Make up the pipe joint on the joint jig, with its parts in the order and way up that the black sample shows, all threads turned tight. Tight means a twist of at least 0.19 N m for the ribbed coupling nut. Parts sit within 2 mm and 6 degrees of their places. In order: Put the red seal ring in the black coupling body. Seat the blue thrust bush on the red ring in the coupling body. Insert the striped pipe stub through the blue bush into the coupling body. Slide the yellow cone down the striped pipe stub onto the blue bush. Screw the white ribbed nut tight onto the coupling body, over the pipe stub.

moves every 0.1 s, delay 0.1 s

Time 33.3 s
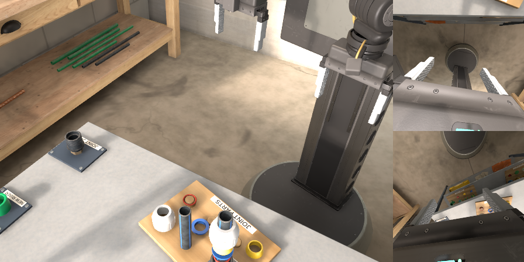C542 R525610458500600500571500430110e483531504 L576620405500600500429500570110e620534363

hold
B505500505
B518500516
B535501531
L498502495 B547502543
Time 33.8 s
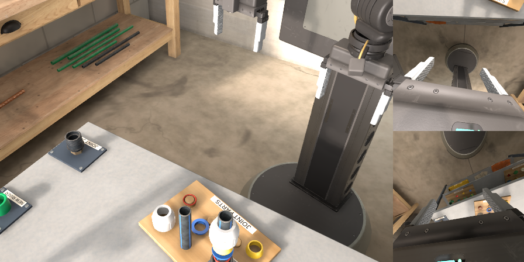C542 R523610454500600499573500432110e481531500 L576619402499600499427500568110e620534362

B550502546
B545502539
B532501527
L503497506
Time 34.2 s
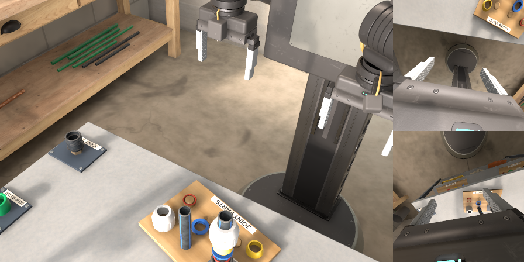C542 R515611426500600500581500441110e468532469 L574620381500600501419500559110e623534349

L502497507
hold
hold
hold
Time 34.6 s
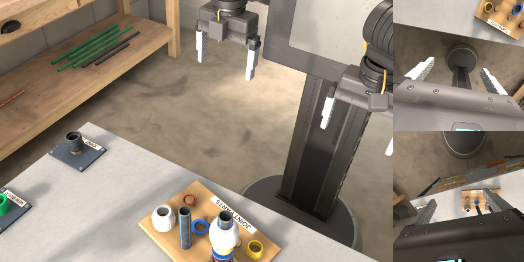C542 R516610426500600499581500442110e467531464 L575619382500600500419500558110e624534347

hold
hold
hold
hold
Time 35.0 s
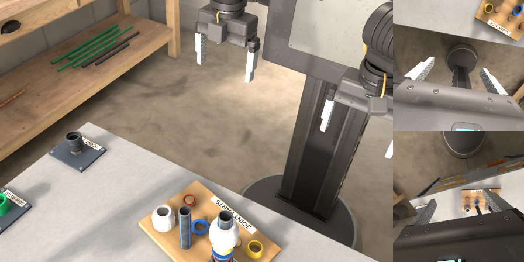C542 R515611425500600500581500442110e467531464 L574620381500600500419500558110e624534347

hold
hold
R497500494500509500500e505493503
R494502488500519500460e509488502
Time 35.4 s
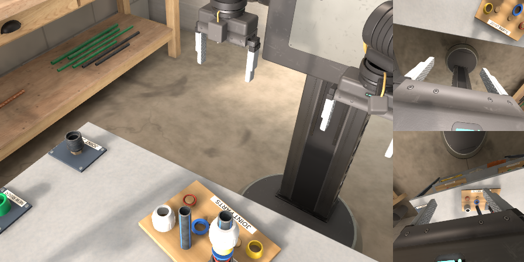C542 R515611425500600500581500442110e467531464 L574620381500600500419500558110e624534347

R489513478500532500460e506497492
R485526470500540500460e499514479
R481536464500546500460e496525471
R480538462500547500460e501520473
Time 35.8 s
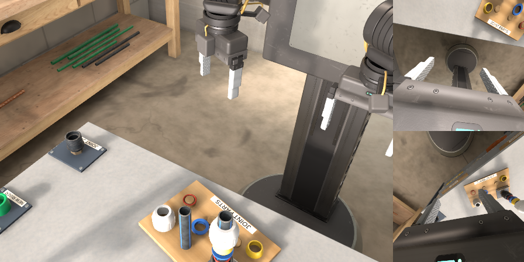C542 R511617416500600500548500413083e469531461 L575620381500600500419500558110e624534347

R480538463499547500467e502519474
R482537464499547501500
R483537465499548501500
R482540466499548501500
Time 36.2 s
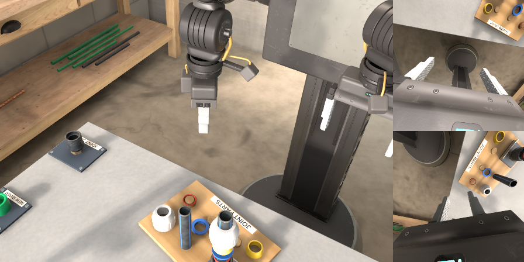C542 R504631402500600500488500401043e469540450 L575620381500600500419500558110e624533347

R483544469499544500500
R486549474499538500500
R490556481499524500500
R494560487500511500500
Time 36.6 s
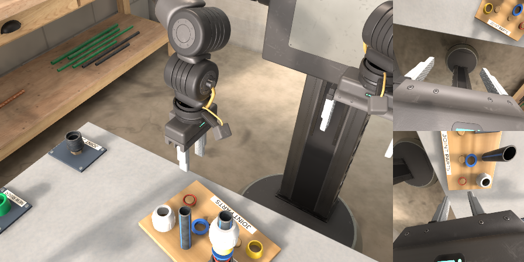C542 R498648391500600500437500422043e468554440 L574620381500600500419500558110e624534347

R497552493
R499536497
R500518500
R501507501
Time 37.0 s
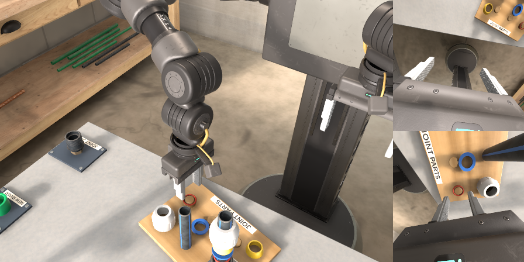C542 R496666388500600501433501425043e468568434 L574620381500600500419500558110e624534347

hold
hold
hold
R500505499
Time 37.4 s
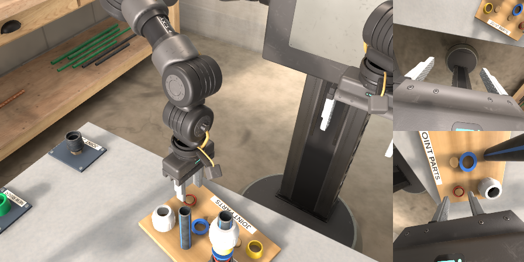C542 R497667388500600500434500425043e468570434 L575620381500600500419500558110e624534347

R500510500
R501516500
R500518500
R500517499
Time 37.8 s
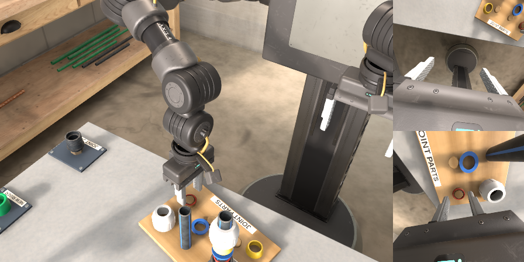C542 R497671388500600500434500425043e468572433 L575620381500600500419500558110e624534347

R500513500
R500506500499500500500
R500502500
R500500500
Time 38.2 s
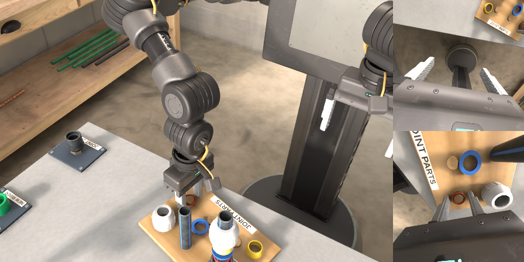C542 R497676388500600500434500425043e468576432 L575620381500600500419500558110e624534347

R501500500500500500468
hold
hold
hold
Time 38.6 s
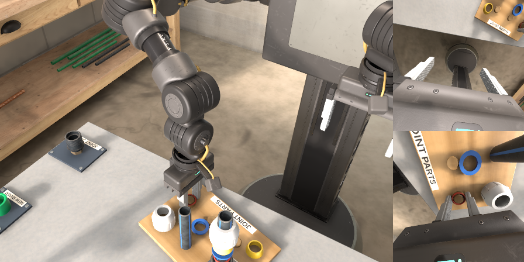C542 R497676388500600500434500425032e468576433 L575620381500600500419500558110e624534347

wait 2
R500499500496500496500
R500499499492500492500
R500499500489500489500
R500498500490500489500
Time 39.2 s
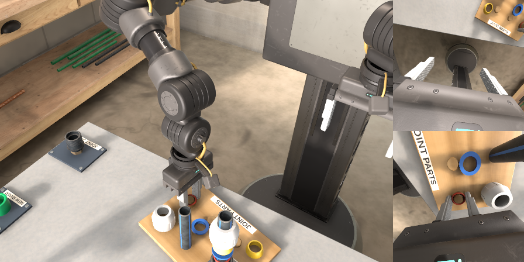C542 R497676388505600495434500425031e464577436 L575620381500600500419500558110e624534347

R499499501493500492500
R500496500
R501481500
R499464501501501501500
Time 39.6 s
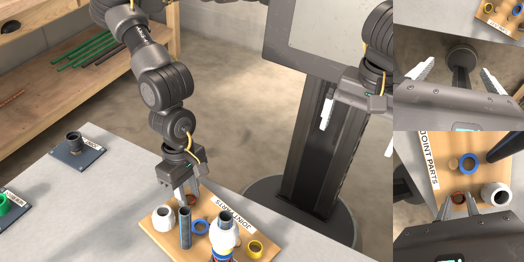C542 R497675388516598486434499425031e457579445 L574620381500600500419500558110e624534347

R485463509503506502500
R469473518504512504500
R453487527506517505500
R445494532506519505500
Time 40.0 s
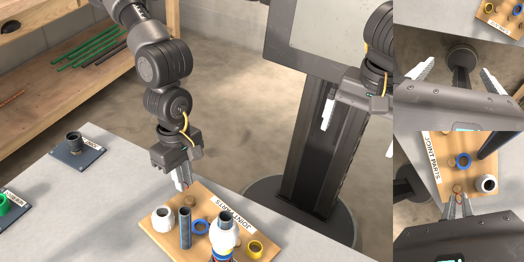C542 R492663390512598487428499430015e456571449 L575620381500600500419500558110e624534347

R441498534507519504500
R440498535507519504500e488493530
R440498536508520504500
R442497535507520504500
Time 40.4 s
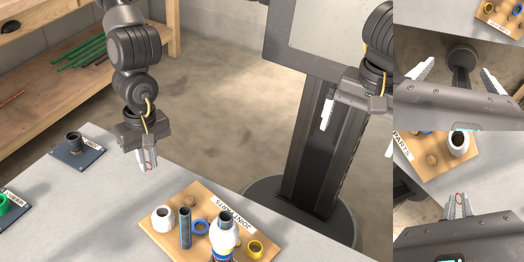C542 R470661403504600494413500450015e450568461 L574620381500600500419500558110e624534347

R442497534505520503500
R442497534502519501500
R441497534501519500500
R442497534500519500500
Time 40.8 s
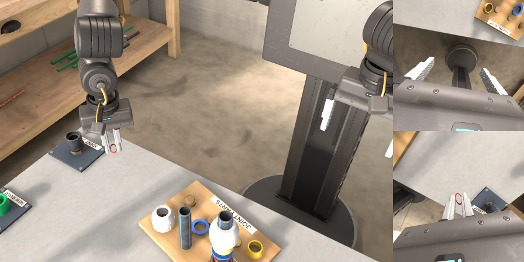C542 R447660416500600500403500475015e446568472 L575620381500600500419500558110e624534347

R445497532500519501500
R449498530500518501500e496501519
R463502522500512501500
R477505513500507501500
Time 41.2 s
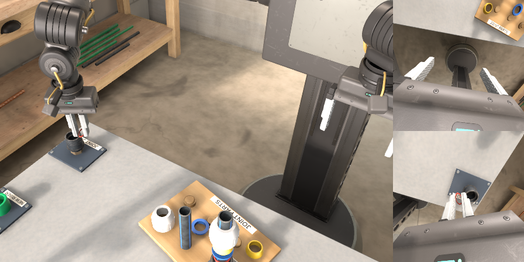C542 R426659428500600500400500500015e443570483 L574620381500600500419500558110e624534347

R490506505
hold
R500500500500500500500
hold
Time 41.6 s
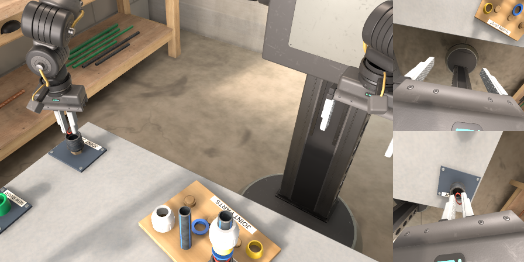C542 R419661431499600500400499506015e443570484 L574620381500600500419500558110e624534347

hold
hold
R501504498
R502508496
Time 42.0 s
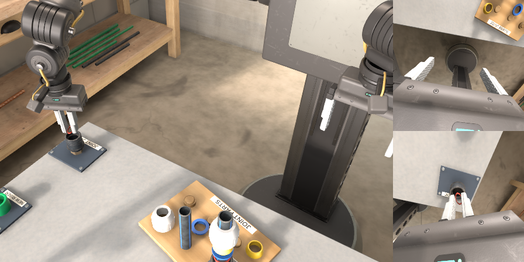C542 R419661432500600500400500506015e443570484 L574620381500600500419500558110e624534347

R502510496
R501508498500500500521
hold
hold
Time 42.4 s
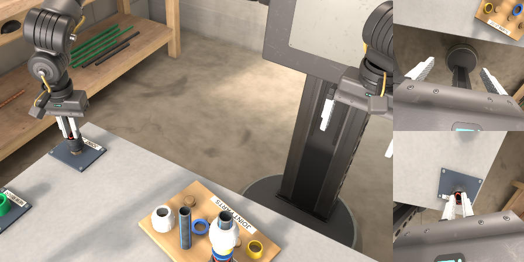C542 R420664430500600500400500506015e443572483 L574620381500600500419500558110e624534347

hold
R500500500
hold
hold
hold
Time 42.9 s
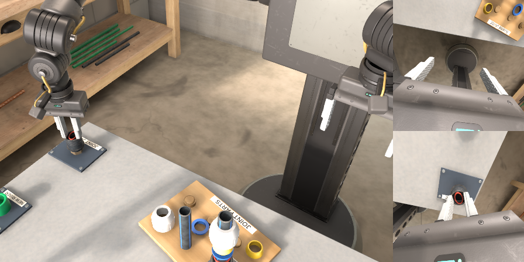C542 R420664430500600500400500506033e443572483 L574620381500600500419500558110e624534347

hold
hold
R501490500
R504481497500501500500
R516472488500503500500
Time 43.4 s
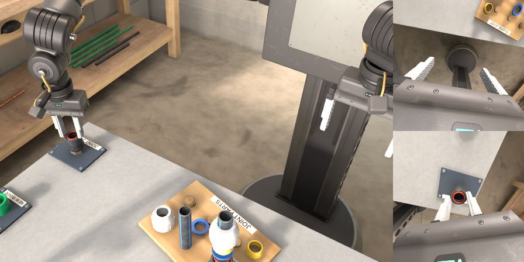C542 R420662430500600500400500506036e443572483 L574620381500600500419500558110e624534347

R531472476500506500518
R545482466500509500500
R553495460500511500500
R556504459501512500500e510499462
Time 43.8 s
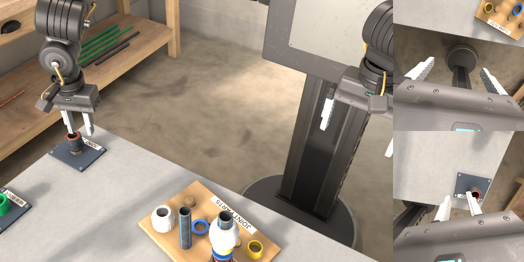C542 R433654421499600500401499515044e444567479 L575620381500600500419500558110e624534347

R557505457500513499500e515493456
R558505457500513499500e517493456
R559505457500514500500e519499454
R558505458500513500500e521504453
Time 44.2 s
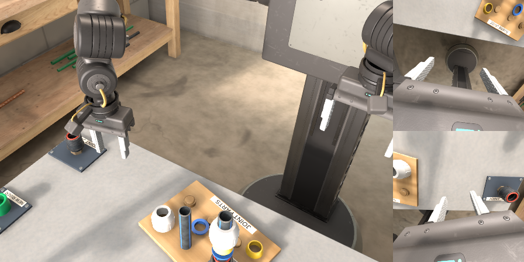C542 R455656405500600500405500531054e449565464 L574620381500600500419500558110e624534347

R556505458500513500500e524506453
R556505458499513500500e528507452
R557505458499513500500e533503452
R557505458499513499500e538499453
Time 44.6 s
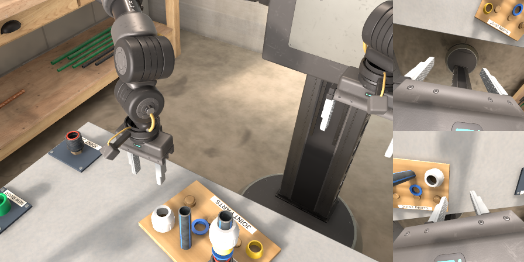C542 R477658389499600500412499548054e459567446 L574620381500600500419500558110e624534347

R557506458500513499500e542502453
R550515462500511500500
R543525468500509500500
R526529481
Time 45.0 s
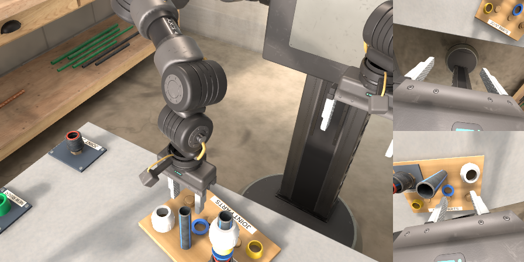C542 R498662374500600501421499561054e474569428 L575620381500600500419500558110e624534347

R512526491
R502516498499501500500
hold
hold
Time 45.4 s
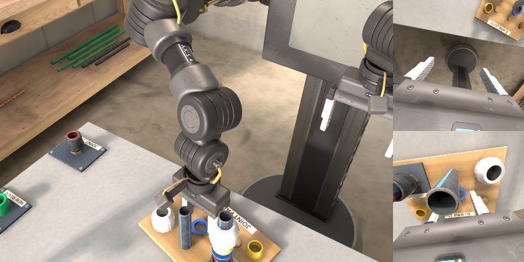C542 R503671370500600500423500564054e481577421 L574620381500600500419500558110e624534347

hold
R500505500
R500510501
R500513501
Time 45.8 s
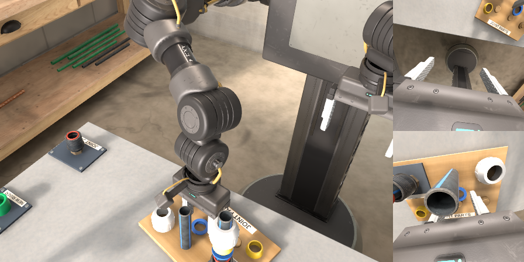C542 R503672370500600500423500564054e480577422 L575620381500600500419500558110e624534347

R500511501
hold
R500502500
hold
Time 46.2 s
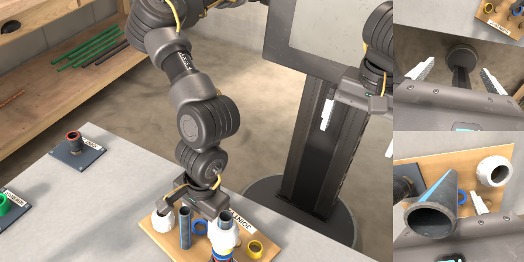C542 R503675370500600500423500564054e480580421 L575620381500600500419500558110e624534347

R499500500500500500460
R500500500500500500460
R500500500500500500460
R500500500500500500461
hold
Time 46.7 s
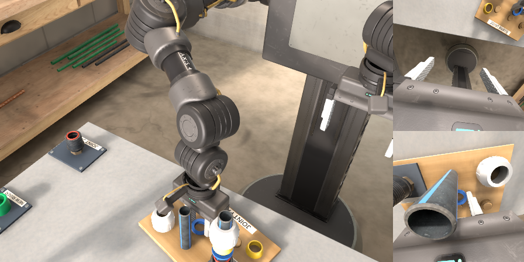C542 R503675370500600500423500564038e481580421 L574620381500600500419500558110e624534347

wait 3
R500491500
R498481502
R489468509500502500500
R477463519500504500500
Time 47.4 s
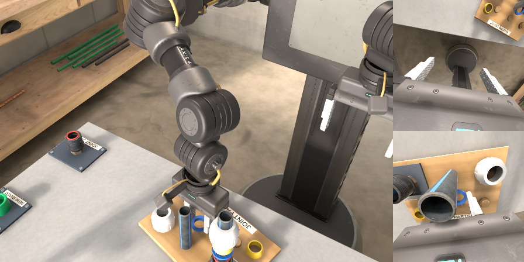C542 R502671371500600500423500564038e480578422 L574620381500600500419500558110e624534347

R461470529500508500500
R451484537500510500500e462485540
R445494542501512499500
R445496542501512500500
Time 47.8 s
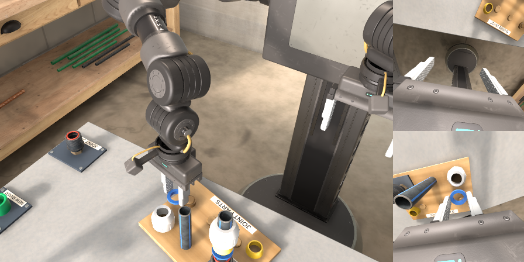C542 R487661382500600500430500572038e468570433 L575620381500600500419500558110e624534347

R444497542501513500500
R445496542500513500500
R445496542500512500500
R445496542500512500500e478496547
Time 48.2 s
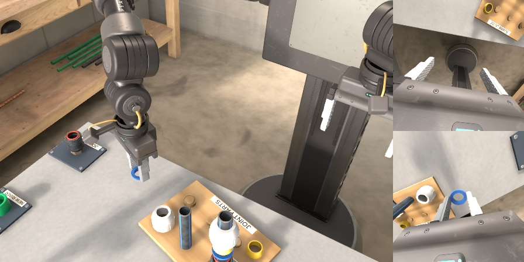C542 R465660398500600500444500583038e455569451 L575620381500600500419500558110e624534347

R445497541500512500500
R445496541500513501500
R446496542501512501500
R446496542500512500500
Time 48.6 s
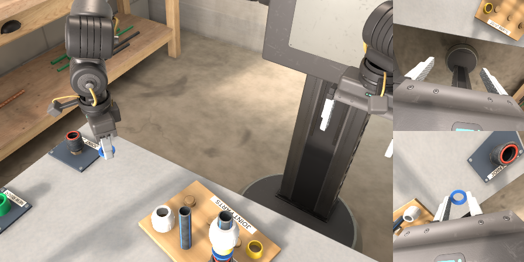C542 R444658413500600500458500591038e447569469 L574620381500600500419500558110e624534347

R447496540500512500500
R450497537500511501500
R463501528501508501500e497501517
R478505517501505500500e499501508
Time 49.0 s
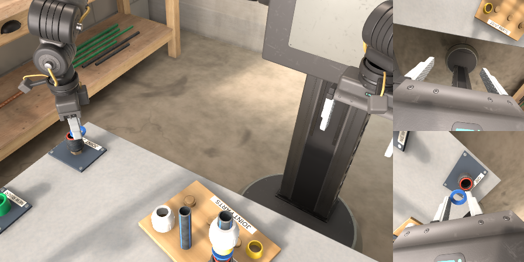C542 R424657428500600500472500596038e443570482 L574620381500600500419500558110e624534347

R491505507
hold
R500500500500500501500
hold
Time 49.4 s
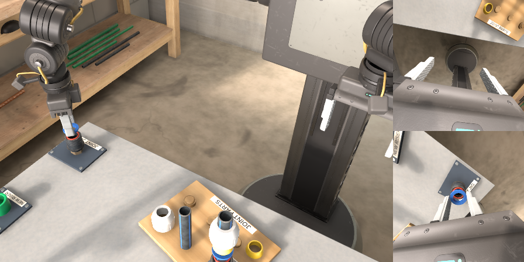C542 R420659431500600501475500597038e443570484 L574620381500600500419500558110e624534347

hold
hold
R500505499
R500510499
R500513499
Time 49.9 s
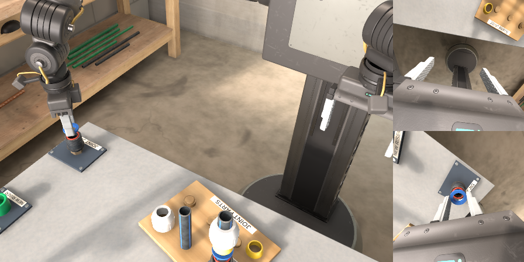C542 R420659431500600500475500597038e443571484 L574620381500600500419500558110e624534347

R500511499499500500500
R501507500
R501505500500500500510
R501504500501500499506
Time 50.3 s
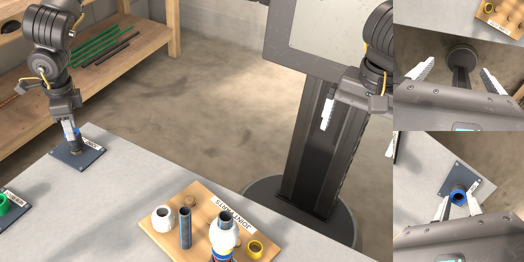C542 R420662431499600500475500597038e442573484 L575620381500600500419500558110e624534347

hold
hold
hold
hold
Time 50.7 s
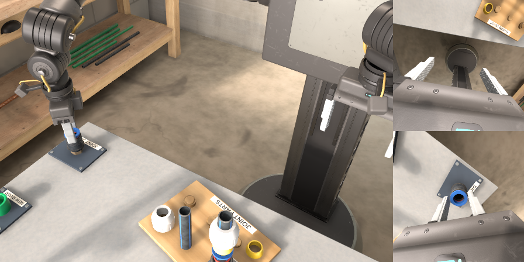C542 R420664431500600501475499597044e443573483 L574620381500600500419500558110e624534347

hold
hold
hold
R500497501
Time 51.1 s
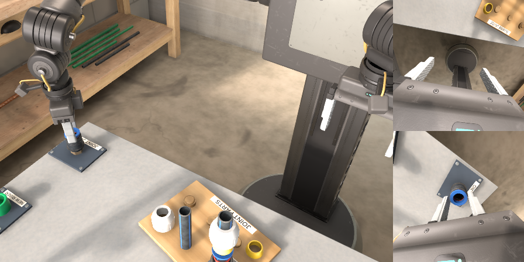C542 R420664431500600500475500597044e443573483 L575620381500600500419500558110e624534347

R500494501
R500491500
R500492500
hold
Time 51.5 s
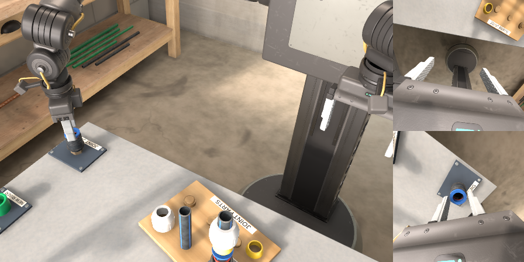C542 R420662431500600500475500597044e443572484 L575620381500600500419500558110e624534347

R500498500
hold
R500499500499500500478
hold
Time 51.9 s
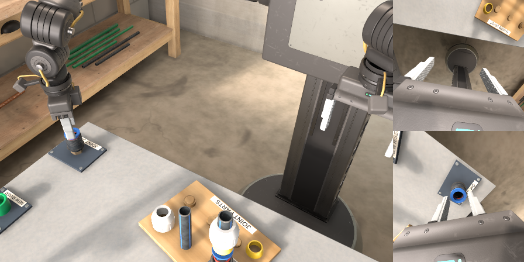C542 R420660431500600500475500597044e443572484 L574620381500600500419500558110e624534347

R500500500500500500500
hold
R500503500
R500508500
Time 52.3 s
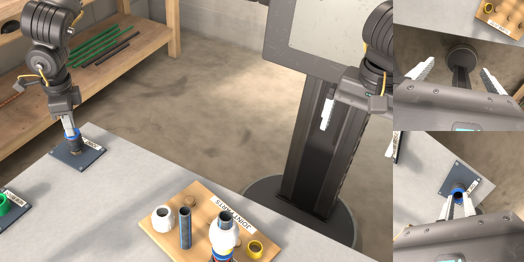C542 R420660431500600500475500597022e443572484 L574620381500600500419500558110e624534347

R500512500
R500514500
R500514500
R500514500
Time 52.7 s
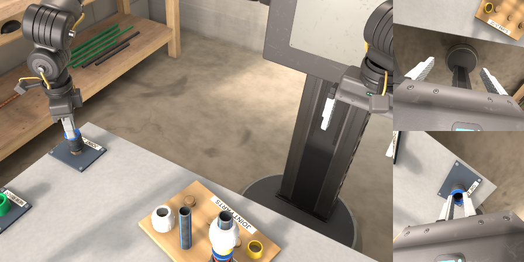C542 R420662431499600500475500597022e443573484 L575620381500600500419500558110e624534347

hold
hold
R500510501
R500506501
R500501500
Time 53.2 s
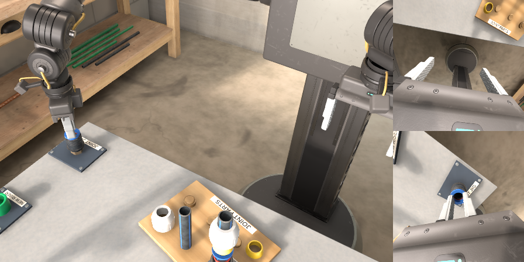C542 R420662431500600500475500597022e442573484 L575620381500600500419500558110e624534347

R500498500
R500502500
R500507501
R501512501
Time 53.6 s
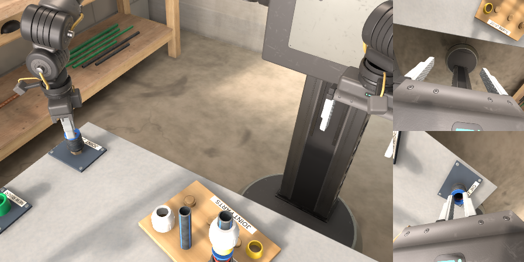C542 R420662431500600500475500597022e442573484 L574620381500600500419500558110e624534347

R500516502
R500515501
hold
hold
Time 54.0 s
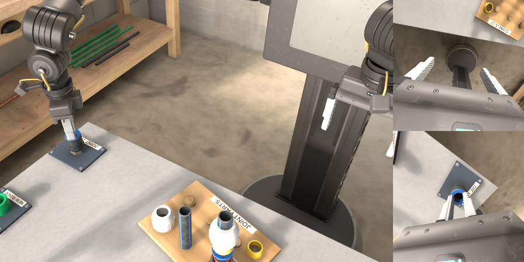C542 R420663431499600500475500597022e442574484 L575620381500600500419500558110e624534347

hold
R500505502
R500497502
R501488501
R504478498
R515469487500502500500e504481495
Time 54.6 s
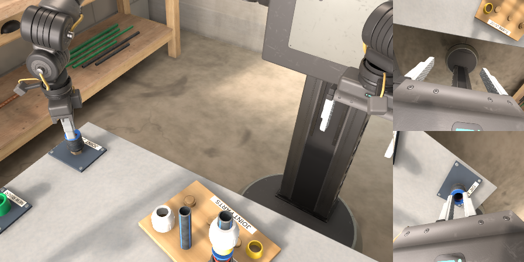C542 R419662431500600500475500597022e442573484 L574620381500600500419500558110e624534347

R526466475500505500524e507476486
R538473462500509500500e509479475
R545485456500511500500e512482466
R550492452500512500500e515484459
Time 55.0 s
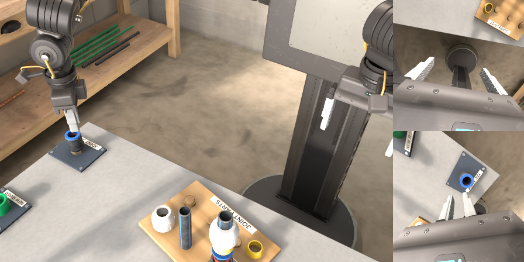C542 R428651423500600500481500598024e445565480 L575620381500600500419500558110e624534347

R550493452500512500500
R551493452500513500500
R550493453500513500500e522491455
R550494452500512499500e526490453
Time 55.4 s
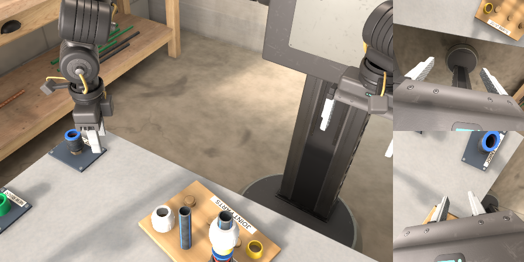C542 R447647405500600500497500600046e451561464 L575620381500600500419500558110e624534347

R549493452500512499500e529492453
R549493452500512500500e530498455
R550493452500512500500e537494454
R550493453500512500500e541494455
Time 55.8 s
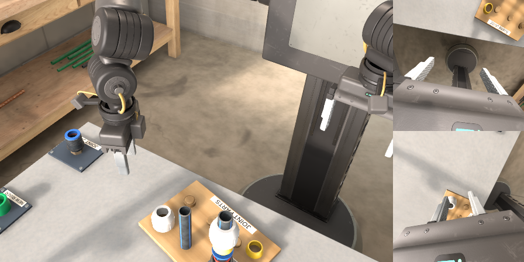C542 R467645387500600500514500599046e462558446 L574620381500600500419500558110e624534347

R550492452499512500500e544497456
R548493454499512500500e545503457
R544495457499511500500e545504462
R532501469500508500500e534508472
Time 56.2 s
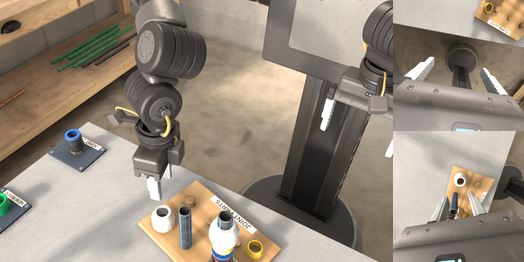C542 R486642369500600500529500596046e479557429 L575620381500600500419500558110e624534347

R519508482e520510483
R508508493
hold
R499500500499501500500
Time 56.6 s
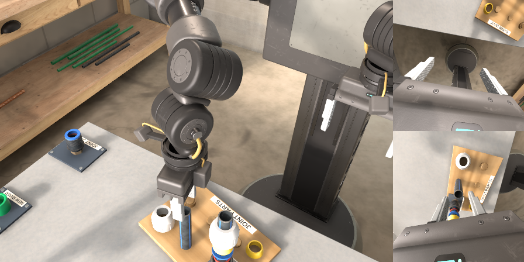C542 R495644360500600501536500593046e489560420 L575620381500600500419500558110e624534347

hold
hold
hold
R500509501
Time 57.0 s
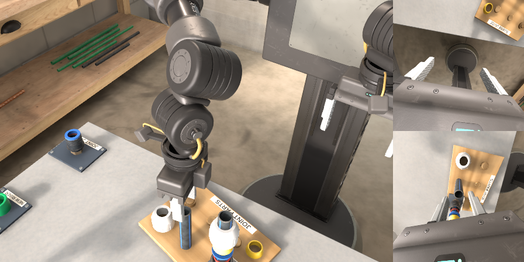C542 R495644360500600500537500593046e488560421 L575620381500600500419500558110e624534347

R500518501
R500528501
R499531500
R499530500
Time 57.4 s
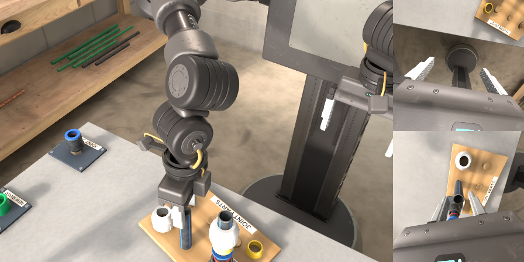C542 R495651360500600500537500593046e487564420 L575620381500600500419500558110e624534347

R500525500
R501515500
hold
hold
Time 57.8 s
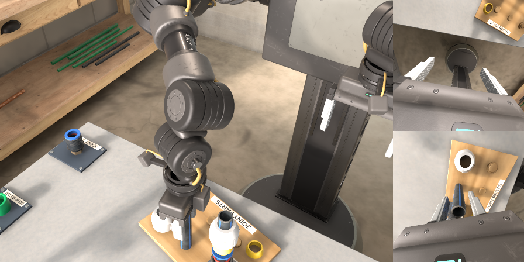C542 R495660360500600500537500593046e487570419 L574620381500600500419500558110e624534347

R500499501500500500460
R500499501500500500460
R500500500500500500460
R500500500
R500500500500500500468
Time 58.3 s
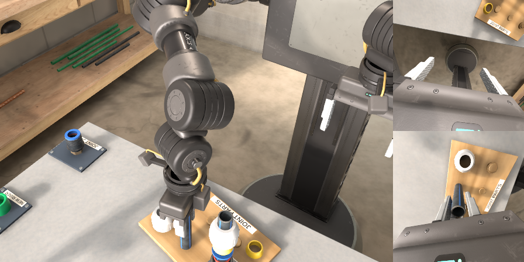C542 R495660360500600500537500593026e487570419 L574620381500600500419500558110e624534347

hold
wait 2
R500493500
R500486500
R500477500
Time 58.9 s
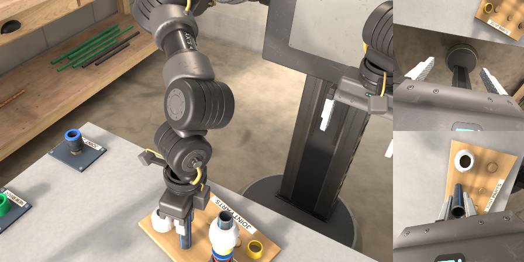C542 R495658360500600500537500593024e487570419 L574620381500600500419500558110e624534347

R499472502
R493467507500499500500
R483468516501498500500
R469477530501497499500e471477530
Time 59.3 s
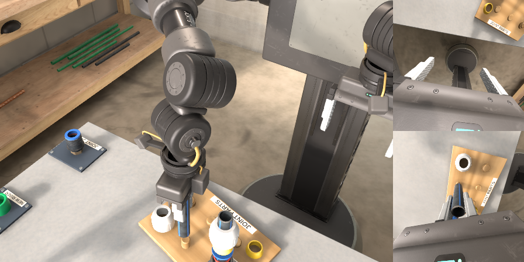C542 R494647362500600500536500593024e486564421 L575620381500600500419500558110e624534347

R457488542500496499500
R449496549500495500500
R448498550500494500500
R448498550501494500500
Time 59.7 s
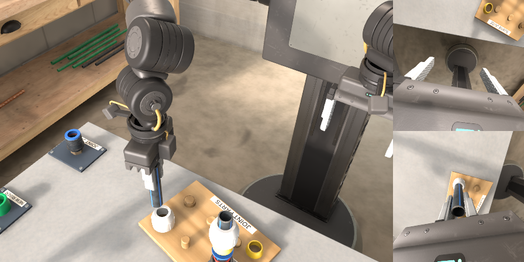C542 R477643377500600500531500595024e472557434 L574620381500600500419500558110e624534347

R450498549501494500500
R450498549500494500500e472494548
R450497549500495500500
R449497550500495500500
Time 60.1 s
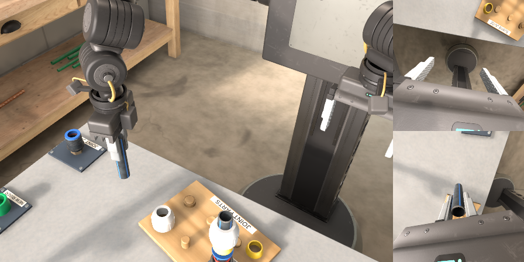C542 R457642396500600500523500597024e458555453 L575620381500600500419500558110e624534347

R450497549500495500500
R449498549500494501500
R450498548501494501500e488500539
R451498547501495500500e492498535
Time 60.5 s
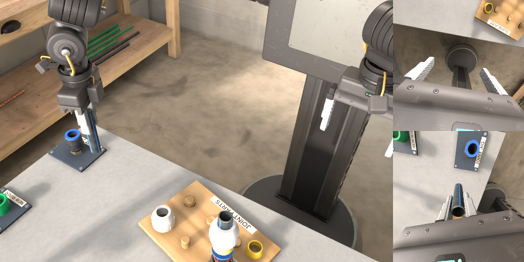C542 R437641415500600500516500599024e450555471 L574620381500600500419500558110e624534347

R454498544500495500500
R465502534
R478505521500498501500
R490505509
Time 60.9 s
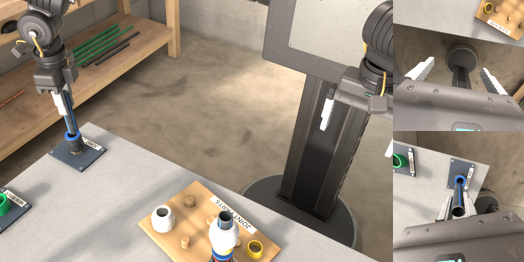C542 R421641430501600499510501599024e447555483 L574620381500600500419500558110e624534347

hold
hold
R501500500
hold
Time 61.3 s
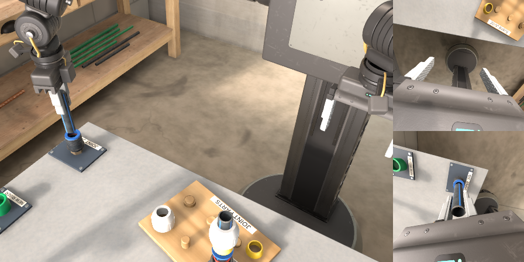C542 R420642431500600500510500600024e447556485 L575620381500600500419500558110e624534347

R501503501
R501508500
R501512500
R501513500
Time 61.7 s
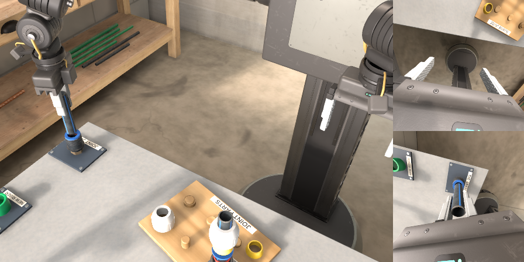C542 R420644431500600500510500600024e446557485 L574620381500600500419500558110e624534347

R500514500
R500518500e496513498
R500521500e495517498
R500522500e495517498
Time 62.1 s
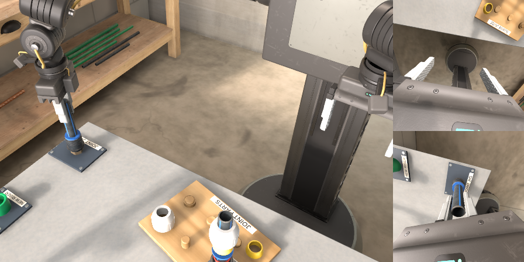C542 R420650431500600500510500600024e445560484 L575620381500600500419500558110e624534347

R500516500
hold
R501501500500500500500
hold
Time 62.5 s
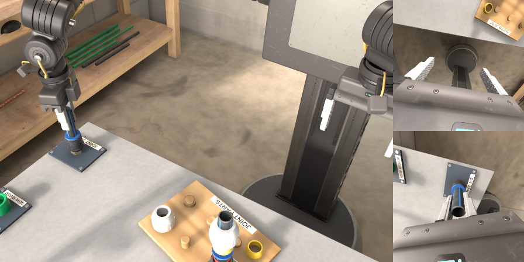C542 R420655431500600500510500600024e444565484 L574620381500600500419500558110e624534347

R500501500
R500501500500500500520
hold
hold
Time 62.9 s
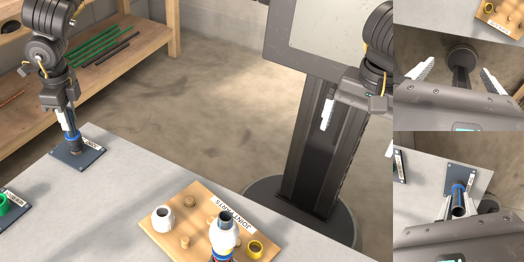C542 R420655431500600500510500600034e444565484 L575620381500600500419500558110e624534347

hold
R500498500
R500489500
R500477500
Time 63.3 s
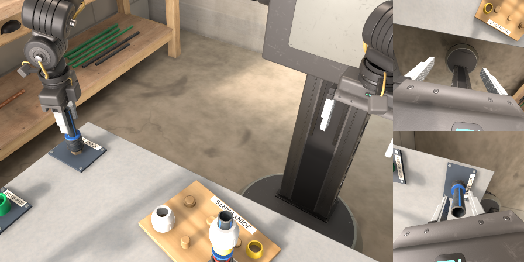C542 R420655431500600500510500600044e444565484 L574620381500600500419500558110e624534347

R501457500
R505443498
R520442490500499500500
R537455482501498499508e513470492
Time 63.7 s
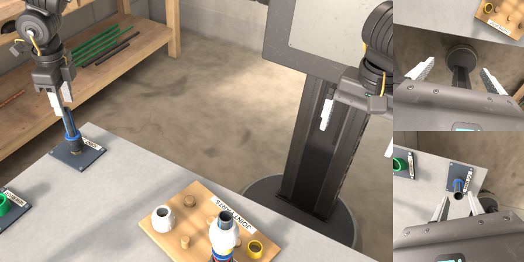C542 R421639431500600499510501599044e446558485 L574620381500600500419500558110e624534347

R552479474501498499500e511479487
R559502471501497500500e508490482
R564518469500497500500e504502477
R564522469500497500500e504506471
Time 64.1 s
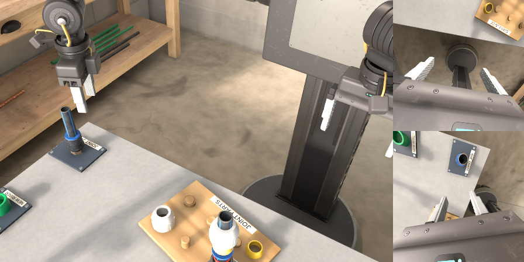C542 R441632421499600500506500600052e450549481 L575620381500600500419500558110e624534347

R564523468500497499500e506508464
R565523468500497499500e509509459
R564522468500497499500e513508456
R564522469500496499500e517509453
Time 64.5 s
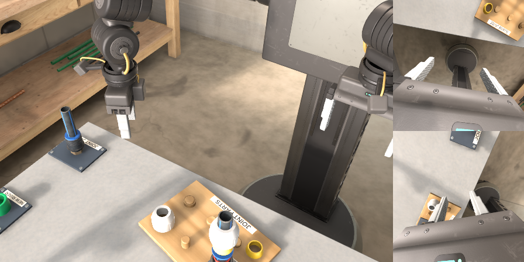C542 R465641410500600501503499600052e453552468 L574620381500600500419500558110e624534347

R563522468e521510450
R562522466499497499500e526512447
R559522462499497500500
R558522458499496500500
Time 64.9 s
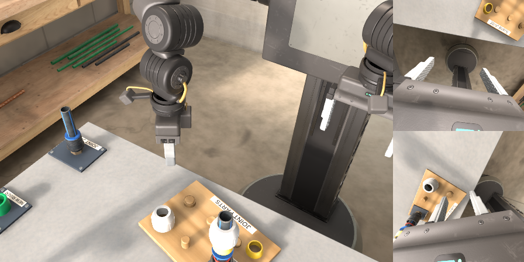C542 R490649397500600500498500600052e461555449 L574620381500600500419500558110e624534347

R555522456500496500500
R553521453500496499500
R549521451500497500500e550519453
R548521448499497500500e557518455
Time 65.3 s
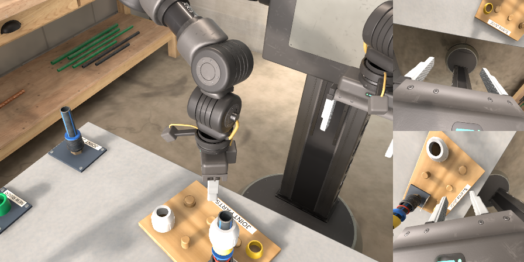C542 R511657380500600501493499600052e476562428 L575620381500600500419500558110e624533347

R545521448499497500500
R542520451499497500500
R530520464
R517518478499498500500
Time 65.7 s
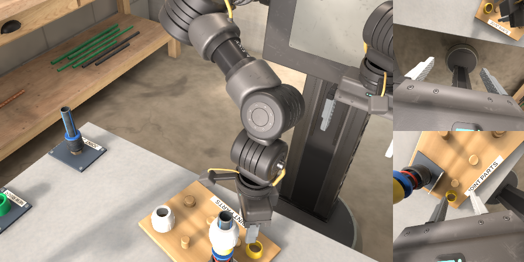C542 R528666361500600501489499599052e499570412 L575620381500600500419500558110e624534347

R505512491
hold
hold
hold
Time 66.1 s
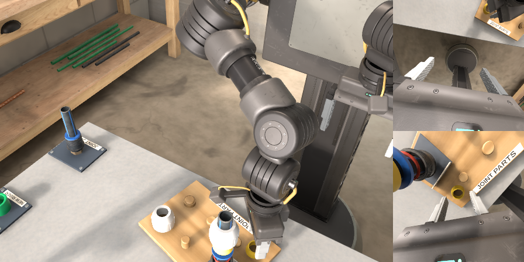C542 R531670358500600500488500599052e507575409 L574620381500600500419500558110e624534347

hold
R500504499
R499509499
R499513500
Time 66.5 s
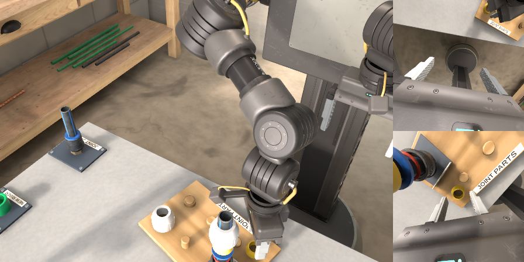C542 R531670357500600500488500599052e507575409 L575620381500600500419500558110e624534347

R499514500
R500513500
R500511500
hold
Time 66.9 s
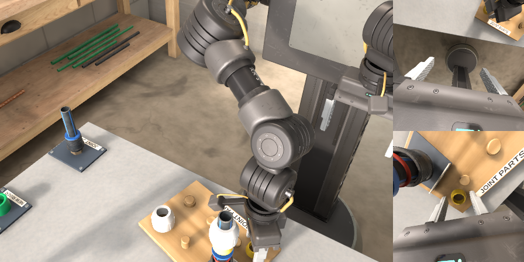C542 R531676357500600500488500599052e507579408 L575620381500600500419500558110e624534347

hold
hold
R500500500500500500460
R500500500500500500460
R500500500500500500460
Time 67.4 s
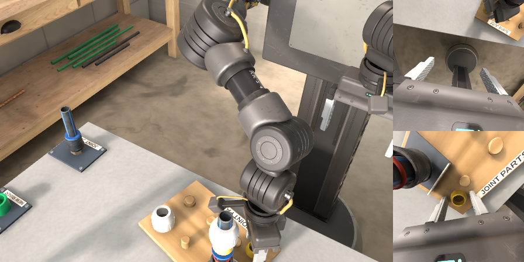C542 R531677357500600500488500599046e507580408 L575620381500600500419500558110e624534347

R500500500500500500461
hold
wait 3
R500490501
R498478503
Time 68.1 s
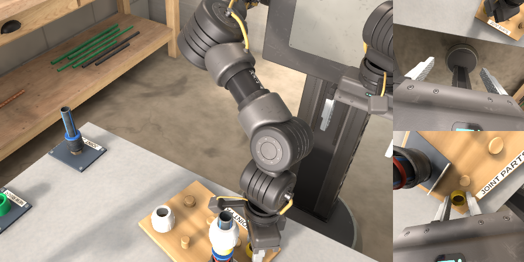C542 R531677357500600500488500599036e507581408 L575620381500600500419500558110e624534347

R490464512500498500500
R479459524500496500500
R466465539500492500500e453463528
R457476549500489500500
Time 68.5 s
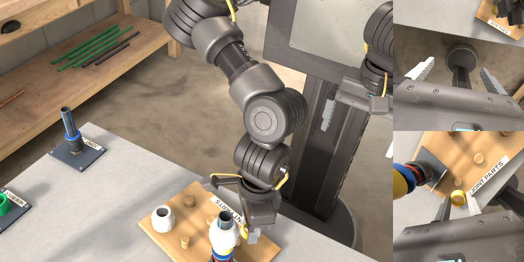C542 R526664363500600500485500599036e500572412 L575620381500600500419500558110e624534347

R450484553501487500500
R448486552501487500500
R447487550501487500500
R446486548501487500500e455483550
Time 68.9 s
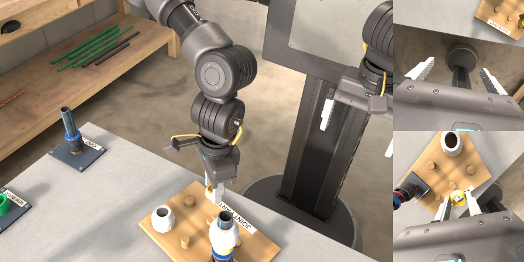C542 R507657382500600499469500595036e479561426 L574620381500600500419500558110e624534347

R443486545501487500500e460483552
R442486542501487500500e466484552
R440486540501487500500e469487553
R439486537500487500500e474489552
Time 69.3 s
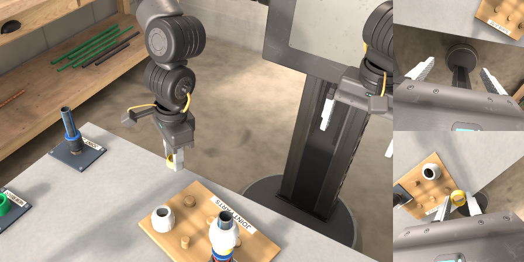C542 R485652399500600500453500588036e463555446 L574620381500600500419500558110e624534347

R438486534500487500500e477495550
R436486533500487500500e478502549
R436486532500487501500
R435486532500487501500
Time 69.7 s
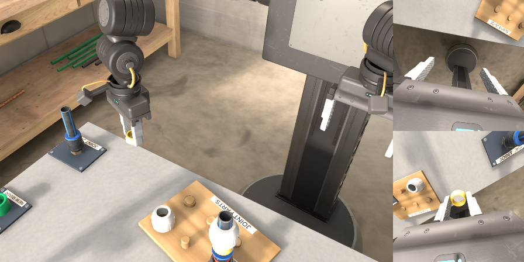C542 R461646412501600500438501579036e453553466 L575620381500600500419500558110e624534347

R435486531501487501500
R437486531501487500500
R438486530500487501500
R442488528500488501500e499495515
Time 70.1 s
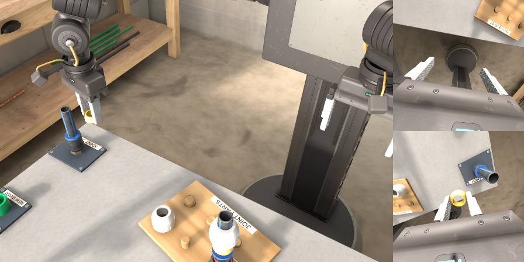C542 R436641424501600500426500567036e449553480 L575620381500600500419500558110e624534347

R455494522500491501500
R471500514500494501500
R487503506
R496502501
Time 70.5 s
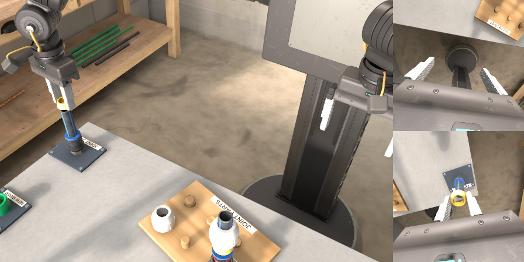C542 R420639431500600500419500558036e448552484 L574620381500600500419500558110e624534347

hold
hold
hold
R501505500
R501510500e497508499
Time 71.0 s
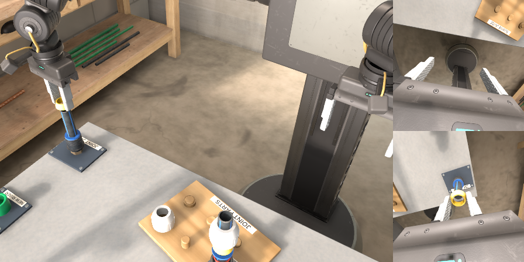C542 R420640431500600500419500558036e448553484 L574620381500600500419500558110e624534347

R501514500501500499500e496513499
R500515500e495515499
R500523500500500500500e493520500
R500532500
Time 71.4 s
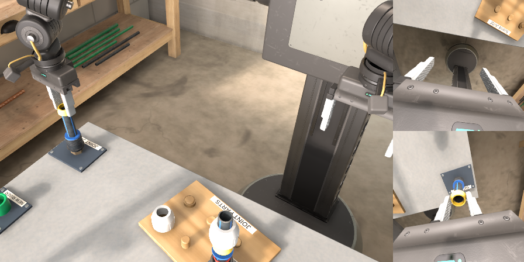C542 R420645431500600500419500558036e447557484 L574620381500600500419500558110e624534347

R501539500
R500539500e493528499
R500531500e495523498
R500521501e496518500
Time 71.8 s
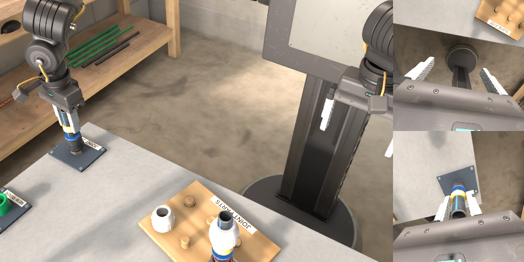C542 R420659431500600500419500558036e444566483 L574620381500600500419500558110e624534347

R500509500e499506499
Re499504501
hold
hold
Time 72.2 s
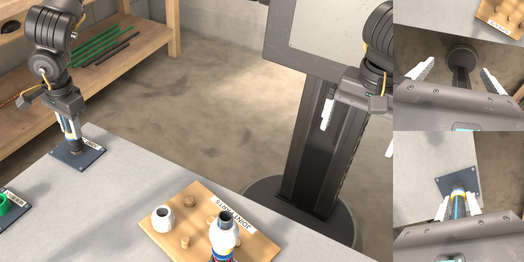C542 R420663431500600500419500558036e443570483 L575620381500600500419500558110e624534347

hold
R500500500500500500512
hold
hold
hold
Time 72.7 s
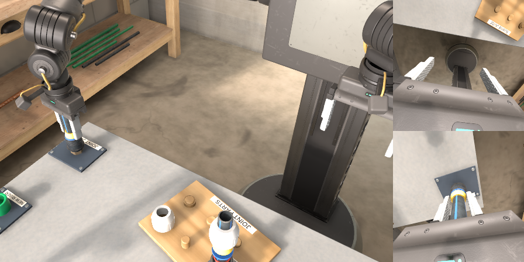C542 R420663431500600500419500558045e443571483 L575620381500600500419500558110e624534347

R500495500
R500487500
R500471500
R501454500
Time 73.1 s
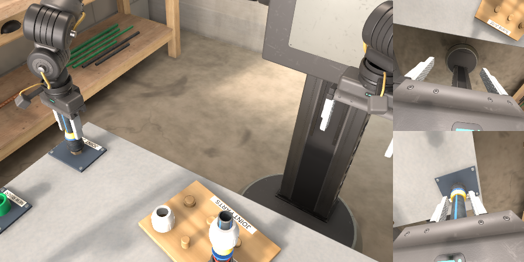C542 R420661431500600500419500558048e443570484 L574620381500600500419500558110e624534347

R501441499
R503435498e511462499
R510439490500498500500e515459492
R523453478501494500500e517463483
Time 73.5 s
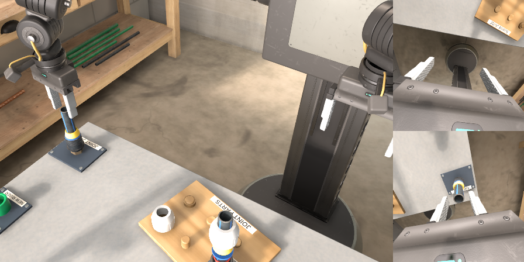C542 R420641431500600500419500558048e445559485 L574620381500600500419500558110e624534347

R537478466501488500518e514478475
R543503460501483500500
R546521457500480499500
R545528457500480499500
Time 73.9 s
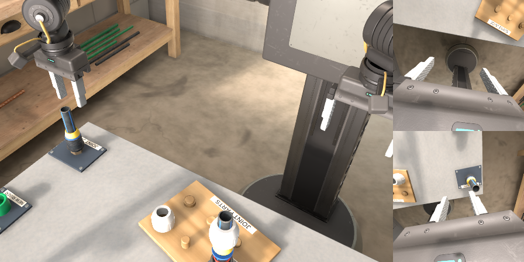C542 R432630420499600500411499547056e451549477 L575620381500600500419500558110e624534347

R546529457500480499500
R546528457500480500500
R547528457499479500500
R547528456499479500500e519511455
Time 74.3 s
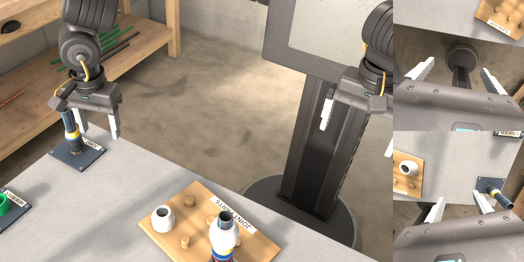C542 R450641404500600501402500521066e454553462 L574620381500600500419500558110e624534347

R546528458499480500500
R546528457500480500500
R545527459500480500500
R544526459500480500500
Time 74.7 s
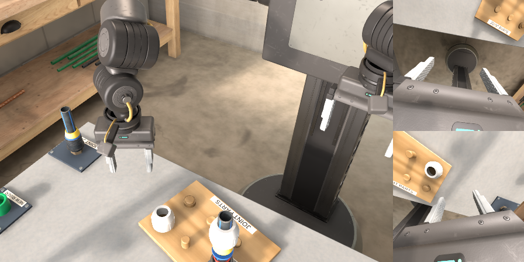C542 R468652388499600501400500494066e463558444 L574620381500600500419500558110e624534347

R535524467499484500500
R522522479499490500500
R510517491
hold
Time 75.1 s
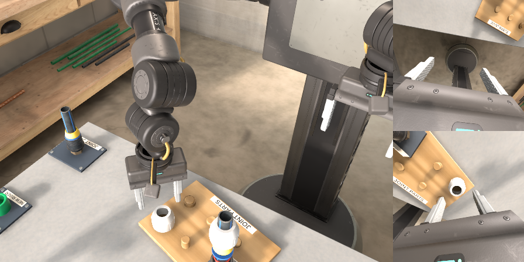C542 R482661375499600501404500473066e473565430 L575620381500600500419500558110e624534347

R500502500
hold
hold
R499509500
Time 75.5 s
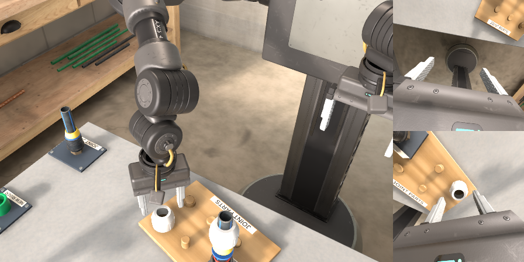C542 R483664374499600500404499472066e474567429 L574620381500600500419500558110e624534347

R498518499500500499500
R499525500
R500524500
R501516500
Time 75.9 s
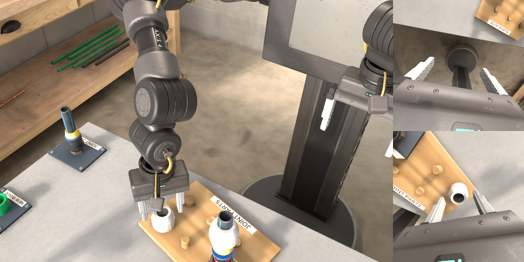C542 R482669374500600500404500472066e473571428 L574620381500600500419500558110e624534347

R500506500
hold
R500500501500500500460
R500500500500500500460
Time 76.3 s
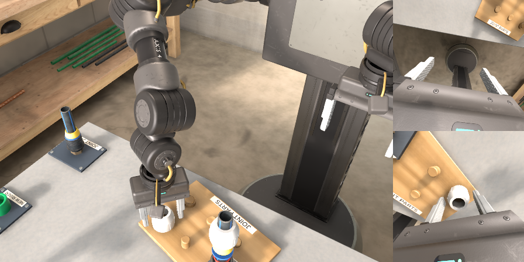C542 R482673374500600500404500472066e473574428 L575620381500600500419500558110e624534347

R500500500500500500460
hold
R500499500500500500460
R500499500500500500490
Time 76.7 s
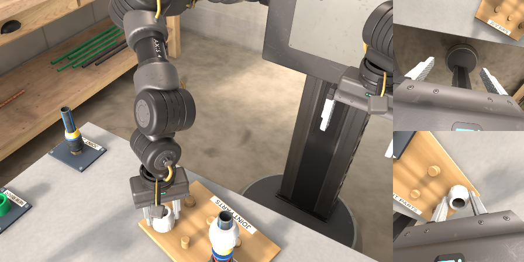C542 R482673374500600500404500472048e473574428 L574620381500600500419500558110e624534347

R500500500500500500490
R501500500500500500490
hold
hold
R500500500
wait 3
R500491500
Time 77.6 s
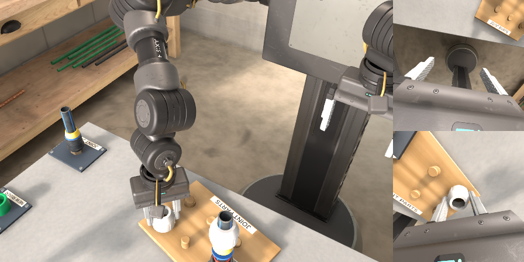C542 R482673374500600500404500472048e473574428 L574620381500600500419500558110e624534347

R498483502500499500500
R490474509500494500500
R479471520500489500500
R466470532500484500500
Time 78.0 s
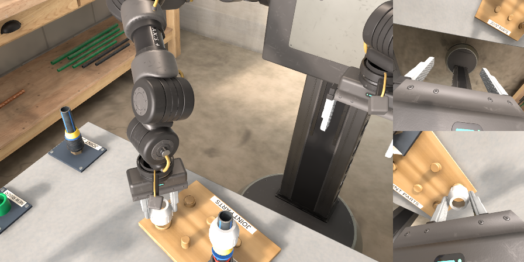C542 R480666376500600500405500467048e472570430 L575620381500600500419500558110e624534347

R457471541500482500500e469477544
R452472546501480500500e468482549
R452472546501480500500e470488550
R452472546501480500500e476485549
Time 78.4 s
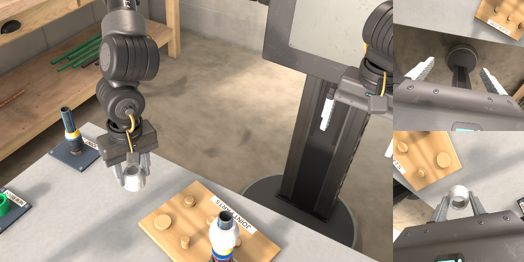C542 R464655391500600500416500445048e461561445 L574620381500600500419500558110e624534347

R452472545500480500500e482481548
R452472545500480500500
R452472545500480500500
R452472546501480500500
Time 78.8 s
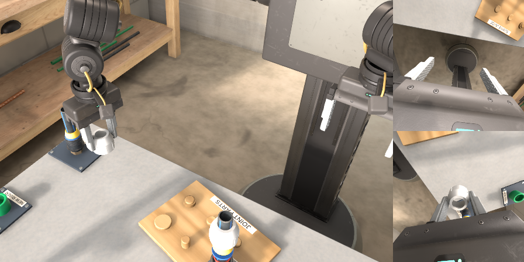C542 R445644408500600499434500425048e453554464 L575620381500600500419500558110e624534347

R452473545501480500500
R454474544501480501500
R457479540500482501500
R469494529500487501500
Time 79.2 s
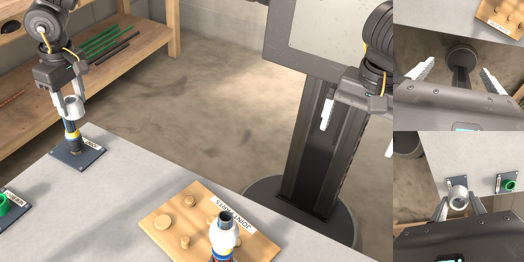C542 R426634425500600500456500410048e451549479 L574620381500600500419500558110e624534347

R483508517
R493512506
hold
hold
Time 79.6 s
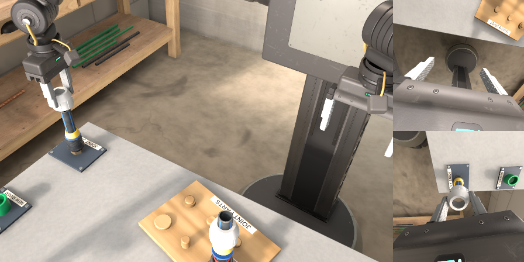C542 R420636431500600500463500407048e450549484 L574620381500600500419500558110e624534347

hold
hold
hold
R500508499
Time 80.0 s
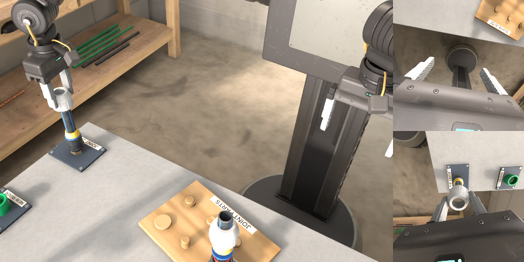C542 R420636431500600500463500407048e449549484 L575620381500600500419500558110e624534347

R501516499
R501526500e491521500
R500529500e490525501
R500527501
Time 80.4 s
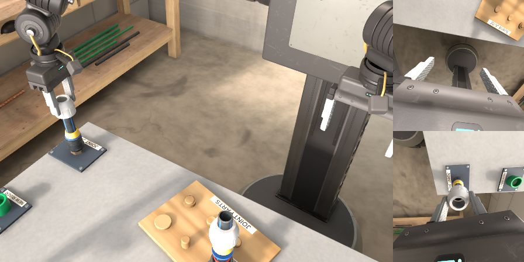C542 R420643431500600500463500407048e448553484 L575620381500600500419500558110e624534347

R500521500
R501520500
R501523500
R500526500e494522499
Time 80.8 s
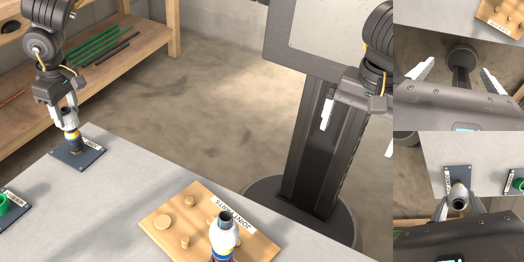C542 R420652431500600500463500407048e446560483 L575620381500600500419500558110e624534347

R499527500
R499522501
R500515500
R501507500
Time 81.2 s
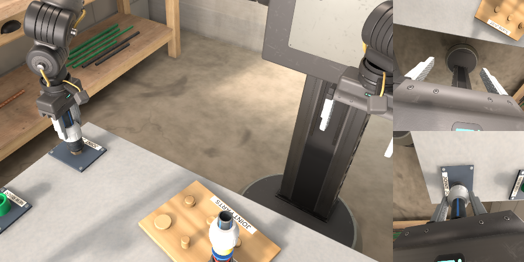C542 R420661431500600500463500407048e444567483 L574620381500600500419500558110e624534347

hold
hold
hold
R500502500500525499500
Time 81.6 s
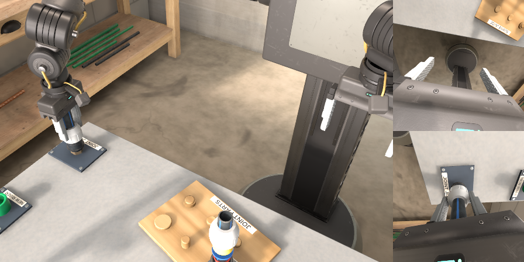C542 R420662431499600500463500407048e444568483 L575620381500600500419500558110e624534347

R500502500500550499500
R500502500500566500500
R500502500500567500500
R500502500500568500500
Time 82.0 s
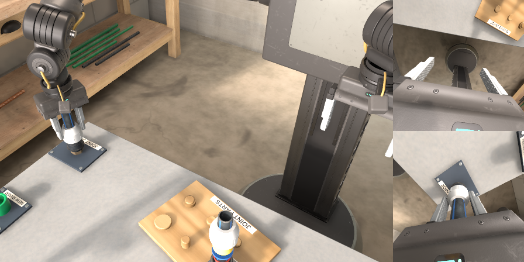C542 R420662431500600500416500446048e443570483 L575620381500600500419500558110e624534347

R500502500500569500500
R500502500499569500500
R500502500499569500500e499503502
R500502500500569500500
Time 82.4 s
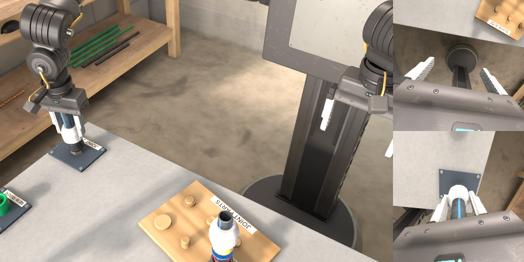C542 R420662431500600500405500532048e442575485 L575620381500600500419500558110e624534347

R500502500500569500500e501497497
R500502500500568500500
R500502500500568500500e500501499
R500502500500568500500e500499499
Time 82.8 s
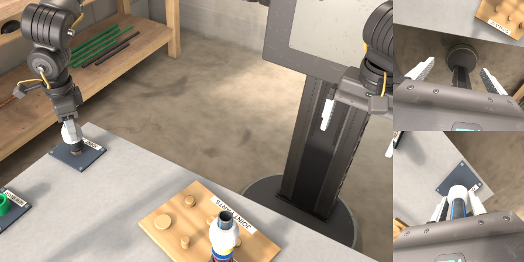C542 R420662431500600500466500594048e442575485 L575620381500600500419500558110e624534347

R500502500500568500500
R500502500500569500500e500500500
R500502500499568500500
R500502500499567500500e500499500
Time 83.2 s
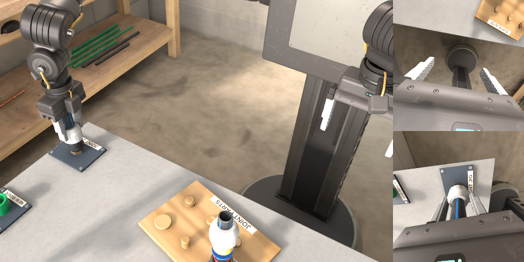C542 R420662431500600500552500585048e442575485 L575620381500600500419500558110e624534347

R500502500499568500500
R500502500499568500500e501496498
R500502500499569500500
R500502500500569500500e500500500
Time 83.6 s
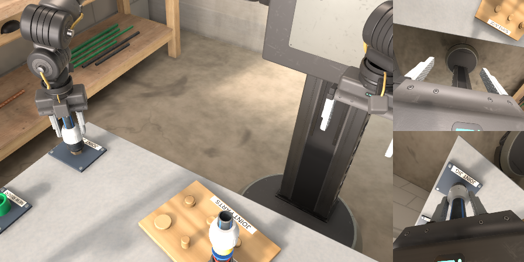C542 R420662431500600500599500513048e442575485 L575620381500600500419500558110e624534347

R500502500500569500500e500500498
R500502500500568500500
R500502500500564500500e500501499
R500502500500543500500
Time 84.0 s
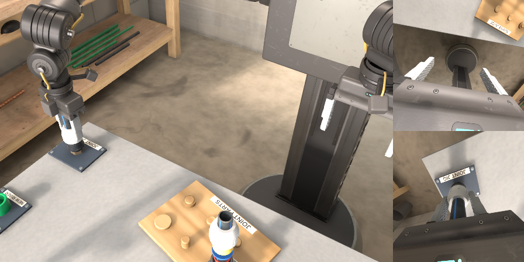C542 R420662431500600500572500430048e442575484 L575620381500600500419500558110e624534347

R500502500500520500500
hold
hold
hold
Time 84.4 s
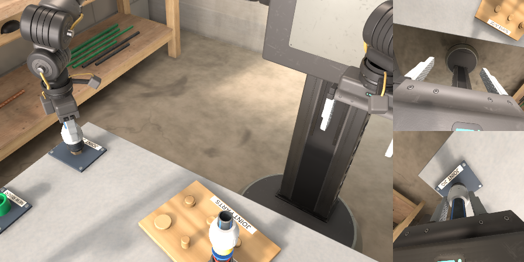C542 R420662431500600500550500413048e442575484 L575620381500600500419500558110e624534347

R500502500500500500510
R500502500500500500508
hold
hold
R500499500500487500500
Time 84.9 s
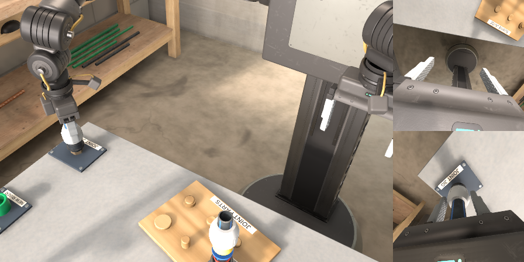C542 R420663431500600500550500413056e442575484 L574620381500600500419500558110e624534347

R501499500500465500500e501493500
R501499500500445500500
R500500500500438500500
R500500500500437500500e502490498
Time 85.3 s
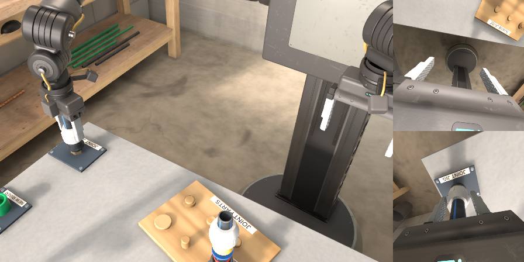C542 R420663431500600500585500447056e442573484 L575620381500600500419500558110e624534347

R500500500500437500500
R500499500500437500500e501495498
R500499500500437500500
R500500500500437500500e500501500
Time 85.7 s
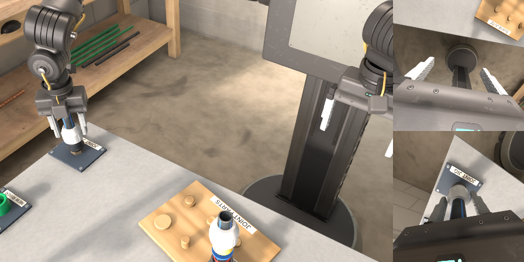C542 R420663431500600500596500527056e443570483 L575620381500600500419500558110e624534347

R500501500500436500500
R500500500500437500500e499504501
R500499500500437500500
R500500500500437500500e499503502
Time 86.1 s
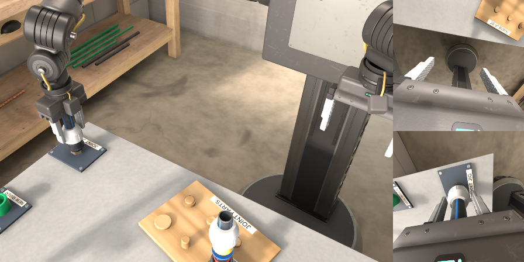C542 R420663431500600500544500590056e443570483 L574620381500600500419500558110e624534347

R501500500500436500500
R501500500500436500500e500501501
R500499500500436500500
R500500500500437500500e500501501
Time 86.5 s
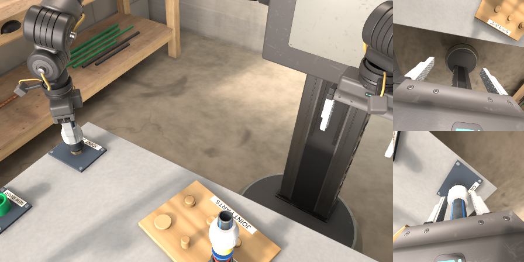C542 R420663431500600500462500592056e443571483 L574620381500600500419500558110e624534347

R500499500500437500500
R500500500500437500500e499503502
R500500500500437500500
R500501501500437500500e500501500
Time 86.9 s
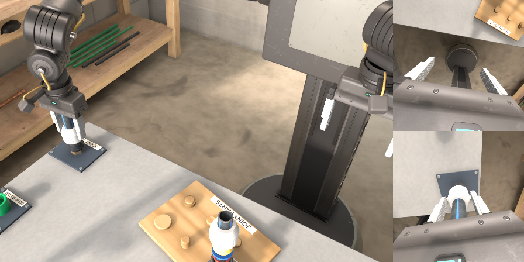C542 R420663431500600500406500533056e443571483 L574620381500600500419500558110e624534347

R500500500500437500500
R501499500500437500500e500500501
R500499500500437500500
R500500501500449500500
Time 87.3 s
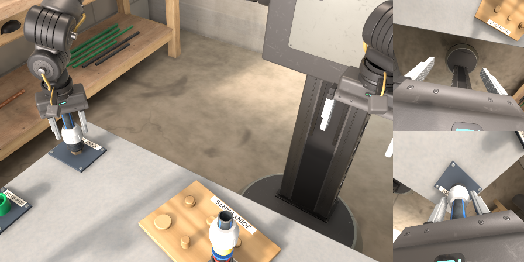C542 R420663431500600500412500453056e443570483 L574620381500600500419500558110e624534347

R500501500500471500500
R500500500500490500500
hold
R500499500
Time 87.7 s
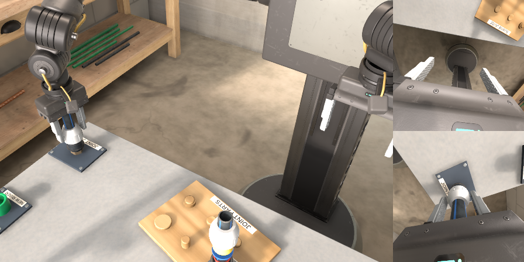C542 R420663431500600500435500424056e443570483 L574620381500600500419500558110e624534347

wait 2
R500500500500500500460
R500500500500500500460
R500500500500500500460
R500500500500500500460
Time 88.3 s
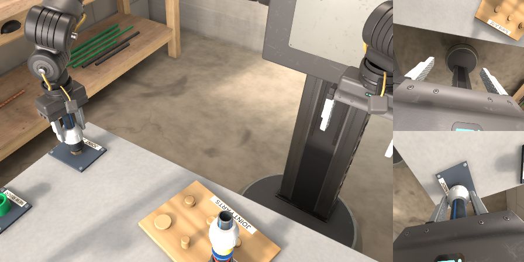C542 R420663431500600500435500424048e443569483 L574620381500600500419500558110e624534347

R500500500500500500490
R500500500500500500490
R500500500500513500490
R500500500500535500500
R500500500500554500500
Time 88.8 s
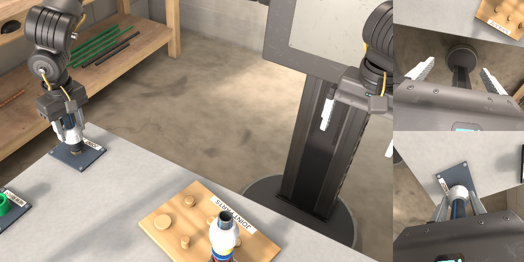C542 R420663431500600500432500427048e443570483 L575620381500600500419500558110e624534347

R500500500500563500500
R500500500500564500500
R500500500500564500500
R500500500500563500500e499505502
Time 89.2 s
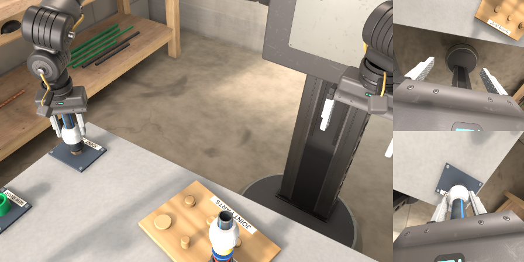C542 R420663431500600500400500495048e442574484 L574620381500600500419500558110e624534347

R500500500500563500500
R500500500500563500500e500500501
R500500500500563500500e500499502
R500500500500563500500
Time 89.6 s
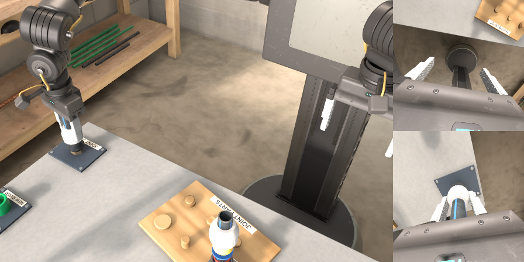C542 R420663431500600500429500571048e442576485 L575620381500600500419500558110e624534347

R500500500500563500500e500499500
R500500500500564500500
R500500500500563500500e500499501
R500500500500563500500e500499501
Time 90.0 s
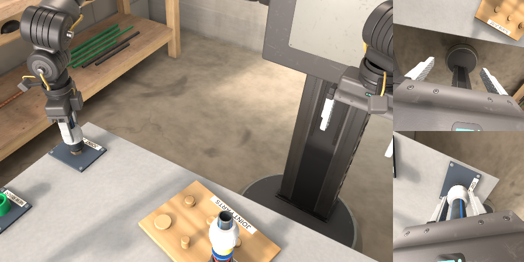C542 R420663431500600500506500600048e442576485 L574620381500600500419500558110e624534347

R500500500500563500500
R500500500500564500500e500499499
R500500500500563500500
R500500500500563500500e501495498
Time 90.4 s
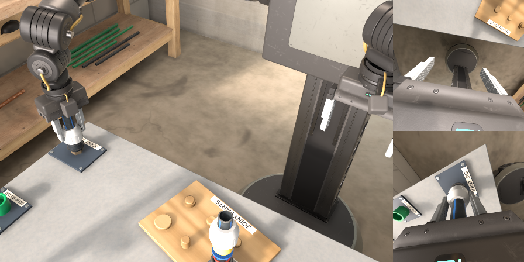C542 R420663431500600500578500562048e442576485 L574620381500600500419500558110e624533347

R500500500500564500500
R500500500500563500500e500501500
R500500500500564500500e500500499
R500500500500564500500
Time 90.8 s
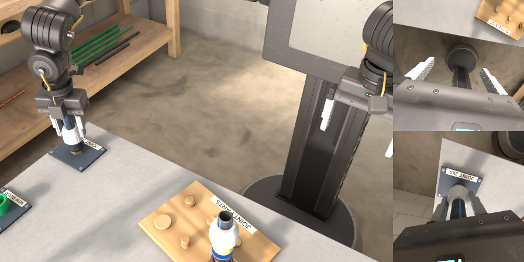C542 R420664431500600500599500484048e442576485 L575620381500600500419500558110e624534347

R500500500500564500500e501497497
R500500500500550500500
R500500500500528500500
hold
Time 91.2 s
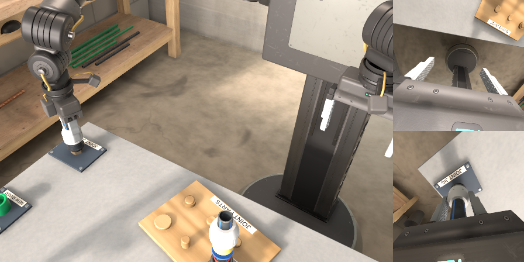C542 R420664431500600500557500418048e442575485 L575620381500600500419500558110e624534347

hold
hold
R500500500500500500510
R500500500500500500508
hold
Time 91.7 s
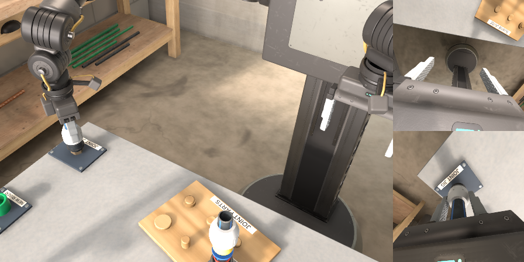C542 R420664431500600500550500413048e442576485 L575620381500600500419500558110e624534347

hold
R501499500500487500500
R501499500500465500500
R500499500500446500500e502489496
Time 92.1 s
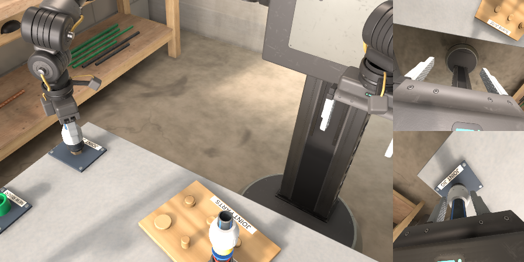C542 R420664431500600500553500415056e442575485 L574620381500600500419500558110e624534347

R500500500500438500500
R500500500500437500500
R501500500500436500500
R500499500500436500500e501496497
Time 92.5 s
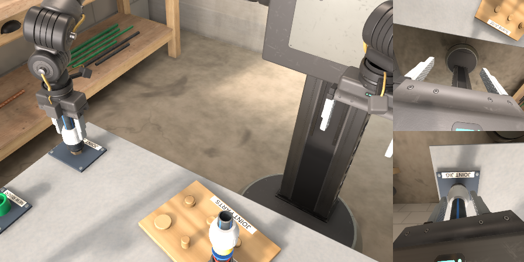C542 R420664431500600500597500475056e443572484 L575620381500600500419500558110e624534347

R500499500500437500500
R500500500500437500500e499503501
R500500500500436501500
R500500500500437501500e499503502
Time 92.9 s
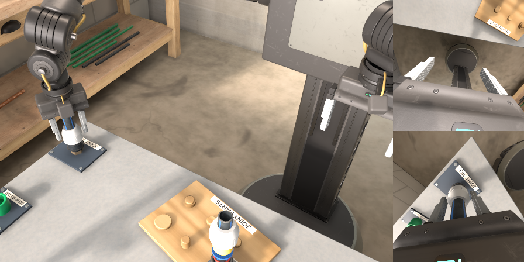C542 R420663431500600500583500556056e443571483 L574620381500600500419500558110e624534347

R500499500500436500500
R500499500500437500500e500501500
R500499500500437500500
R501500501500437500500e500501500
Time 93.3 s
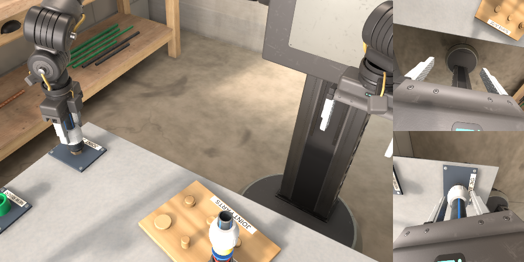C542 R420663431500600500513500599056e443571483 L574620381500600500419500558110e624534347

R500499500500437500500
R500500500500437500500e500501499
R500499500500437500500
R500499500500436500500e499503501
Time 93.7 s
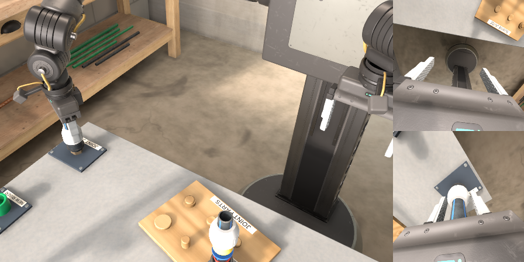C542 R420663431500600500436500577056e443570483 L574620381500600500419500558110e624534347

R500499500500436500500
R500500500500437500500e500500500
R501500500500437500500e500500500
R501500500500437500500
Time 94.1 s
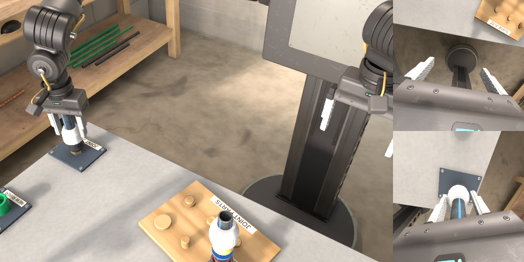C542 R420663431500600500400500502056e443570483 L574620381500600500419500558110e624534347

R500500500500436500500e500500500
R500500500500448500500
R500499501500472500500
hold
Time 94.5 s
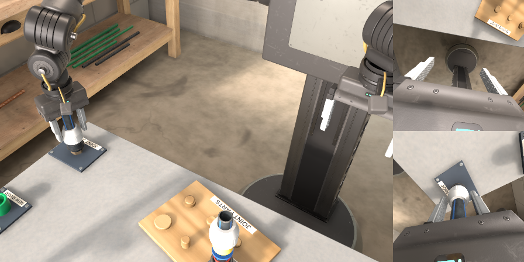C542 R420663431500600500429500430056e443570483 L575620381500600500419500558110e624534347

R500499500
hold
R500500500500500500460
R500500500500500500460
R500500500500500500460
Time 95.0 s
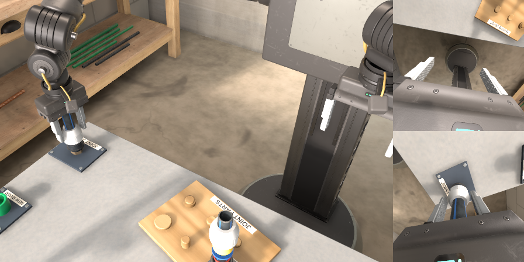C542 R420663431500600500435500424056e443570483 L574620381500600500419500558110e624534347

hold
R500500500500500500490
R500500500500500500490
R500500500500504500490
R500500500500524500500
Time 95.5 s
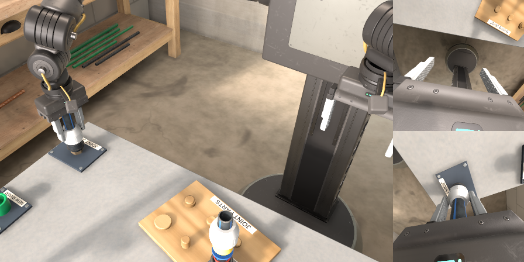C542 R420663431500600500434500424048e443570483 L575620381500600500419500558110e624534347

R500500500500546500500
R500500500500560500500
R500500500500563500500
R500500500500563500500
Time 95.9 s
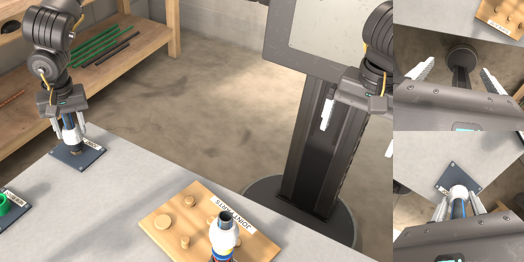C542 R420663431500600500404500474048e443573484 L574620381500600500419500558110e624534347

R500500500500563500500e499505502
R500500500500563500500e500500500
R500500500500563500500
R500500500500564500500e500500501
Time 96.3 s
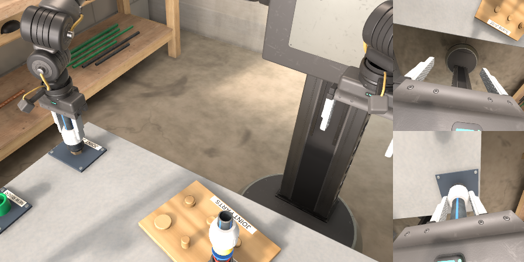C542 R420663431500600500416500554048e442575484 L575620381500600500419500558110e624534347

R500500500500563500500
R500500500500564500500e500499501
R500500500500564500500e500499500
R500500500500564500500
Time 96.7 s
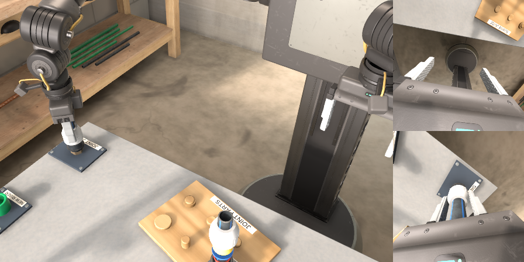C542 R420663431500600500484500599048e442576485 L574620381500600500419500558110e624534347

R500500500500564500500e500500500
R500500500500564500500
R500500500500563500500e500499500
R500500500500564500500e500500500
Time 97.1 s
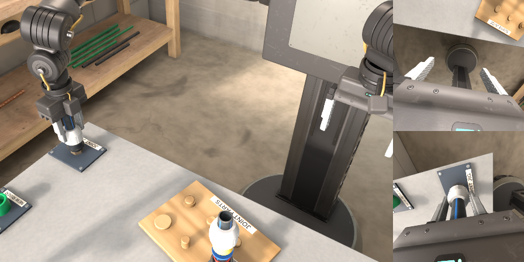C542 R420663431500600500563500578048e442576485 L575620381500600500419500558110e624534347

R500500500500564500500e500499500
R500500500500564500500e501497498
R500500500500563500500
R500500500500563500500e501497498
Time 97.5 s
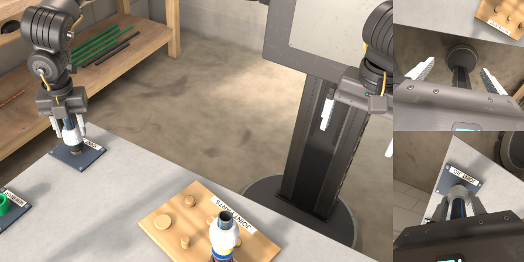C542 R420663431500600500600500505048e442575485 L574620381500600500419500558110e624533347

R500500500500564500500
R500500500500563500500e500499499
R500500500500560500500
R500500500500540500500e500500498
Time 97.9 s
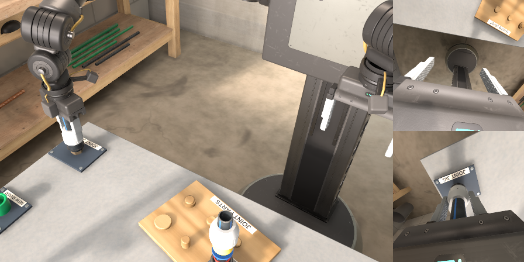C542 R420664431500600500570500429048e442576485 L574620381500600500419500558110e624534347

R500500500500519500500
hold
hold
hold
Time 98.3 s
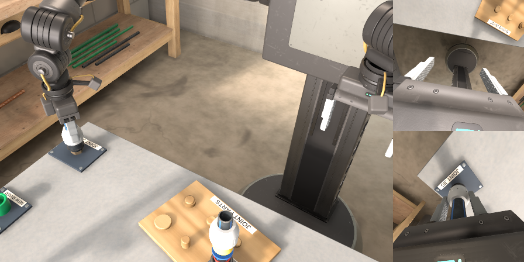C542 R420664431500600500550500413048e442576485 L575620381500600500419500558110e624534347

R500500500500499500510
R500500500500499500508
hold
hold
R500500500500488500500
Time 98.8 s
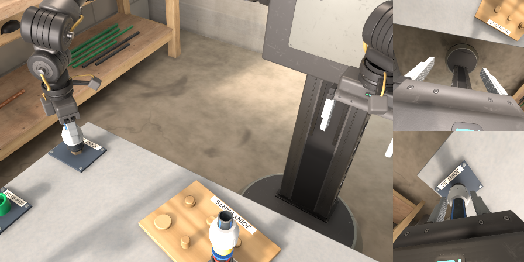C542 R420664431500600500550500414056e442576485 L574620381500600500419500558110e624534347

R500499500500466500500
R500499500500446500500e502489497
R501499500500438500500
R501499500500437500500
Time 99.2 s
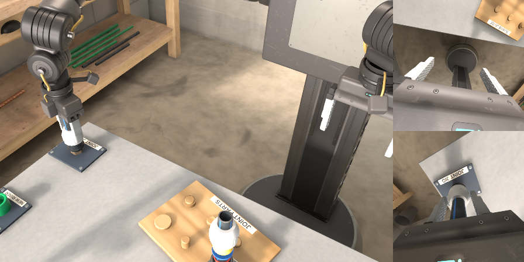C542 R420664431500600500578500438056e442574484 L574620381500600500419500558110e624534347

R501500500500437500500
R500500500500436500500e501496498
R500500500500437500500
R500499500500437500500e500500499
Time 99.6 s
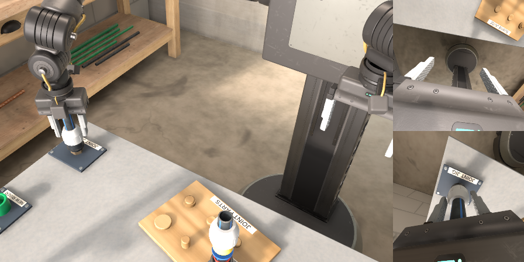C542 R420663431500600500598500517056e443571483 L574620381500600500419500558110e624534347

R500499500500436501500
R500499500500436500500e499504502
R500500501500436500500
R500500500500437500500
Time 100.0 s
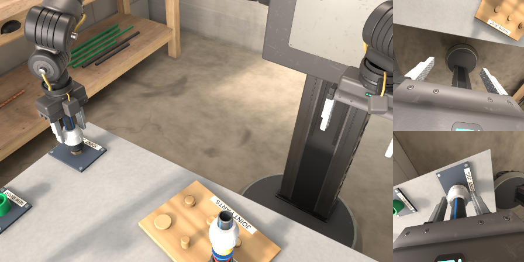C542 R420663431500600500552500585056e443571483 L574620381500600500419500558110e624534347

R500500499500437500500e501496500
R501499500500437500500e500501500
R500499500500436500500
R500500501500436500500e499503502
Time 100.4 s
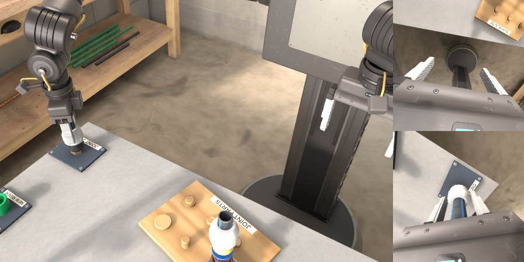C542 R420663431500600500472500596056e443571483 L575620381500600500419500558110e624534347

R500500500500436500500
R500500500500437500500e500500501
R500499499500436500500e500500501
R500499500500436500500
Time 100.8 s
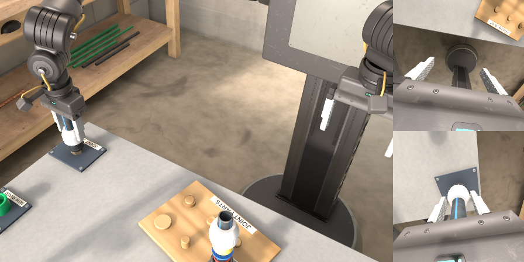C542 R420663431500600500410500544056e443571483 L574620381500600500419500558110e624534347

R500499501500437500500e500499501
R500500500500437500500
R500500501500436500500e500501500
R500499500500448500500
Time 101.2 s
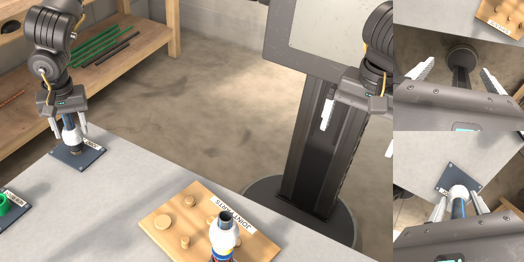C542 R420663431500600500407500462056e443570483 L575620381500600500419500558110e624534347

R500500500500472500500
R500500500500491500500
R500500500
hold
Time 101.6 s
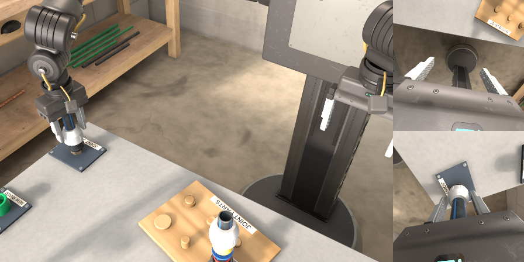C542 R420663431500600500434500424056e443570483 L574620381500600500419500558110e624534347

R500499500500500500460
R500499500500500500460
R500500500500500500460
R500500500500500500460
R500500500500504500490
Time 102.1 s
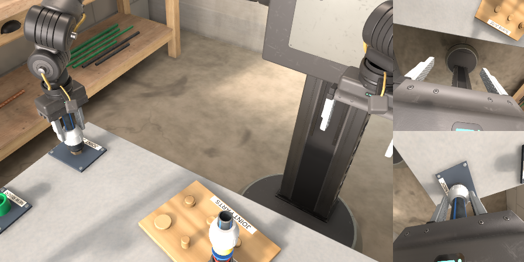C542 R420663431500600500435500424048e443570483 L575620381500600500419500558110e624534347

R500500500500524500490
R500500500500546500490
R500500500500560500500
R500500500500562500500
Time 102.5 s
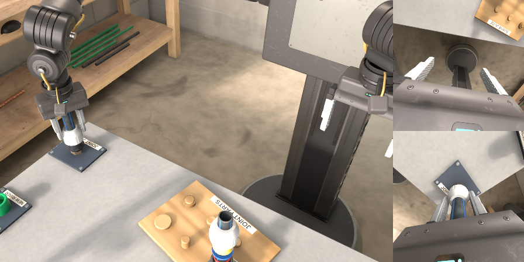C542 R420663431500600500411500455048e443572484 L574620381500600500419500558110e624534347

R500500500500563500500
R500500500500564500500e499506501
R500500500500564500500e500500500
R500500500500564500500
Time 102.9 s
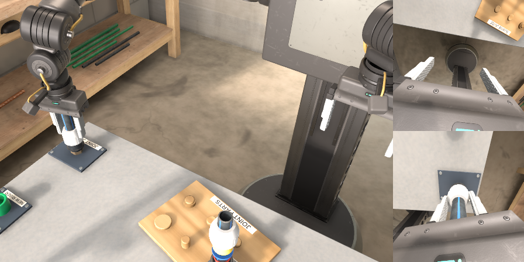C542 R420663431500600500407500535048e442575484 L574620381500600500419500558110e624534347

R500500500500564500500e500499500
R500500500500564500500
R500500500500563500500e500499501
R500500500500564500500e500500500
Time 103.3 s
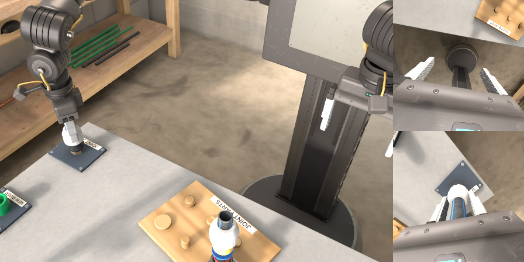C542 R420663431500600500464500593048e442575485 L575620381500600500419500558110e624533347

R500500500500563500500
R500500500500563500500e500500500
R500500500500563500500
R500500500500564500500e501496498
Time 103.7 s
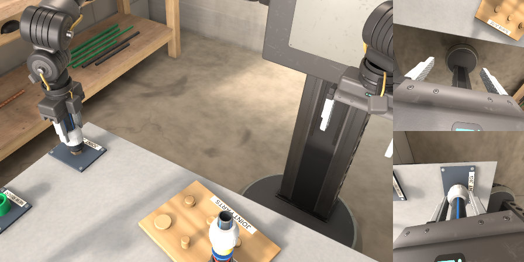C542 R420663431500600500546500589048e442576485 L574620381500600500419500558110e624534347

R500500500500563500500
R500500500500563500500e500498500
R500500500500564500500e500499499
R500500500500564500500
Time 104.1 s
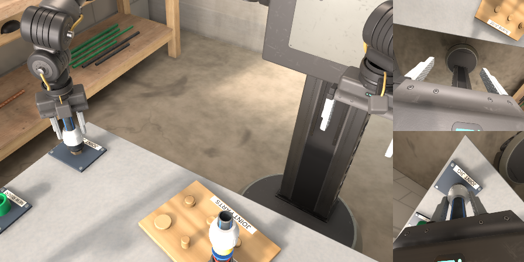C542 R420663431500600500597500526048e442576485 L574620381500600500419500558110e624534347

R500500500500564500500e500500500
R500500500500564500500
R500500500500564500500e501497497
R500500500500560500500
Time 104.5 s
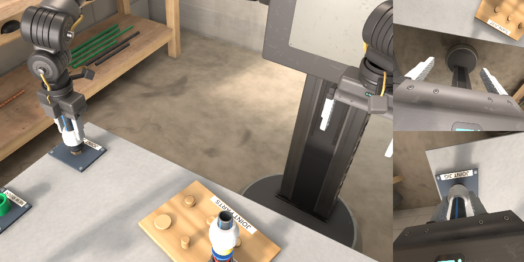C542 R420663431500600500583500444048e442576485 L574620381500600500419500558110e624533347

R500500500500539500500
R500500500500518500500
hold
hold
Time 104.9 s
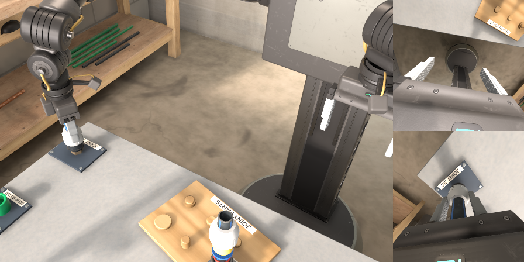C542 R420664431500600500550500414048e442576485 L574620381500600500419500558110e624534347

R500500500500500500510
R500500500500500500508
hold
hold
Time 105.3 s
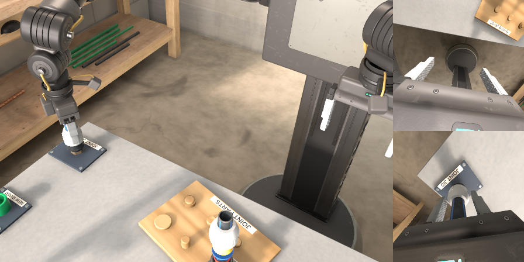C542 R420664431500600500550500413058e442576485 L574620381500600500419500558110e624534347

R501500500500496500500
R501500500500475500500e501492498
R500500500500452500500
R500499500500436500500
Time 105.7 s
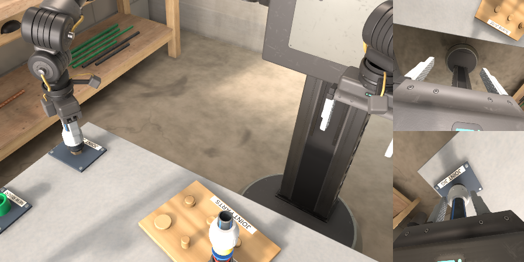C542 R420664431500600500566500425056e442576485 L574620381500600500419500558110e624534347

R500500500500433500500
R500499500500432500500
R500499499500432500500
R501499500500432500500
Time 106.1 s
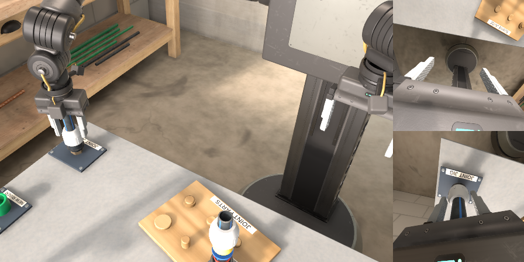C542 R420664431500600500600500503056e443572484 L574620381500600500419500558110e624534347

R501499500500433500500e500499500
R500500501500433500500
R499500500500433500500e499504503
R500500500500432500500
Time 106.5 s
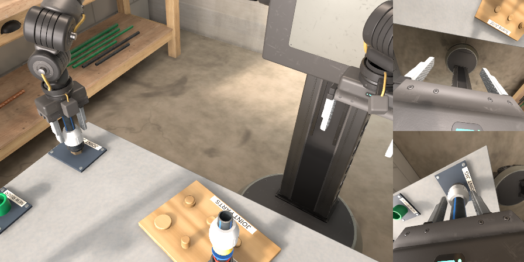C542 R420663431500600500560500580056e443571483 L575620381500600500419500558110e624533347

R501500500500432500500e500501501
R500499500500432500500
R500499500500432500500e500501501
R500499500500432500500
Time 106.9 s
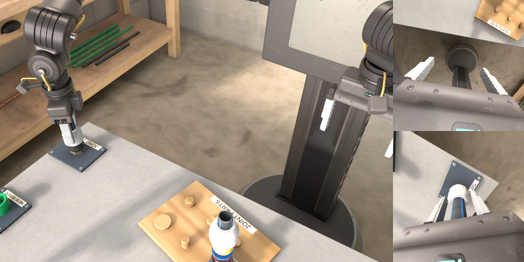C542 R420663431500600500475500597056e443571483 L574620381500600500419500558110e624534347

R500500500500433500500e499503503
R500499500499432500500
R500500501500432500500e499502503
R500499500500433500500
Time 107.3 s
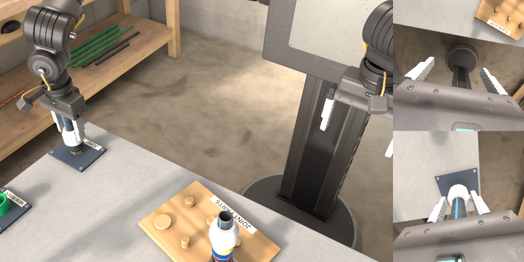C542 R420663431500600500409500541056e443571483 L574620381500600500419500558110e624533347

R501500500500432500500e500501499
R500499499500432500500
R500500500500433500500e500501500
R500499500500432500500
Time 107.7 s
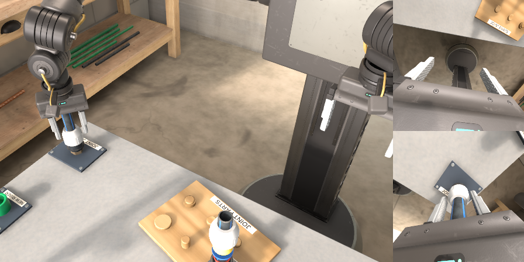C542 R420663431500600500411500454056e443571483 L574620381500600500419500558110e624534347

R500500501500437500500
R500499500500456500500
R500499500
R500500500500496500500
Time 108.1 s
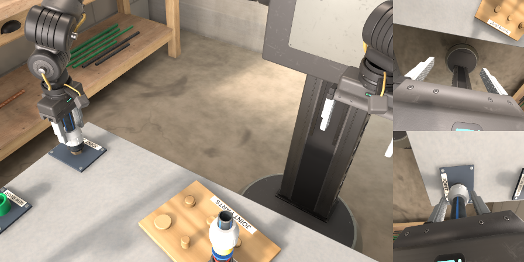C542 R420663431500600500463500407056e443569483 L574620381500600500419500558110e624534347

hold
R500500500
R501499500500500500460
R501499500500500500460
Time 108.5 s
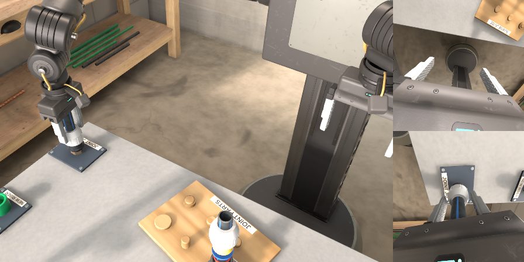C542 R420663431500600500463500407056e443569483 L574620381500600500419500558110e624534347

R500500500500500500460
hold
R500500500500500500490
R500500500500500500490
R500500500500513500490
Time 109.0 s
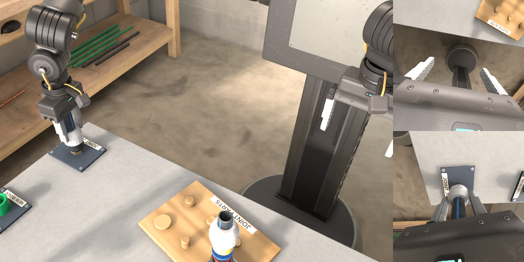C542 R420663431500600500464500407048e443569483 L575620381500600500419500558110e624534347

R500500500500535500500
R500501500500554500500
R500501500500562500500
R500501500500563500500
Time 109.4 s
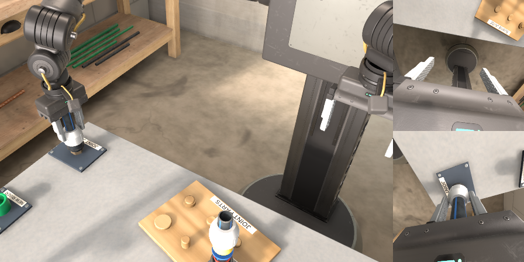C542 R420663431500600500432500427048e443571483 L574620381500600500419500558110e624534347

R500501500500564500500
R500501500500564500500
R500501500500563500500e499505502
R500501500500563500500e500499501
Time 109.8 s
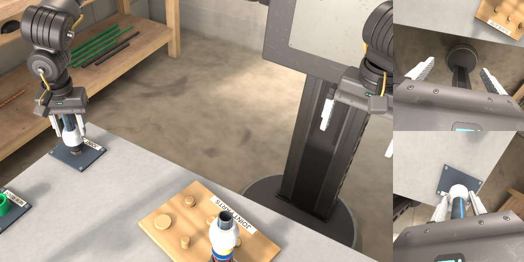C542 R420663431500600500400500503048e442575484 L574620381500600500419500558110e624534347

R500501500500563500500
R500501500500564500500e500500501
R501501500500564500500
R501501500500564500500e500498501
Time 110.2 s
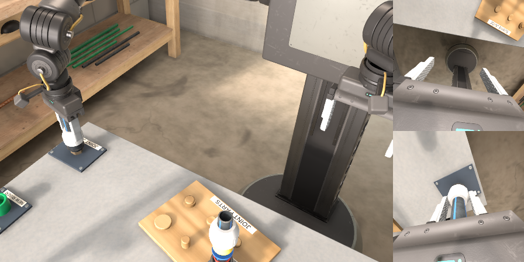C542 R420663431500600500435500576048e442576485 L575620381500600500419500558110e624534347

R501501500500563500500
R501501500500563500500e500500501
R501501500500563500500e500500501
R501501500500564500500
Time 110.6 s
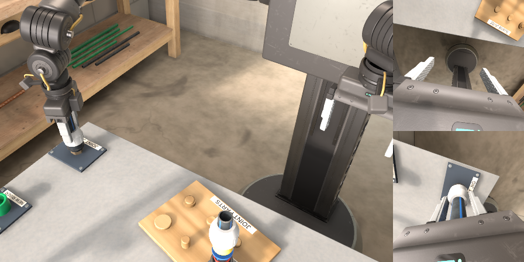C542 R420663431500600500513500599048e442576485 L574620381500600500419500558110e624533346

R501501500500563500500e500499501
R501501500499563500500
R500501499500563500500e501496498
R500501499500564500500
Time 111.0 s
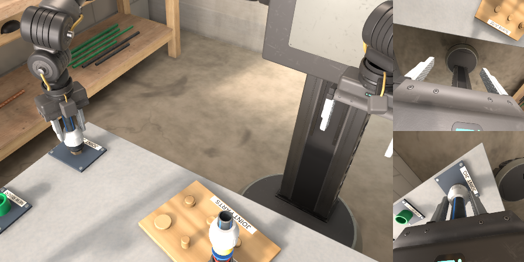C542 R420663431500600500582500557048e442576485 L574620381500600500419500558110e624534347

R500501499500564500500e500499501
R500501499499564500500e500499501
R500501499499564500500
R500500499500552500500
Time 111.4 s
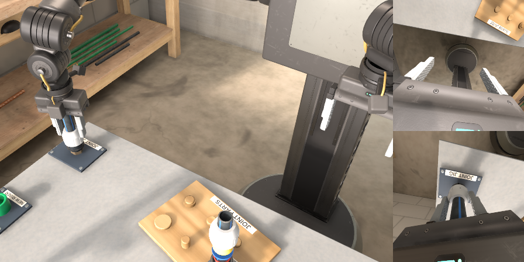C542 R420663431500600500597500477048e442575484 L574620381500600500419500558110e624533347

R500500500500530500500
R501500501500512500500
hold
hold
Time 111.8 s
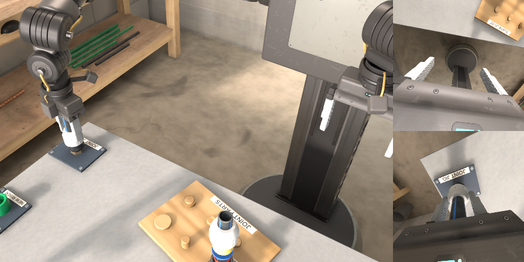C542 R420664431500600500577500436049e442577485 L574620381500600500419500558110e624534347

R501500500500515500500e501494497
R501500500500528500500
R501500500500525500500
hold
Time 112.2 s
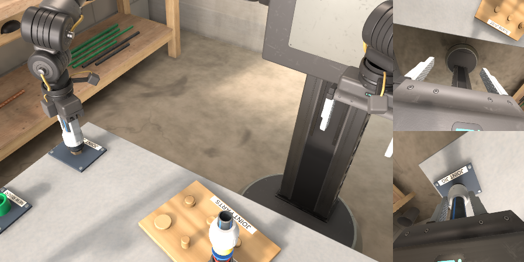C542 R420664431500600500565500424048e442575485 L574620381500600500419500558110e624533347

hold
hold
R500500500500502500512
hold
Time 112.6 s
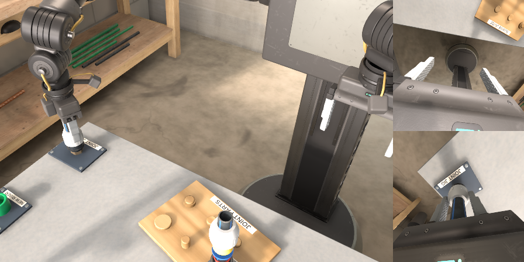C542 R420664431500600500558500419048e442576485 L574620381500600500419500558110e624534347

hold
hold
R500495500500501500520
R500486500
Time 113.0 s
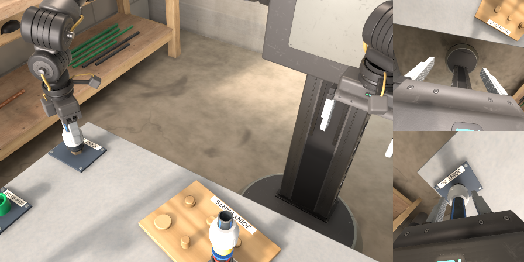C542 R420664431500600500557500418067e442576485 L574620381500600500419500558110e624534347

R500472500e503479500
R500457500e506466500
R501446499e509458499
R501442500e511459499
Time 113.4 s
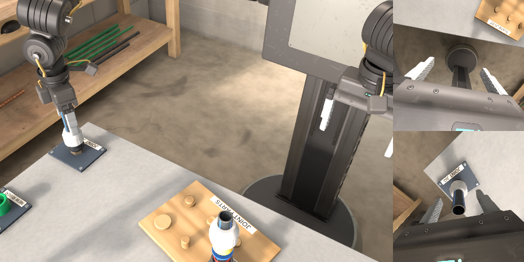C542 R420652431500600500557500418080e443569485 L574620381500600500419500558110e624533347

R501449500e512462498
R500461500e510471497
R500477500
R499490500
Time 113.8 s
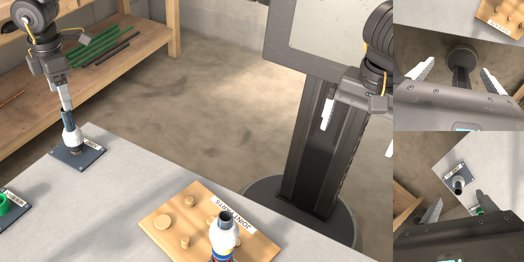C542 R420634431500600500557500418080e447555485 L575620381500600500419500558110e624534347

hold
R500500500
hold
hold
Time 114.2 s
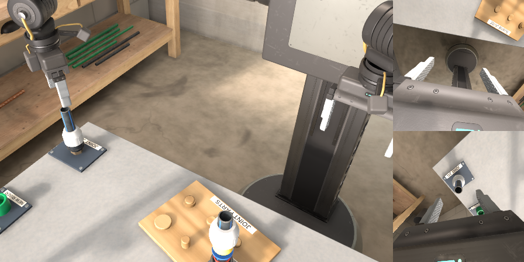C542 R420632431500600500557500418080e448553485 L574620381500600500419500558110e624534347

hold
hold
hold
hold
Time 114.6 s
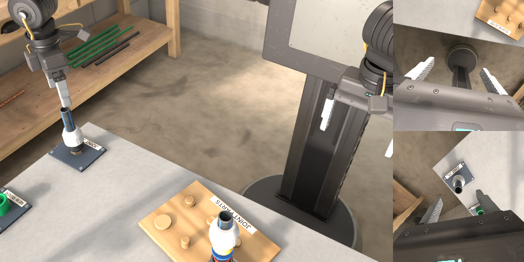C542 R420632431500600500557500418080e448553485 L574620381500600500419500558110e624534347

hold
hold
hold
hold
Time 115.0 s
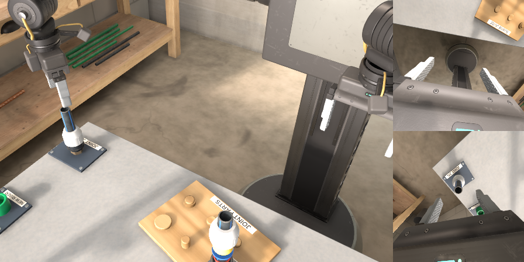C542 R420632431500600500557500418080e448553485 L574620381500600500419500558110e624534347

done
